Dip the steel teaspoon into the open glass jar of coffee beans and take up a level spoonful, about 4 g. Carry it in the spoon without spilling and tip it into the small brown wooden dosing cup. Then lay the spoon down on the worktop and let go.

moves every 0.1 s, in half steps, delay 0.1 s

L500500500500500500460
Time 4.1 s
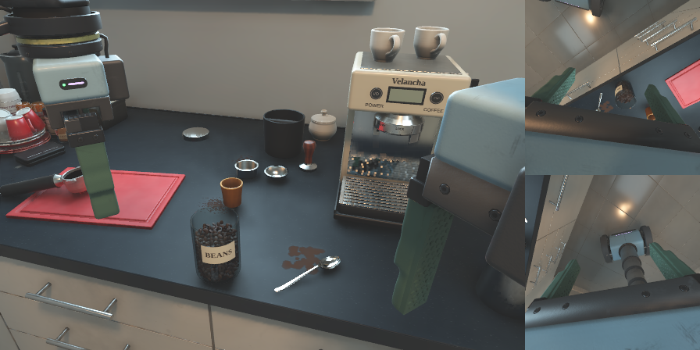C529 R530544276500600501548501412110e542500203 L458549331500600500452500588110e384503331

L496504500500506500460
L491510499500516500460
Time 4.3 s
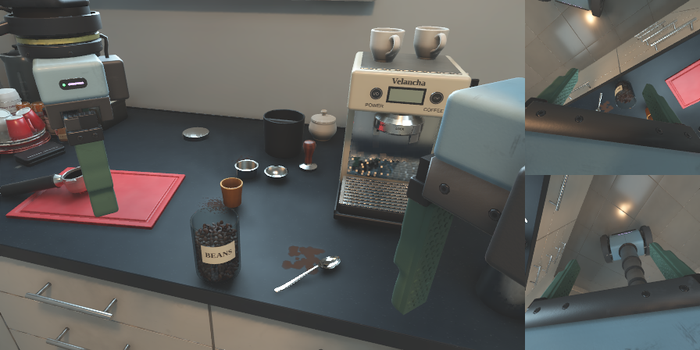C529 R530544276500600501548501412110e542500203 L458549331500600500452500588095e384503331

L484520502500528500460
L477532502500542500467
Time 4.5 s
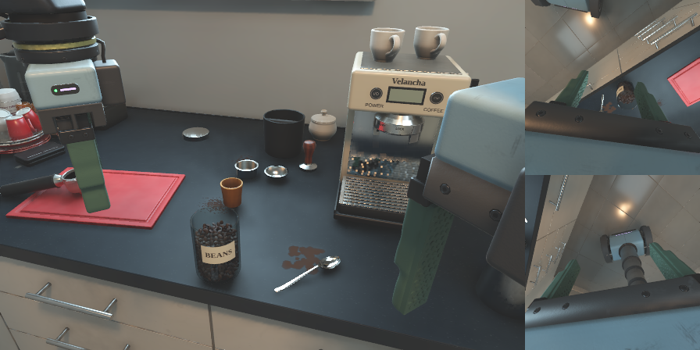C529 R530544276500600501548501412110e542500203 L456551331500600500462500592059e382507331

L480538503500554500500
L486540508500562500500
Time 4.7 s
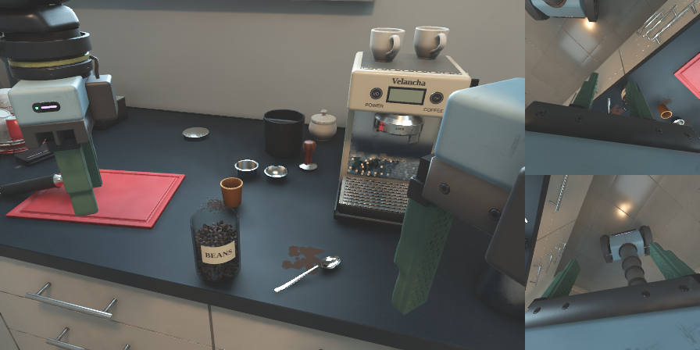C529 R530544276500600501548501412110e542500203 L455554331500600499475501597040e381510331

L494540511501566502500
L501538515501566502500
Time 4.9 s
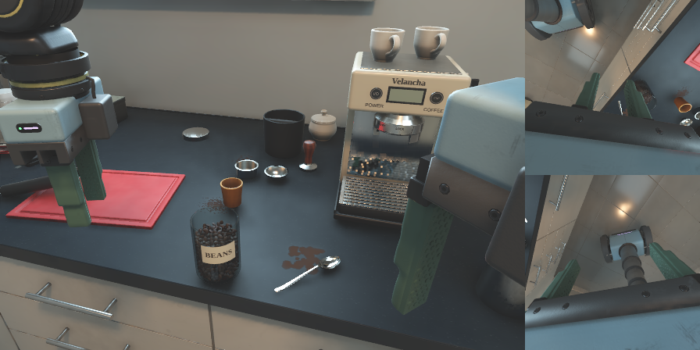C529 R530544276500600501548501412110e542500203 L453558332500600499499501600040e379511330

L514536518500568500500
L523532521500568500500
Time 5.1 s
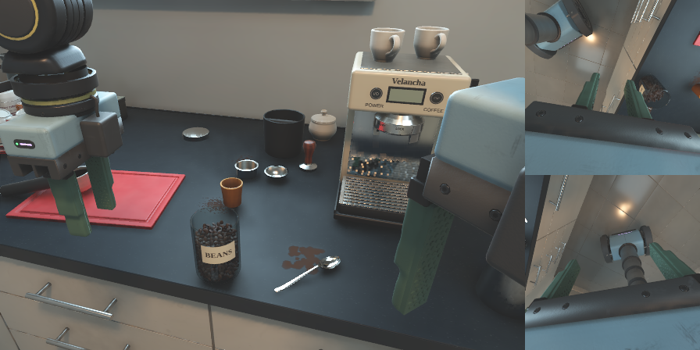C529 R530544276500600501548501412110e542500203 L454562334499600500524501597040e379512331

L532530522500568500500
L539528524500568500500
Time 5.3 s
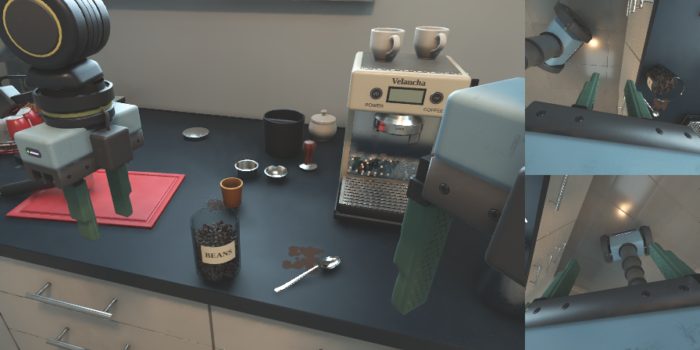C529 R530544276500600501548501412110e542500203 L457566336499600499548501588040e382516333

L546526525500568500500
L552526529502568499500
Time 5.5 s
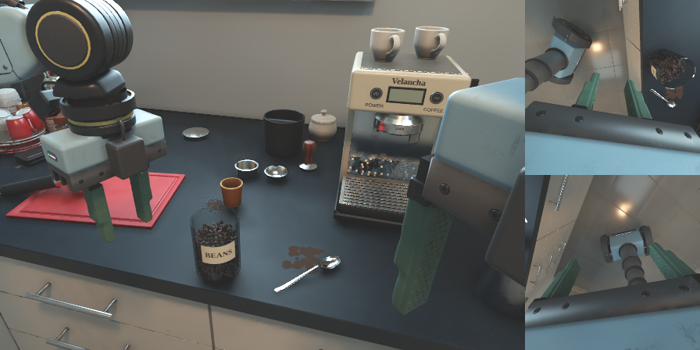C529 R530544276500600501548501412110e542500203 L461569339499600499568501573040e386523337

L556526530502566499500
L560524528500568500500e573564517
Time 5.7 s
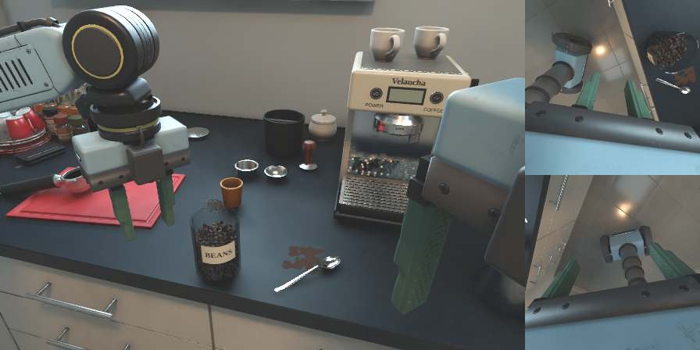C529 R530544276500600501548501412110e542500203 L467571342500600500584500554040e393534340

L565524529500568500500e570534514
L567522530502566499500e563512512
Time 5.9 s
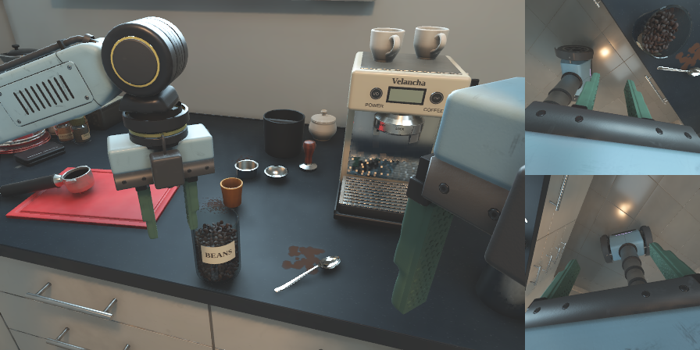C529 R530544276500600501548501412110e542500203 L474574345500600499595501531040e401542342

L569524529502566499500e564508510
L570524531502568499500e567510506
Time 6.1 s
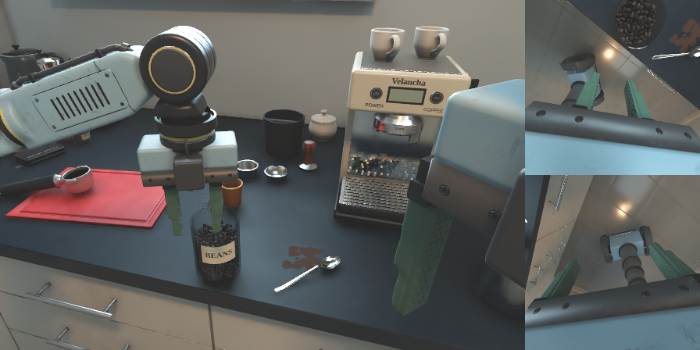C529 R530544276500600501548501412110e542500203 L481577348499600500600501506040e408543343

L570526531499568498500e567518502
L570528531499568498500e568516499
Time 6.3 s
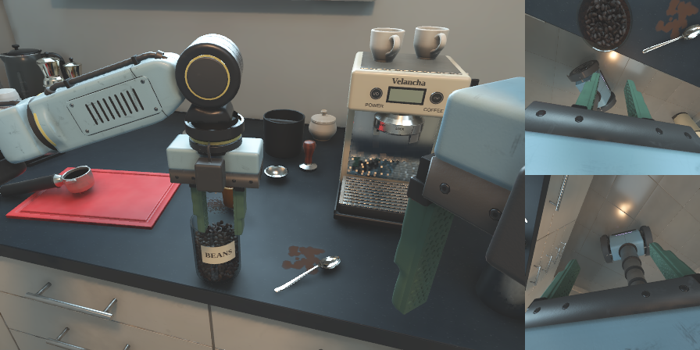C529 R530544276500600501548501412110e542500203 L489579352499600500598501481040e416545344

L567530530502566499500
L564532527502566499500
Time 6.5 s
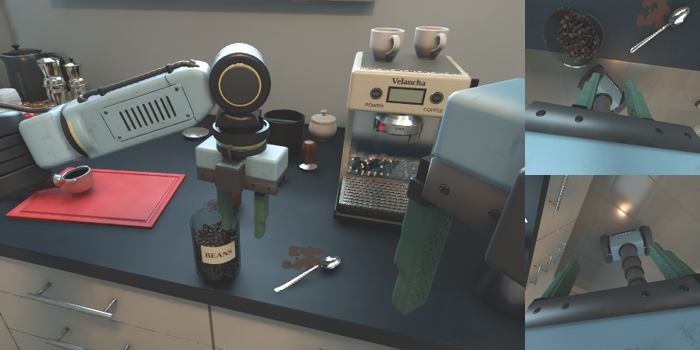C529 R530544276500600501548501412110e542500203 L498583356499600500587501451040e427547344

L564536527499568498500
L565542529499568498500
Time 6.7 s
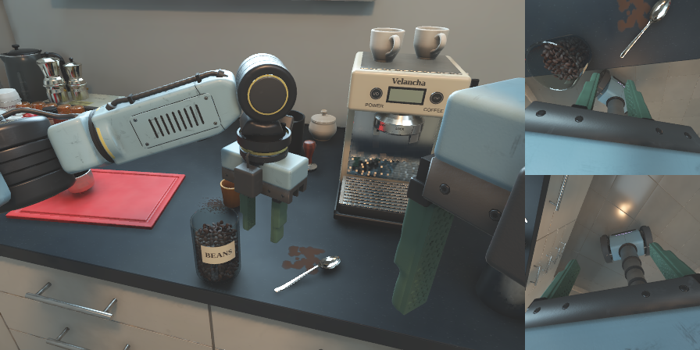C529 R530544276500600501548501412110e542500203 L503586358499600500577501436040e431548343

L564558527501554497500
L565578524501536497500
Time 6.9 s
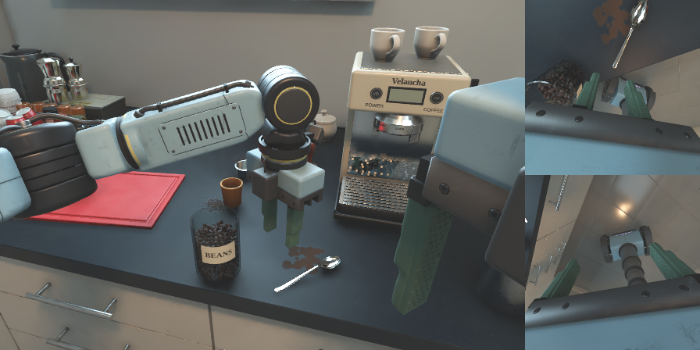C529 R530544276500600501548501412110e542500203 L510590361499600500559500419040e438549342

L551580521502520499500
L528566513
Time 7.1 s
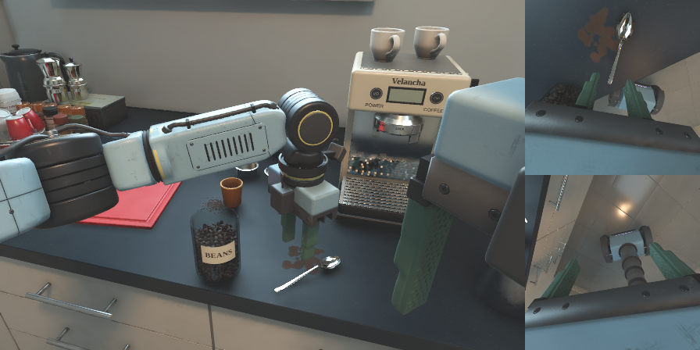C529 R530544276500600501548501412110e542500203 L517599363499600500550500413040e445551339

L511548506
L503530501499498498500
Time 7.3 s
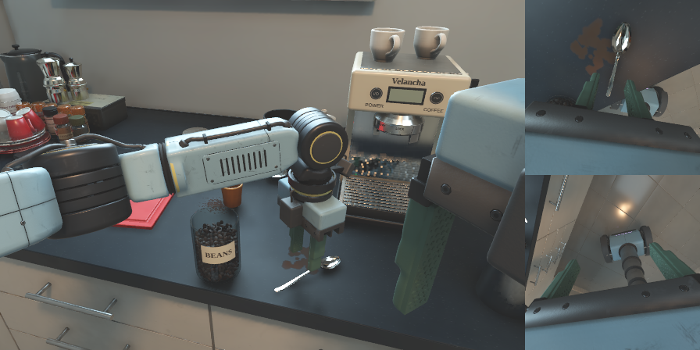C529 R530544276500600501548501412110e542500203 L519606364499600500548501412040e450553337

L499514503
hold
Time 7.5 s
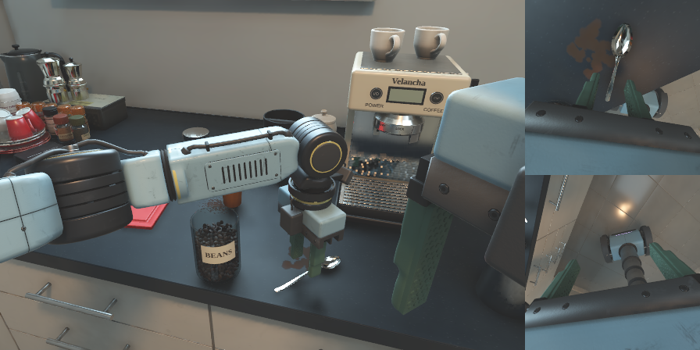C529 R530544276500600501548501412110e542500203 L520608364500600500549500413040e450554337

hold
L500500500
hold
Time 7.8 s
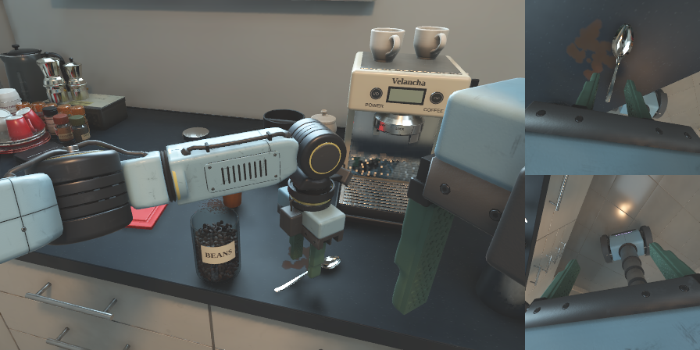C529 R530544276500600501548501412110e542500203 L520608364500600500549500413040e450554337

L496502495
L488504490
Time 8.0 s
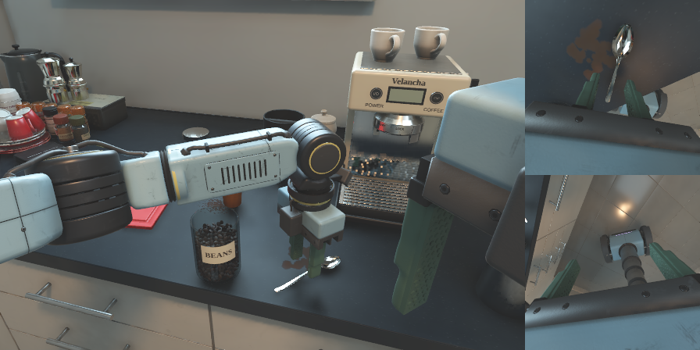C529 R530544276500600501548501412110e542500203 L520608364500600500549500413040e450554337

L480512486500498500500
L476522483
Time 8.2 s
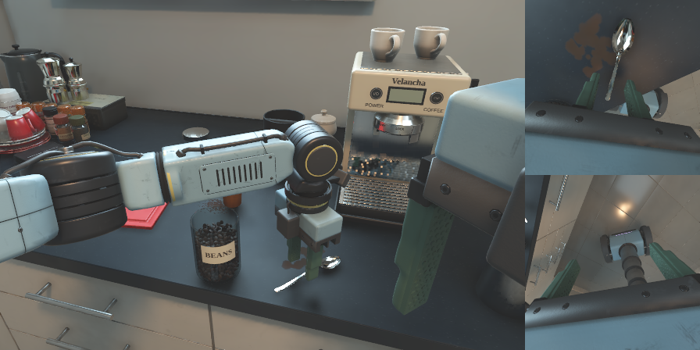C529 R530544276500600501548501412110e542500203 L518609363500600500549500413040e448555337

L482528488
L491526493
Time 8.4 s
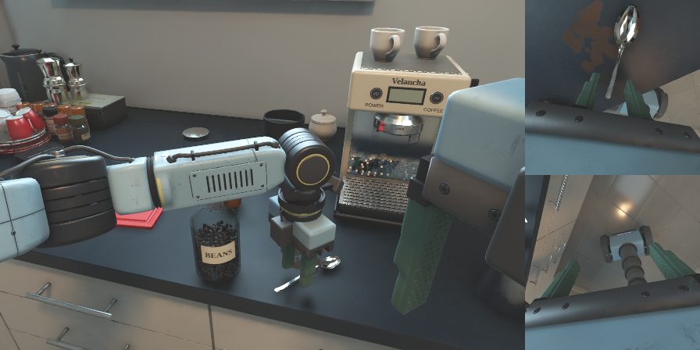C529 R530544276500600501548501412110e542500203 L515612361500600500550500413040e445556338

L497520497
L499510498
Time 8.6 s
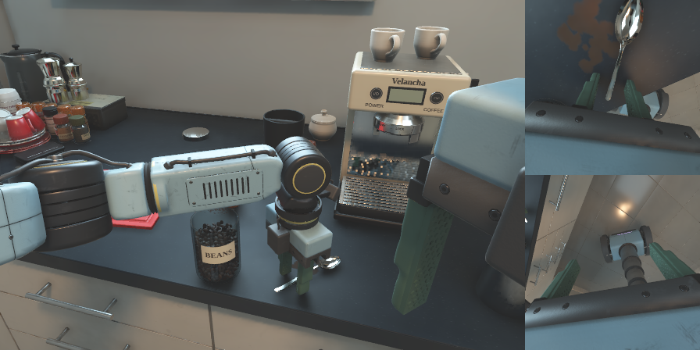C529 R530544276500600501548501412110e542500203 L515614360500600500550500413040e443558338

L500504500
L500504500
L500504500500500500460
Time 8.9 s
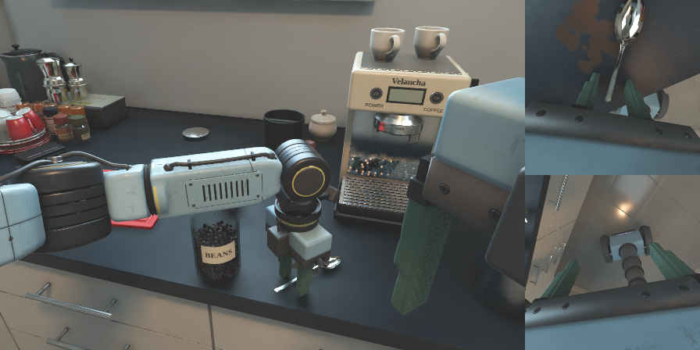C529 R530544276500600501548501412110e542500203 L515615360500600500550500413040e443558338

hold
hold
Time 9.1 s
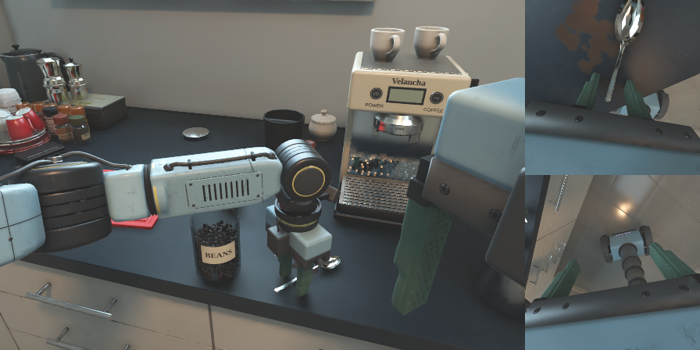C529 R530544276500600501548501412110e542500203 L515615361500600500550500413032e443558338

hold
hold
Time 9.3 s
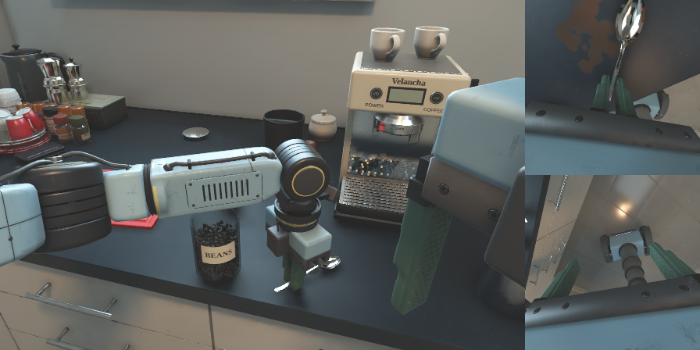C529 R530544276500600501548501412110e542500203 L515615360500600500550500413008e443558338

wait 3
L500498500
L498488501
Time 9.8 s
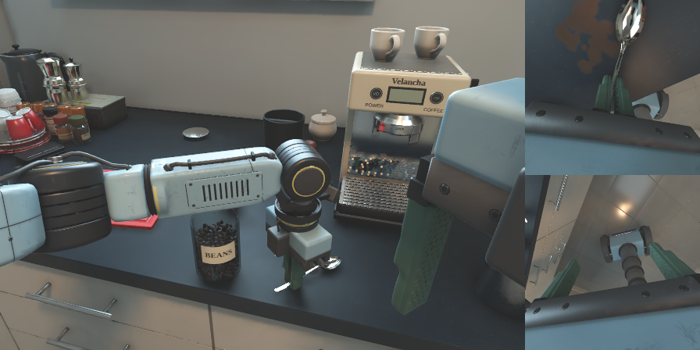C529 R530544276500600501548501412110e542500203 L515615360500600500550500413007e443558338

L496464500
L491438499498496501500
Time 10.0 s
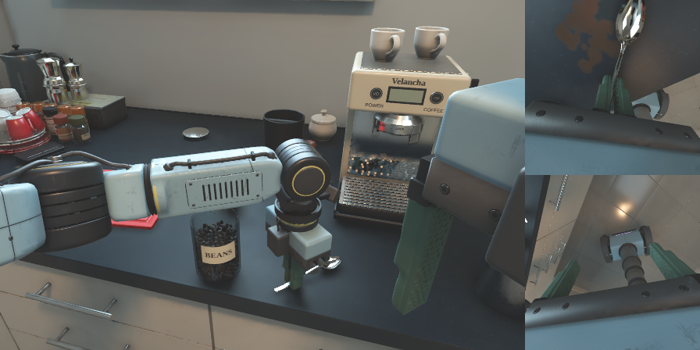C529 R530544276500600501548501412110e542500203 L515614360500600500550500413007e443558338

L481420495496482506500
L472410489494468511500
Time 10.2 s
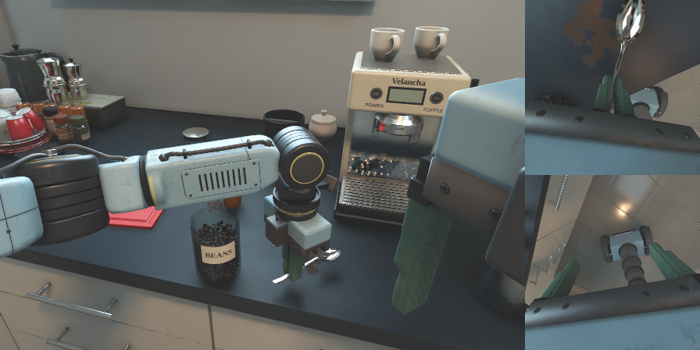C529 R530544276500600501548501412110e542500203 L514608360500600500551500414007e442556339

L467416487490458512500e492462512
L462424485488452513500e486456514
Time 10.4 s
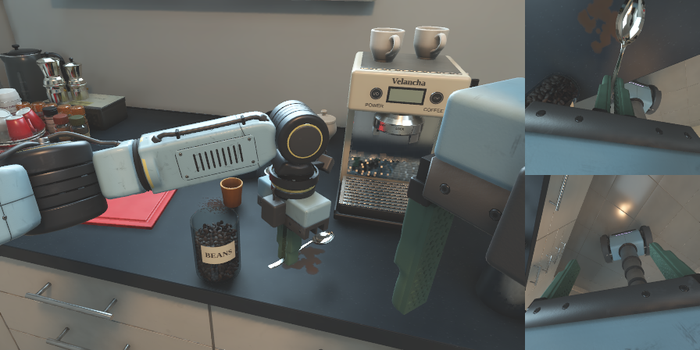C529 R530544276500600501548501412110e542500203 L511598359496600497560500420007e441552340

L456432487485448512500e476454516
L456442487485450510500e472456515
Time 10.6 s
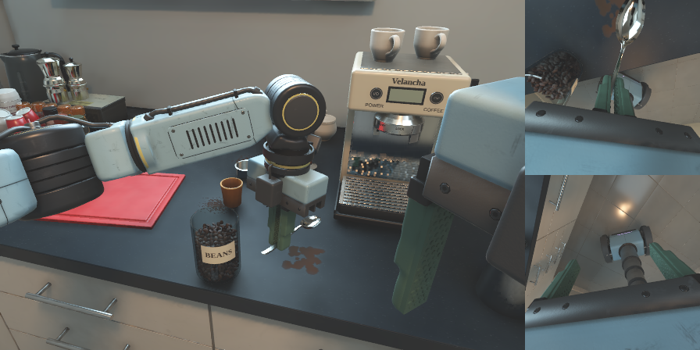C529 R530544276500600501548501412110e542500203 L507590358493599492574500432007e440548342

L455448489482448509500e465458514
L454454492482450509500e461464511
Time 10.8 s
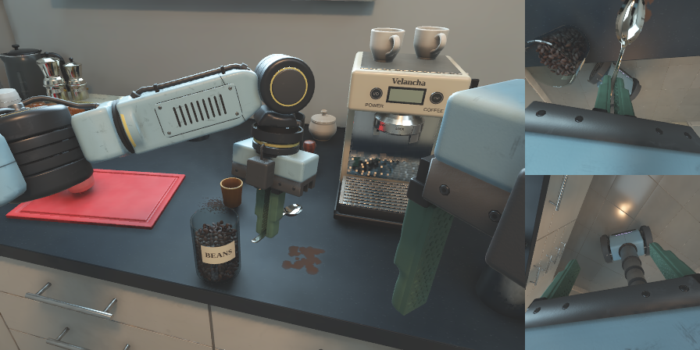C529 R530544276500600501548501412110e542500203 L502583356491599485585500448007e436543343

L455462494481450507500e456472508
L459468494482450505500e453484505
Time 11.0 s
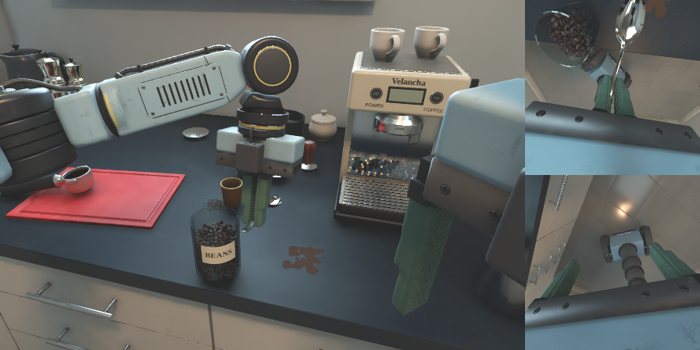C529 R530544276500600501548501412110e542500203 L497578355491597477594500465007e432539345

L464476497482448503500e454498503
L470480499481450501500e451500500
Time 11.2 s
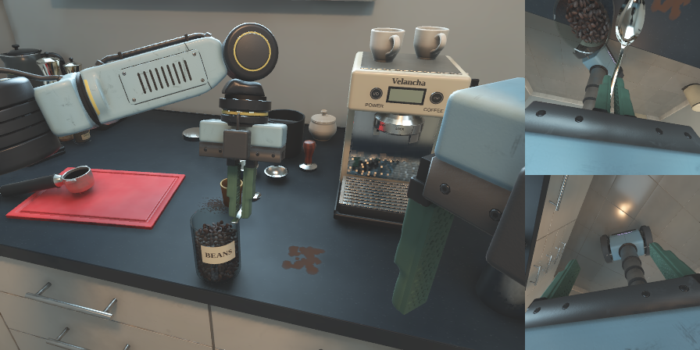C529 R530544276500600501548501412110e542500203 L492575355495595469599500483007e427537345

L475488503480450499500
L484492504482452498500
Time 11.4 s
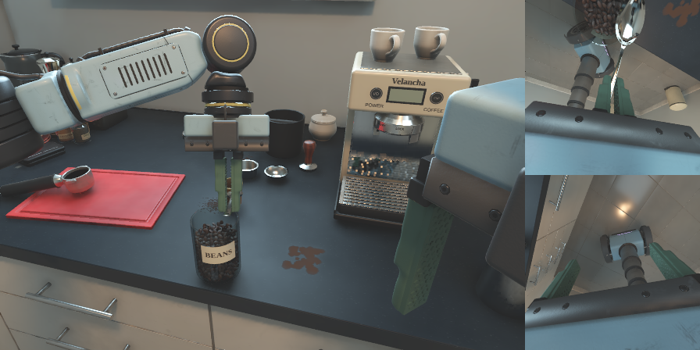C529 R530544276500600501548501412110e542500203 L489573355501593462600500503007e421537345

L493498503486460497500
L500500504489468498500
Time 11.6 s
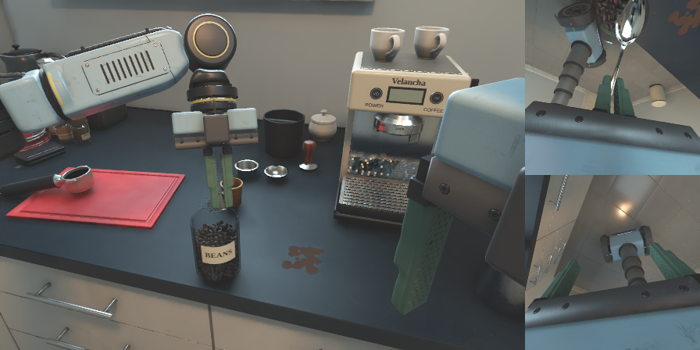C529 R530544276500600501548501412110e542500203 L487572355509590457598500521007e417537345

L501502504493476498500
L501502504495484498500
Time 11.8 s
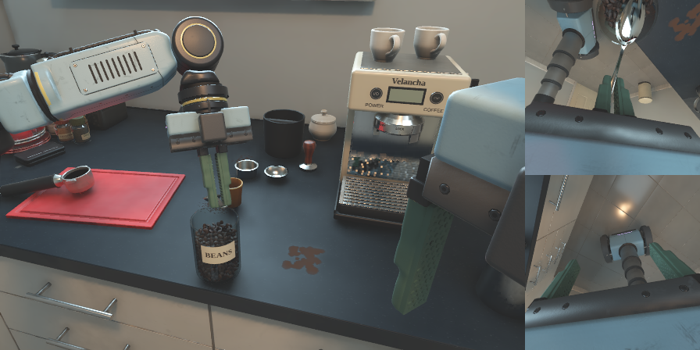C529 R530544276500600501548501412110e542500203 L487572355515588455595500533007e414537345

hold
hold
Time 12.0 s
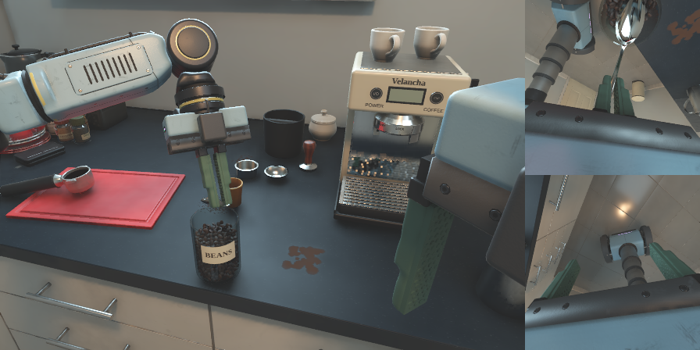C529 R530544276500600501548501412110e542500203 L487572356520586454592500539007e412537345

hold
L503498497494500496500
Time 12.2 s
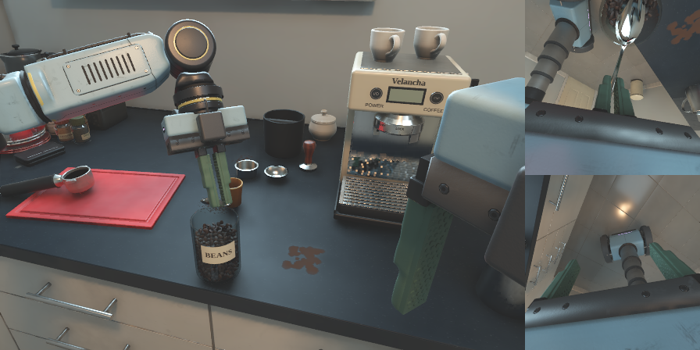C529 R530544276500600501548501412110e542500203 L487572356520586454592500539007e412537345

L505494496484500493500
L505490496474500489500
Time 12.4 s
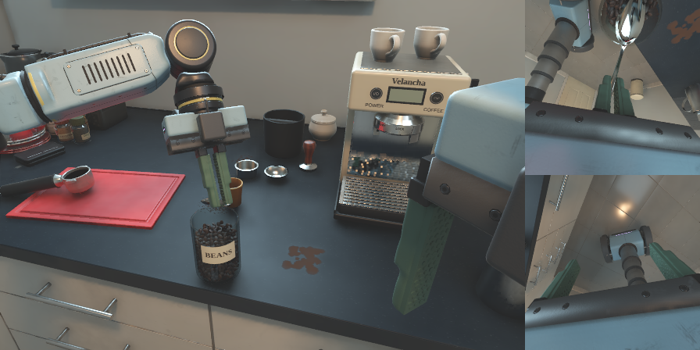C529 R530544276500600501548501412110e542500203 L487572356521585452592500539007e412537345

L505490496465500486500
L504494499459500484500
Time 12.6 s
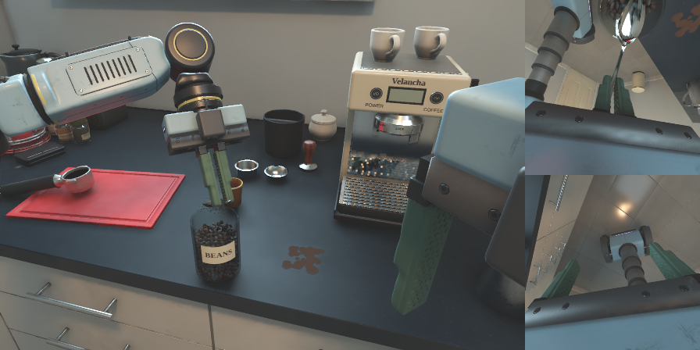C529 R530544276500600501548501412110e542500203 L488571355524580445592500540007e413538345

L501502502459500482500
L500514504463500482500
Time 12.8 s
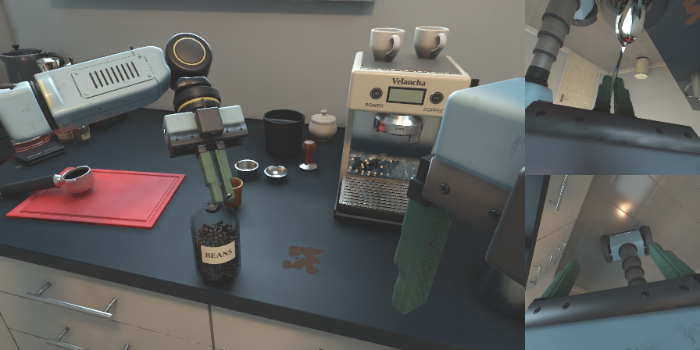C529 R530544276500600501548501412110e542500203 L488570355530566431592500540007e416541345

L497524508466500485500
L497534510475500490500
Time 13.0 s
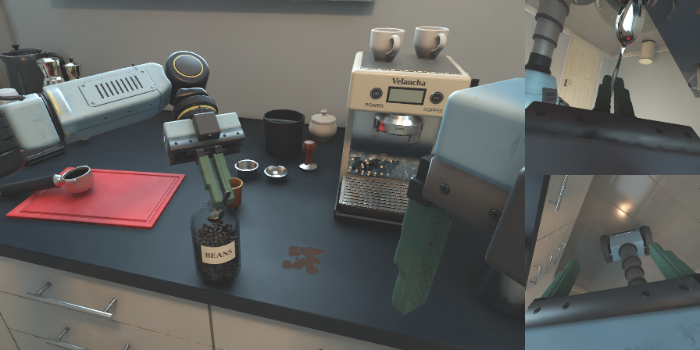C529 R530544276500600501548501412110e542500203 L488571355533557424592500540007e417543344

L495538510484500493500
L495540510492500495500
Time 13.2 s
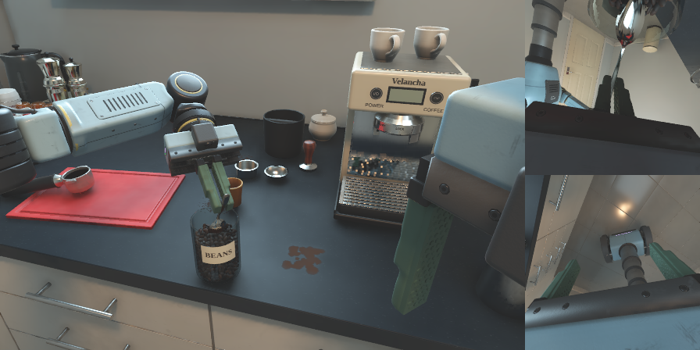C529 R530544276500600501548501412110e542500203 L488575357535547419592500540007e420546344

L494540513495500498500
L493536520
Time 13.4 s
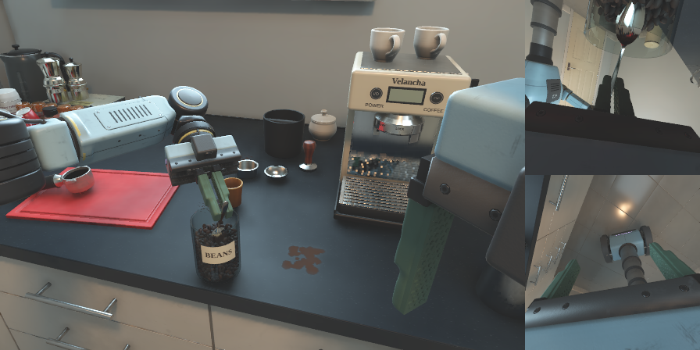C529 R530544276500600501548501412110e542500203 L487579358536543417592500540007e422548344

L490528523503502503500
L494514513516502509500
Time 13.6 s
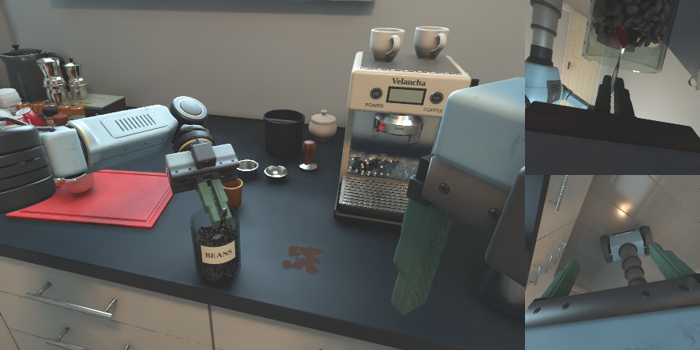C529 R530544276500600501548501412110e542500203 L486583360536542417592500540007e426550343

L501502497531500514500e452474510
L505496485538498515500
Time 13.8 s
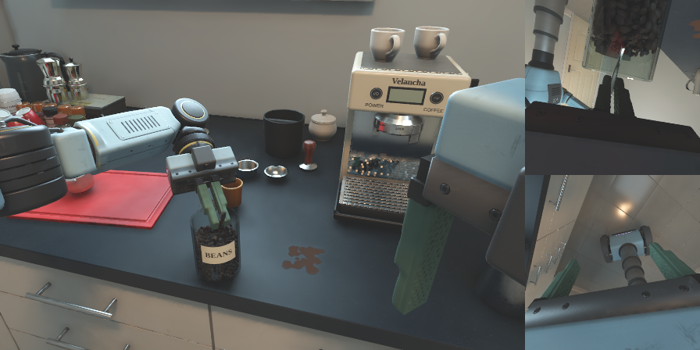C529 R530544276500600501548501412110e542500203 L486585361534547419592501539007e427549343

L507496478541498516500
L510500477541500516500
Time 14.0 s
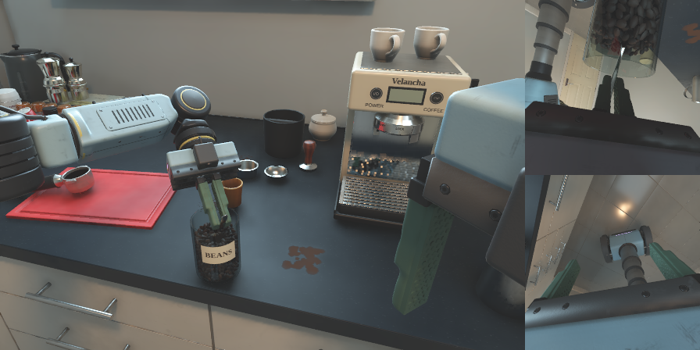C529 R530544276500600501548501412110e542500203 L486584360531560426592500539007e420546344

L511502479541500516500
L508504482541500518500
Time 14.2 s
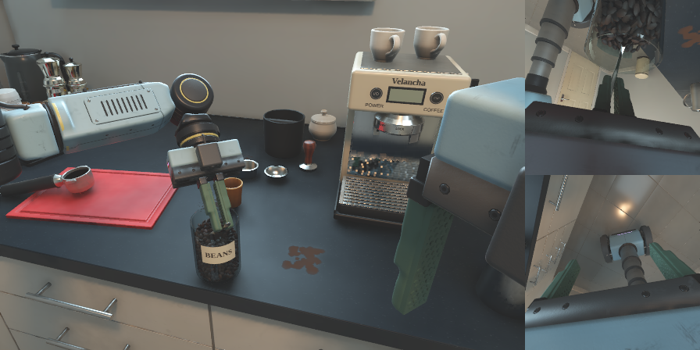C529 R530544276500600501548501412110e542500203 L487584357527572437592500539007e415543344

L507502484541500518500
L506504487541500516500
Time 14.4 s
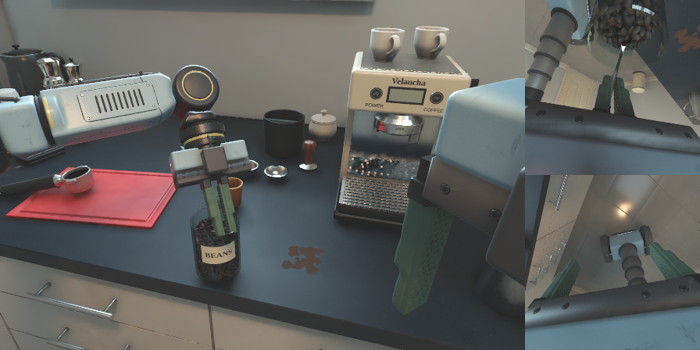C529 R530544276500600501548501412110e542500203 L488585355522583449592500539007e412541344

L506504489539500517500
L505502490539500517500
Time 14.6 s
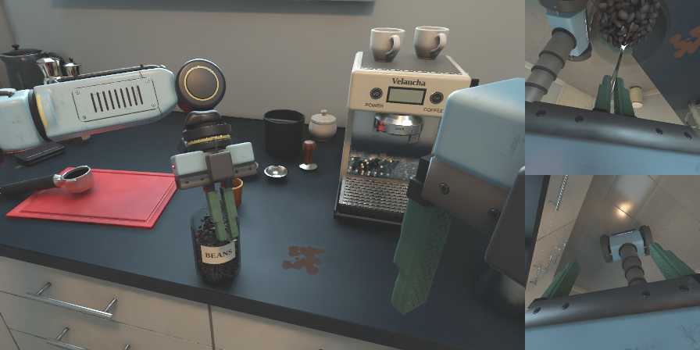C529 R530544276500600501548501412110e542500203 L489585354517591462592500539007e411540344

L503500492539500517500
L502496495534500515500
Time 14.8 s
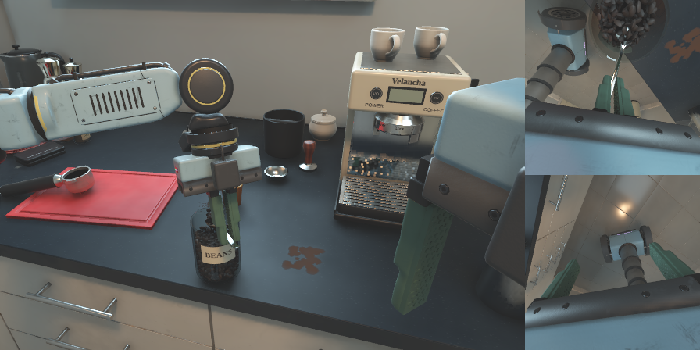C529 R530544276500600501548501412110e542500203 L489585353510597476592500539007e412539344

L501494497528500513500
L499494498521500509500e511492502
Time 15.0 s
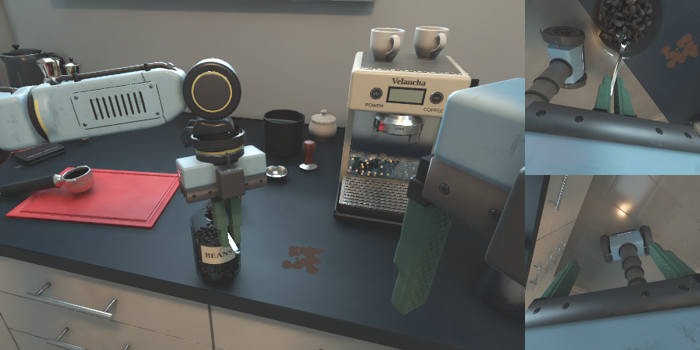C529 R530544276500600501548501412110e542500203 L490585352505599489592500539007e414539345

L499496498513500506500
hold
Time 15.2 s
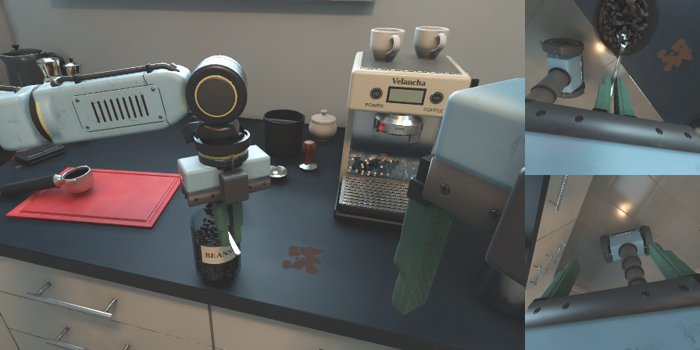C529 R530544276500600501548501412110e542500203 L490585352501600498592500539007e415538345

hold
hold
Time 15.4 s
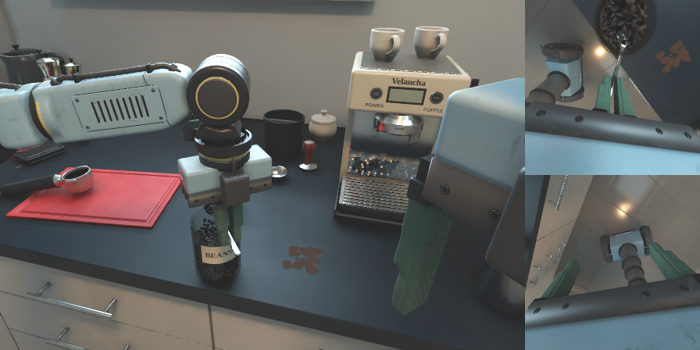C529 R530544276500600501548501412110e542500203 L490584352500600500592500539007e415538345

hold
hold
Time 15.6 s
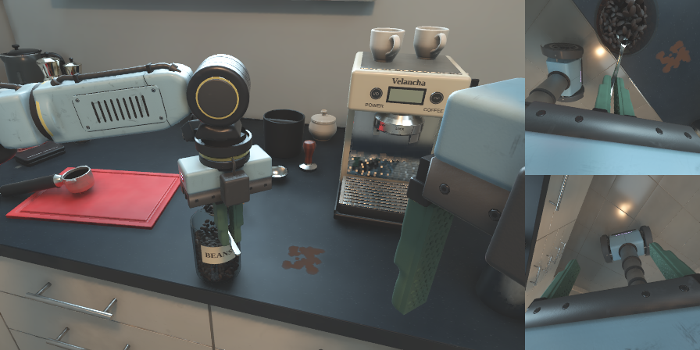C529 R530544276500600501548501412110e542500203 L490584352500600500592500539007e415538345

hold
L501494504
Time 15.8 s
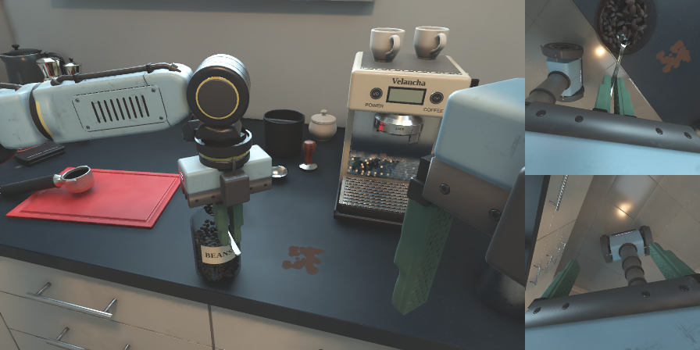C529 R530544276500600501548501412110e542500203 L490584352500600500592500539007e415538345

L502488510
L501486525
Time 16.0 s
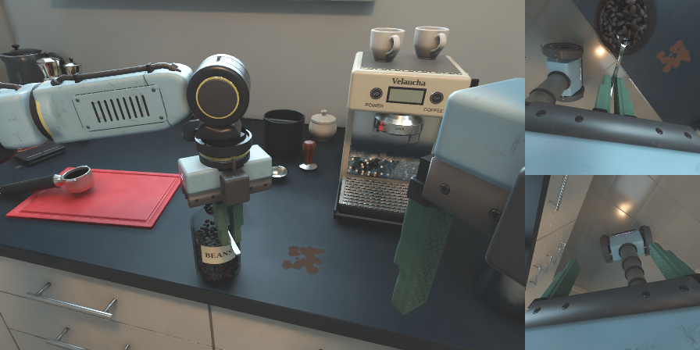C529 R530544276500600501548501412110e542500203 L490584352500600500592500539007e415538345

L501486540501500502500
L501490559
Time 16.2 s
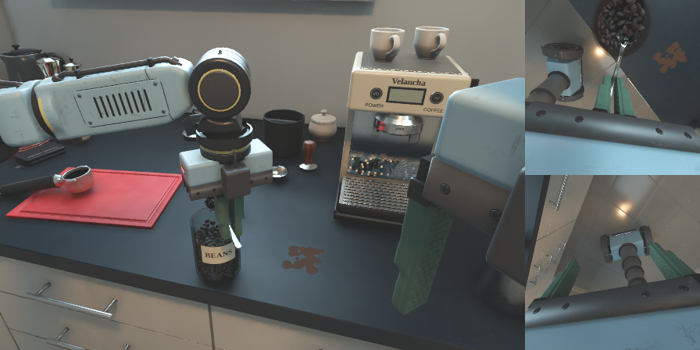C529 R530544276500600501548501412110e542500203 L490582356500600500592500539007e417537345

L505494573
L505502584
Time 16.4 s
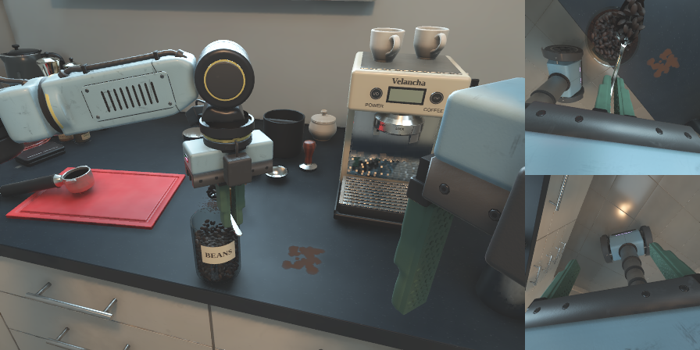C529 R530544276500600501548501412110e542500203 L490581360500600500592500539007e418537345

L505508590
L505514590
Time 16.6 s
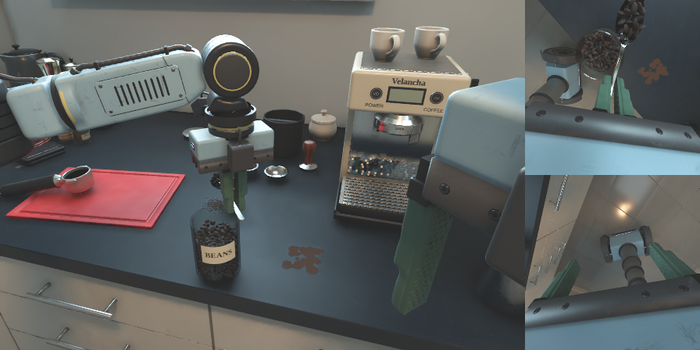C529 R530544276500600501548501412110e542500203 L491581369499600500592501539007e421537345

L503518591
L504524588
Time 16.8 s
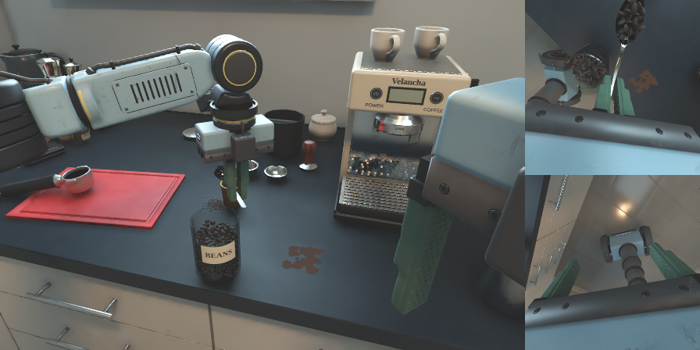C529 R530544276500600501548501412110e542500203 L491583382499600499592501539007e428538345

L505530584504500499500
L505536573
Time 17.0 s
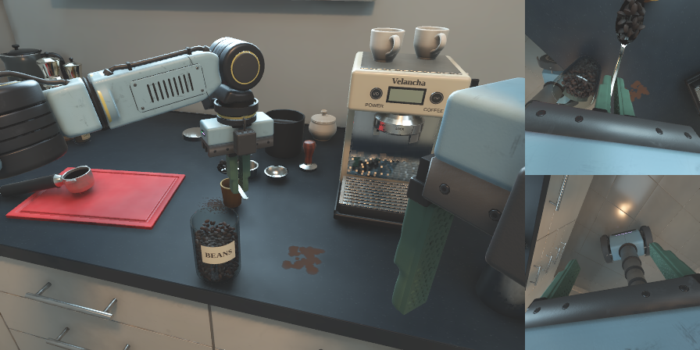C529 R530544276500600501548501412110e542500203 L491585389500600499592501539007e432538345

L503540559504500500500
L503540542508500499500
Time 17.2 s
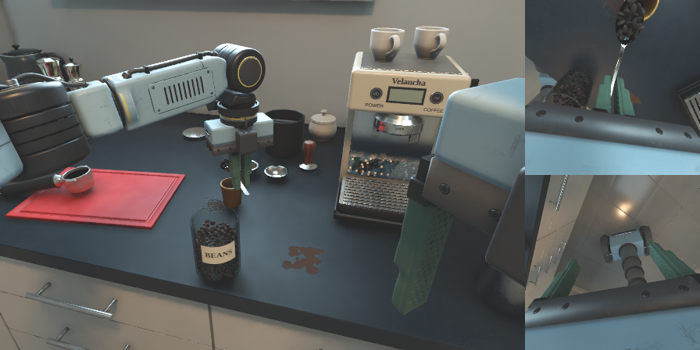C529 R530544276500600501548501412110e542500203 L492589397500600500592500539007e439538343

L502536527510500498500
L499528515507500497500
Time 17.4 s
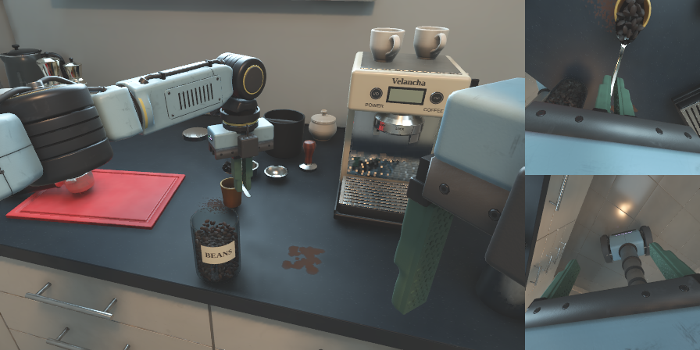C529 R530544276500600501548501412110e542500203 L492594402500600503592498539007e445539342

L502518506504500499500
hold
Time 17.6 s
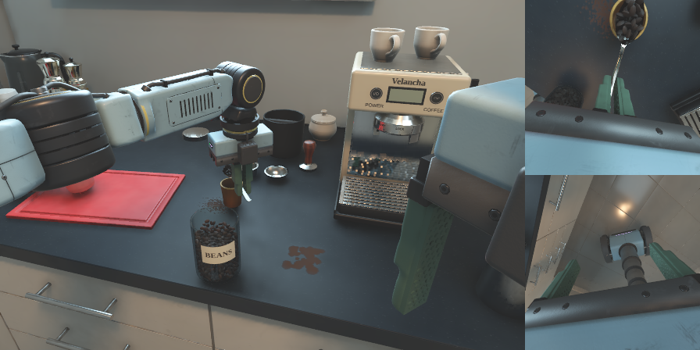C529 R530544276500600501548501412110e542500203 L492596403501600505592497539007e445540342

L502502499
hold
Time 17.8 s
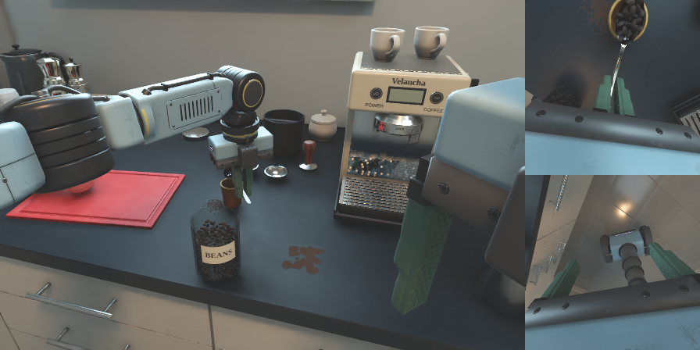C529 R530544276500600501548501412110e542500203 L492597403501600505592497539007e445540342

hold
L502500499498500494500
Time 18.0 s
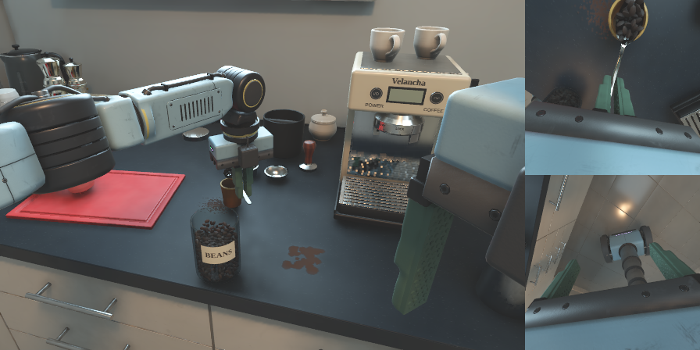C529 R530544276500600501548501412110e542500203 L492597403501600506592497539007e445540342

L506498500495500487500
L511498500493500477500
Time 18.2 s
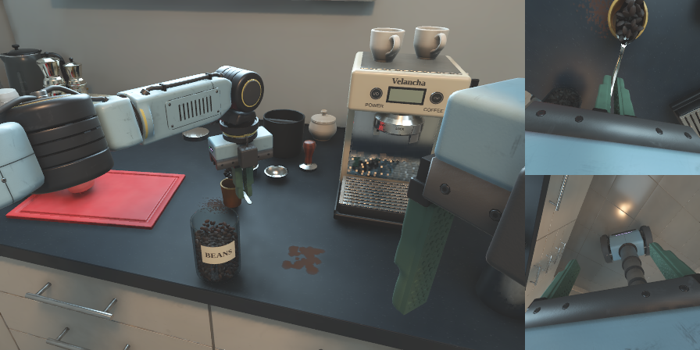C529 R530544276500600501548501412110e542500203 L493597403504600504592495539007e445540342

L513496499490500469500
L509496501491500465500
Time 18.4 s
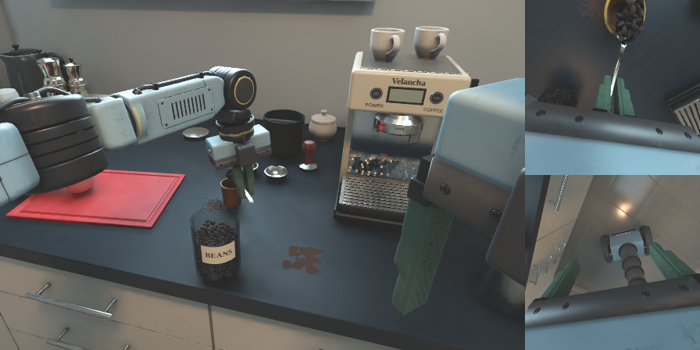C529 R530544276500600501548501412110e542500203 L494597403513599502591487539007e443541342

L506494500495500464500
L502494499495500464500e436510507
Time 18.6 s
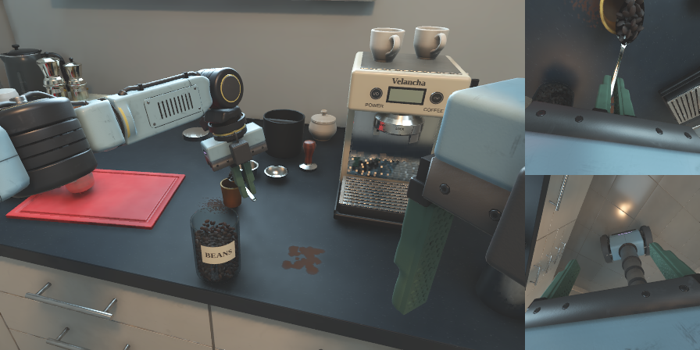C529 R530544276500600501548501412110e542500203 L495596403526597498589477540007e439542343

L500490500495500464500
L498488501496500463500
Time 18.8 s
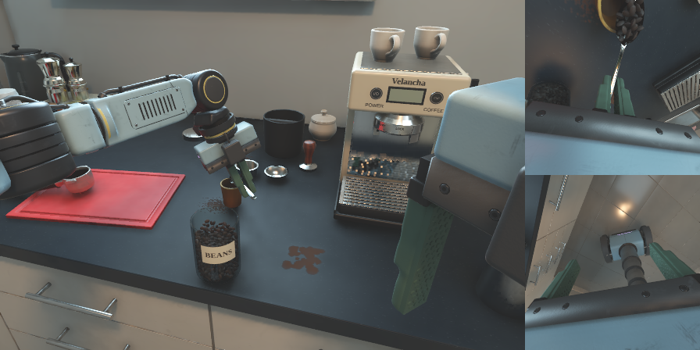C529 R530544276500600501548501412110e542500203 L495596403539592496585466540007e432544344

L498488501496500463500
L496488501496500463500
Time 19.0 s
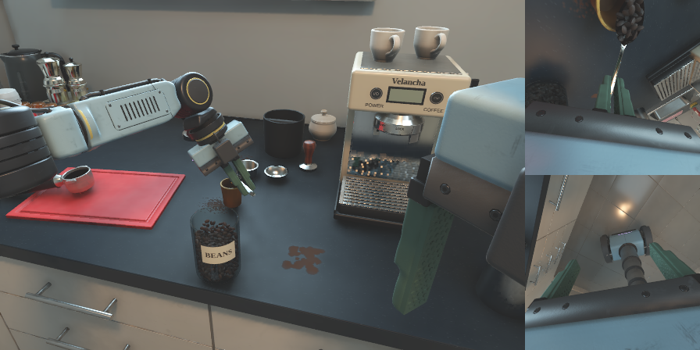C529 R530544276500600501548501412110e542500203 L495595403551586495579455541007e426545344

L498486501495502465500
L496486501495500465500
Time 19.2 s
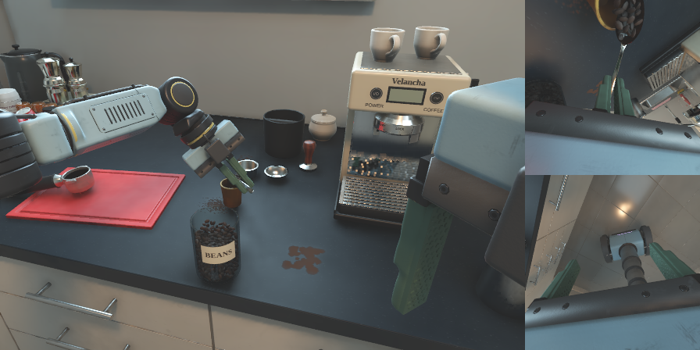C529 R530544276500600501548501412110e542500203 L495593403565576493571443542007e419547344

L496486500496500463500
L494486500496500463500
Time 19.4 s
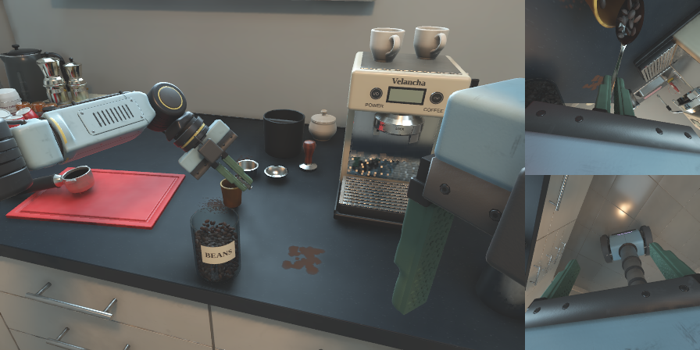C529 R530544276500600501548501412110e542500203 L494592403572569493565437543007e417548343

L494486500496500463500
L494488500495500464500
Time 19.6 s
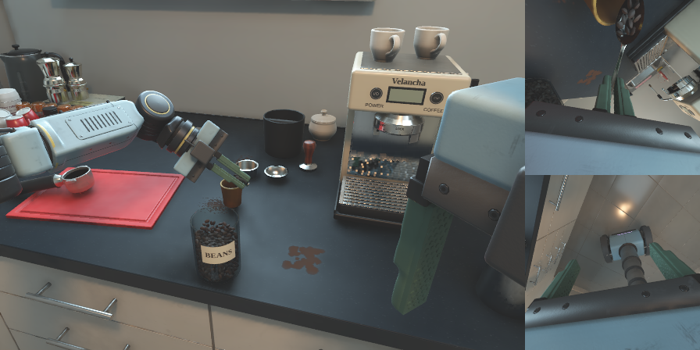C529 R530544276500600501548501412110e542500203 L494590403581558492556429544007e414550343

L492490501496500467500
L494492500496500474500
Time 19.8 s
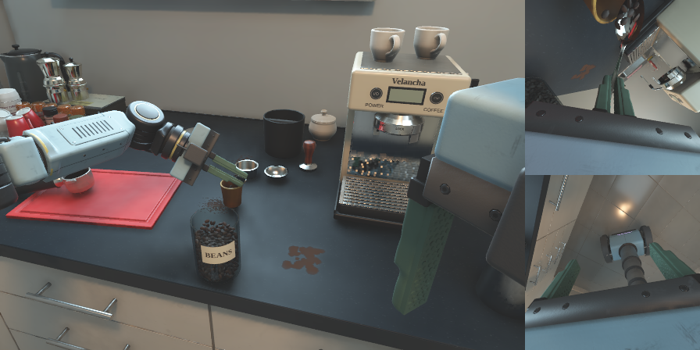C529 R530544276500600501548501412110e542500203 L493589403588547491546423545007e412553342

L494494500497500482500
hold
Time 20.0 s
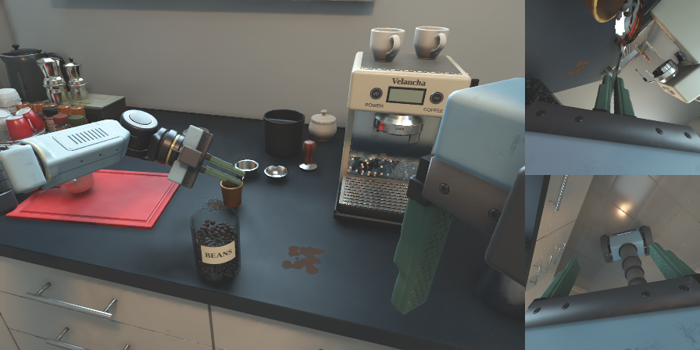C529 R530544276500600501548501412110e542500203 L492588403592539490539420546007e412555341

L500500500501500497500
hold
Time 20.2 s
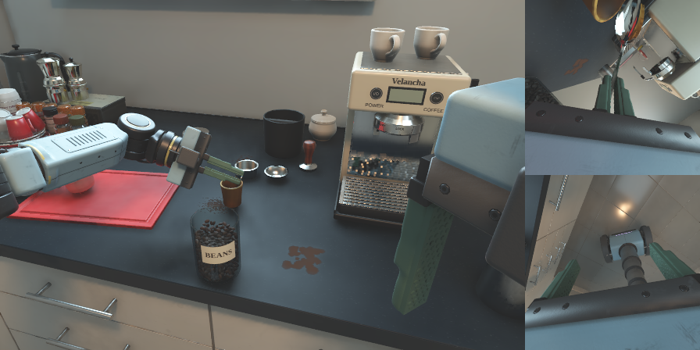C529 R530544276500600501548501412110e542500203 L492588403593537490537419546007e412556341

hold
L500500500
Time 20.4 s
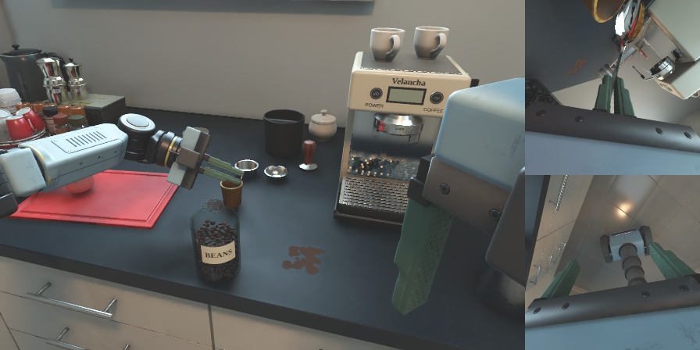C529 R530544276500600501548501412110e542500203 L492588403593536490537419546007e412556341

hold
hold
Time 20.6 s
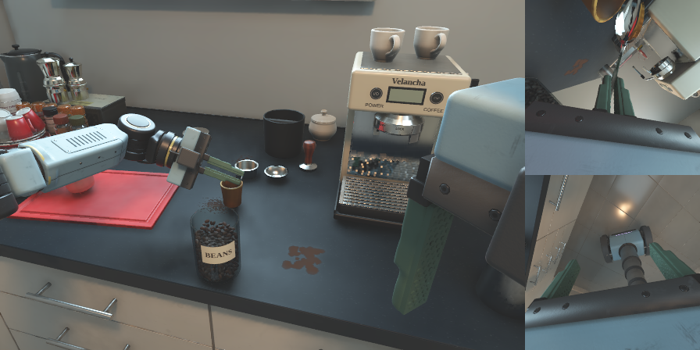C529 R530544276500600501548501412110e542500203 L492588403593536490537419546007e412556341

L503492497500504506500
L509486490501508513500
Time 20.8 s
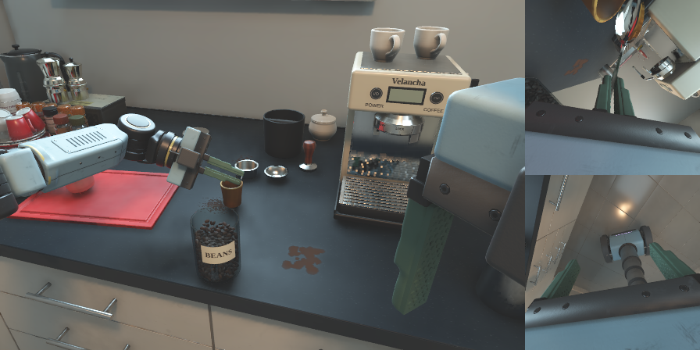C529 R530544276500600501548501412110e542500203 L492588403592537490537419546007e412556341

L518486480503516525500
L527490470507522536500
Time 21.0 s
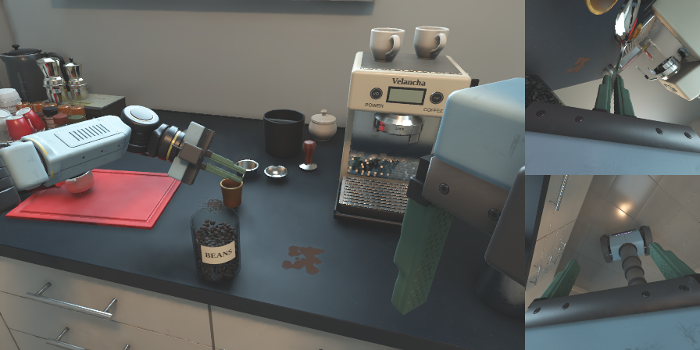C529 R530544276500600501548501412110e542500203 L494586401588545485547423542007e414553342

L537496458510526543500
L546504448512528547500
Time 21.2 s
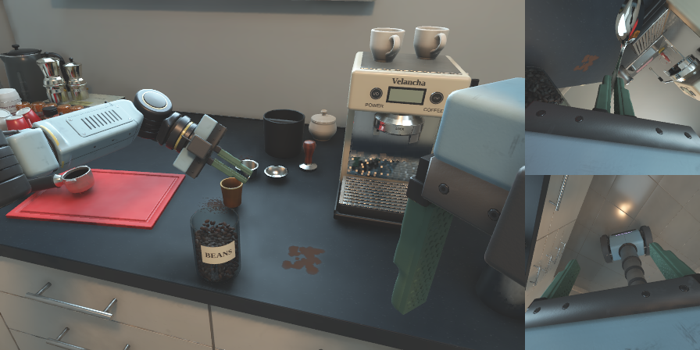C529 R530544276500600501548501412110e542500203 L496585398581556481559428537007e416551343

L554508441516528547500
L560514438518528547500
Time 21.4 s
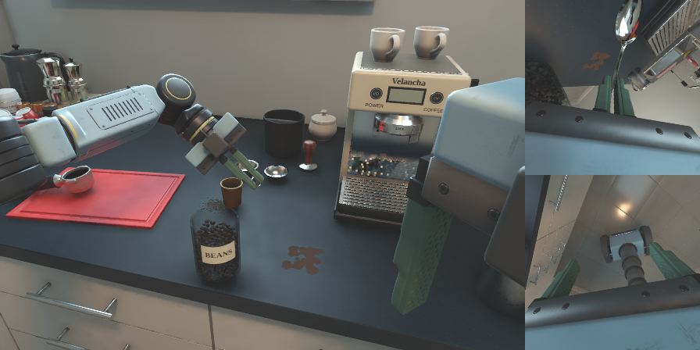C529 R530544276500600501548501412110e542500203 L502586392567570476574438526007e421548344

L559520436520526541500
L559524436521526539500
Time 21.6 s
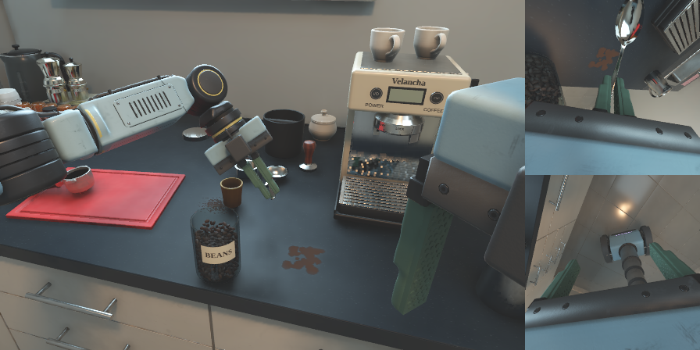C529 R530544276500600501548501412110e542500203 L510588384549584476587453511007e431546344

L557530437521526539500
L558532439523526536500
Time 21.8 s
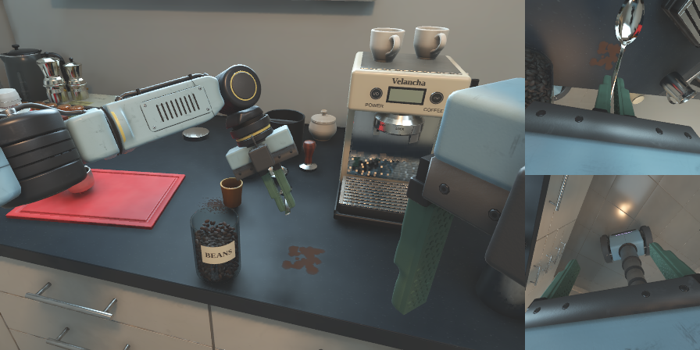C529 R530544276500600501548501412110e542500203 L516591377534592479594465499007e439545342

L557538442526526535500
L553544443528526534500e578496474
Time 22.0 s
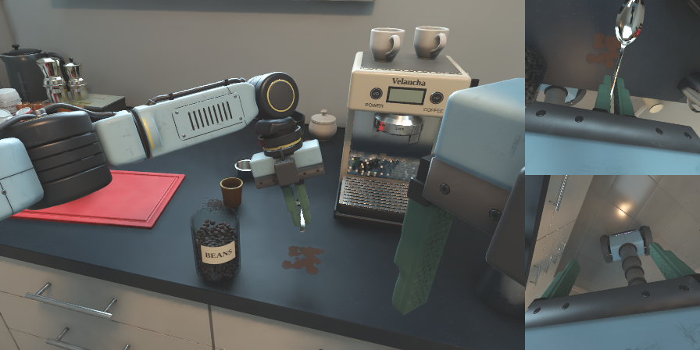C529 R530544276500600501548501412110e542500203 L521594372523596483596475490007e443545341

L550552446527522530500
L546556452522518524500
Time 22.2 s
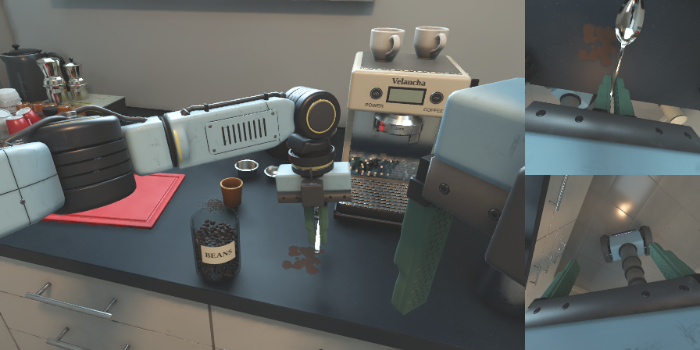C529 R530544276500600501548501412110e542500203 L526599366509599492597489478007e452545338

L541560461514512514500
L532556471
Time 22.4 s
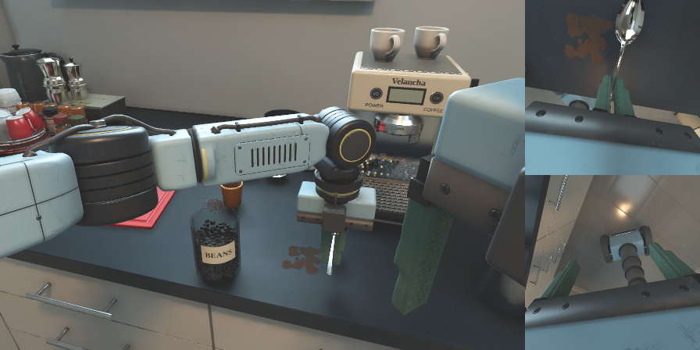C529 R530544276500600501548501412110e542500203 L531605361501600499596499472007e460546335

L517544483
L508530493500500500500
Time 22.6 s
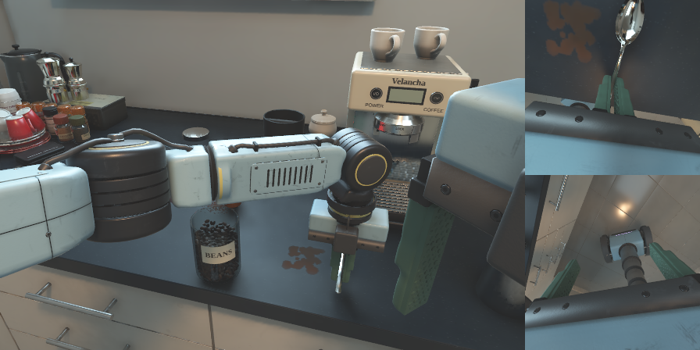C529 R530544276500600501548501412110e542500203 L534611358500600500596500471007e464549331

L504520499
L502512499500500500528
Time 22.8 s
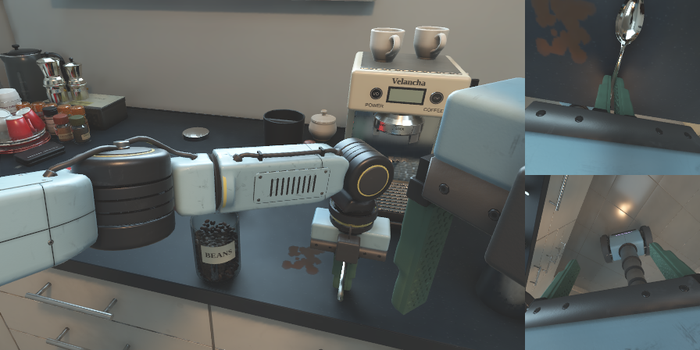C529 R530544276500600501548501412110e542500203 L535614358500600500596500471007e466550330

hold
hold
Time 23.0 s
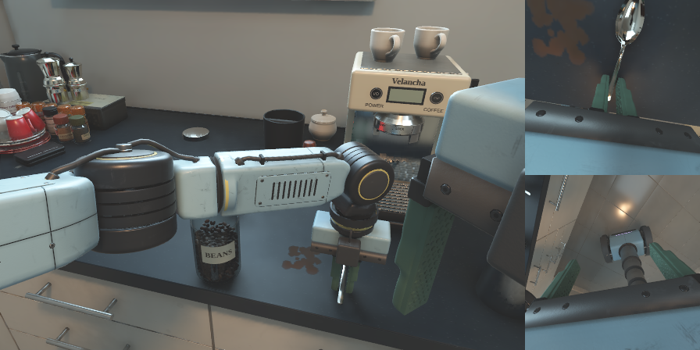C529 R530544276500600501548501412110e542500203 L535615358500600500596500471019e466551330

hold
hold
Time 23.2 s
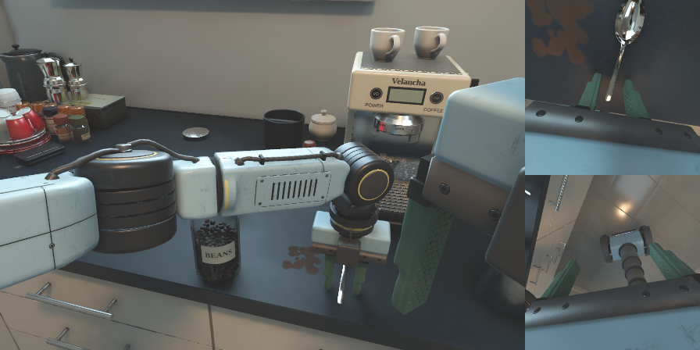C529 R530544276500600501548501412110e542500203 L535615358500600500596500471035e466551330

hold
L498490501500500500515
L500476500
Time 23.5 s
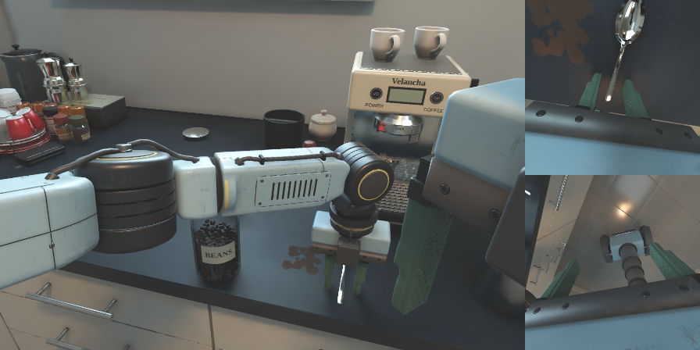C529 R530544276500600501548501412110e542500203 L535614358500600500596500471036e466551330

L500456500
L500440500
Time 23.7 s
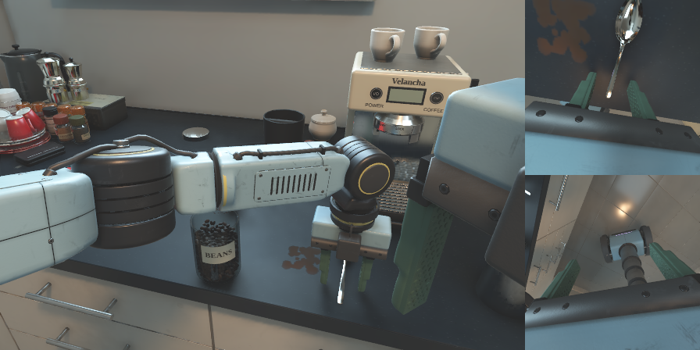C529 R530544276500600501548501412110e542500203 L535611358500600500596500471050e466550330

L500428500
L500420500
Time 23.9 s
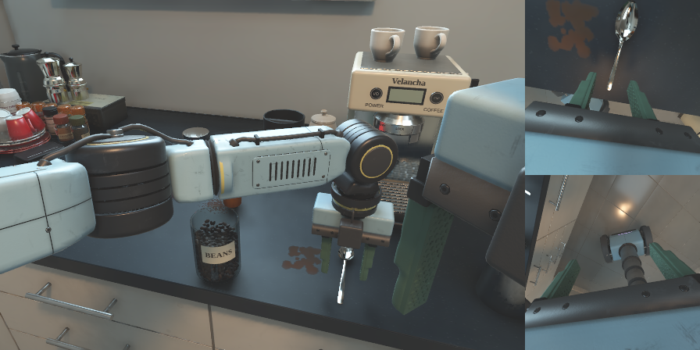C529 R530544276500600501548501412110e542500203 L535604358500600500596500471050e465547331

L500426500
L500438500
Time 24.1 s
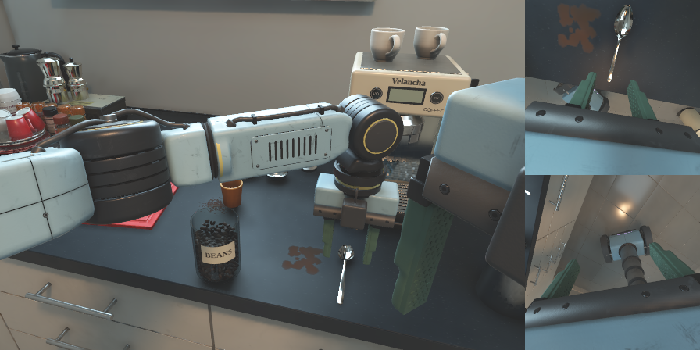C529 R530544276500600501548501412110e542500203 L535596358500600500596500471050e464544333

L500458500
L500474500
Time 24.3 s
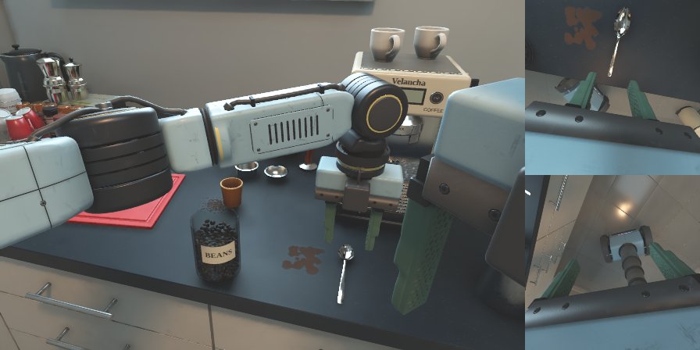C529 R530544276500600501548501412110e542500203 L535590358500600500596500471050e464541333

L500488500
hold
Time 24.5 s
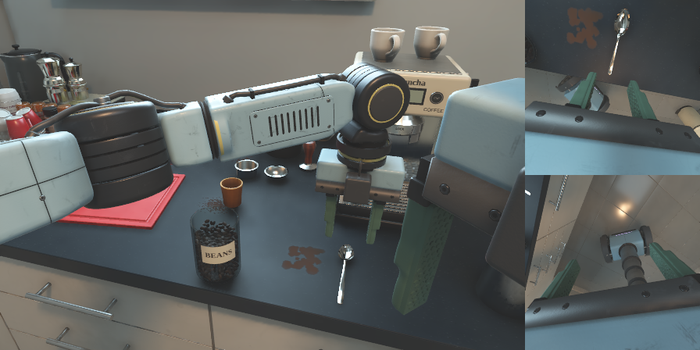C529 R530544276500600501548501412110e542500203 L535587358500600500596500471050e464540333

hold
hold
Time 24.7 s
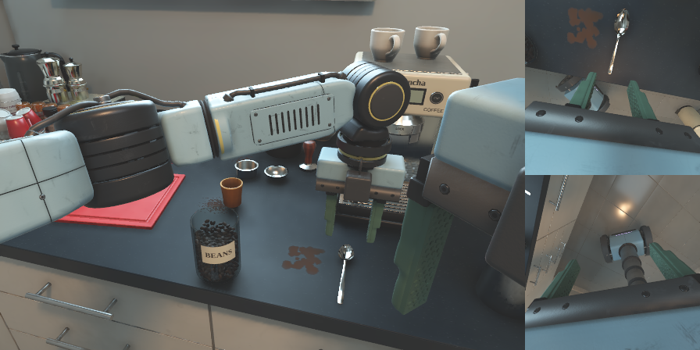C529 R530544276500600501548501412110e542500203 L535587358500600500596500471050e464539333

hold
hold
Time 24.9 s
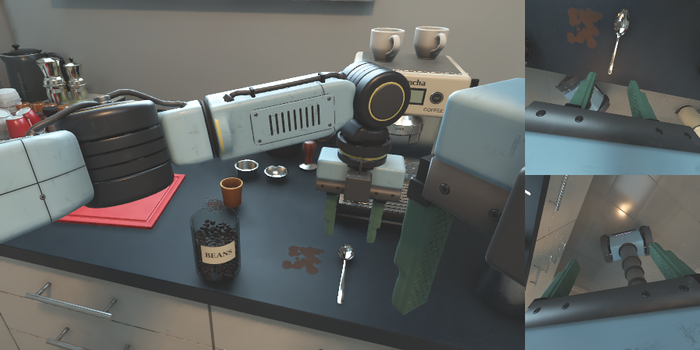C529 R530544276500600501548501412110e542500203 L535587358500600500596500471050e464539333

hold
hold
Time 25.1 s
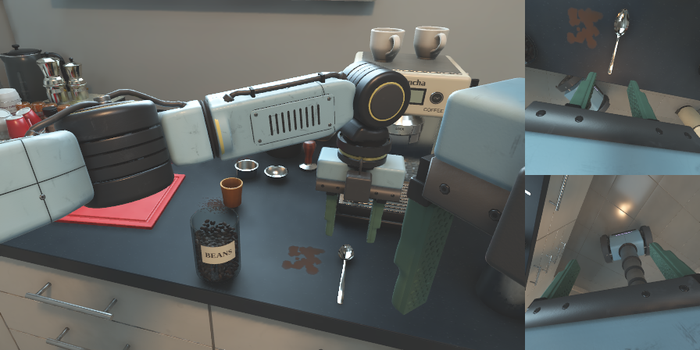C529 R530544276500600501548501412110e542500203 L535587358500600500596500471050e464539333

hold
hold
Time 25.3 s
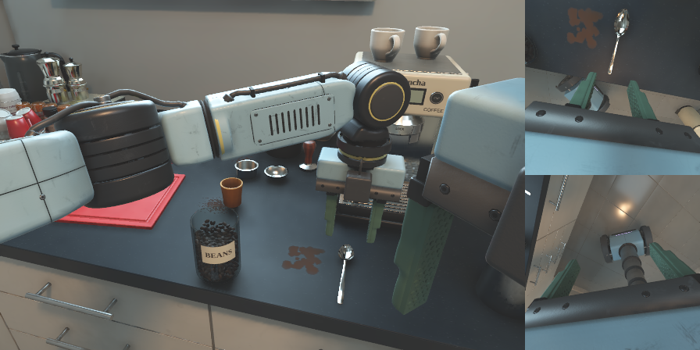C529 R530544276500600501548501412110e542500203 L535587358500600500596500471050e464539333

done
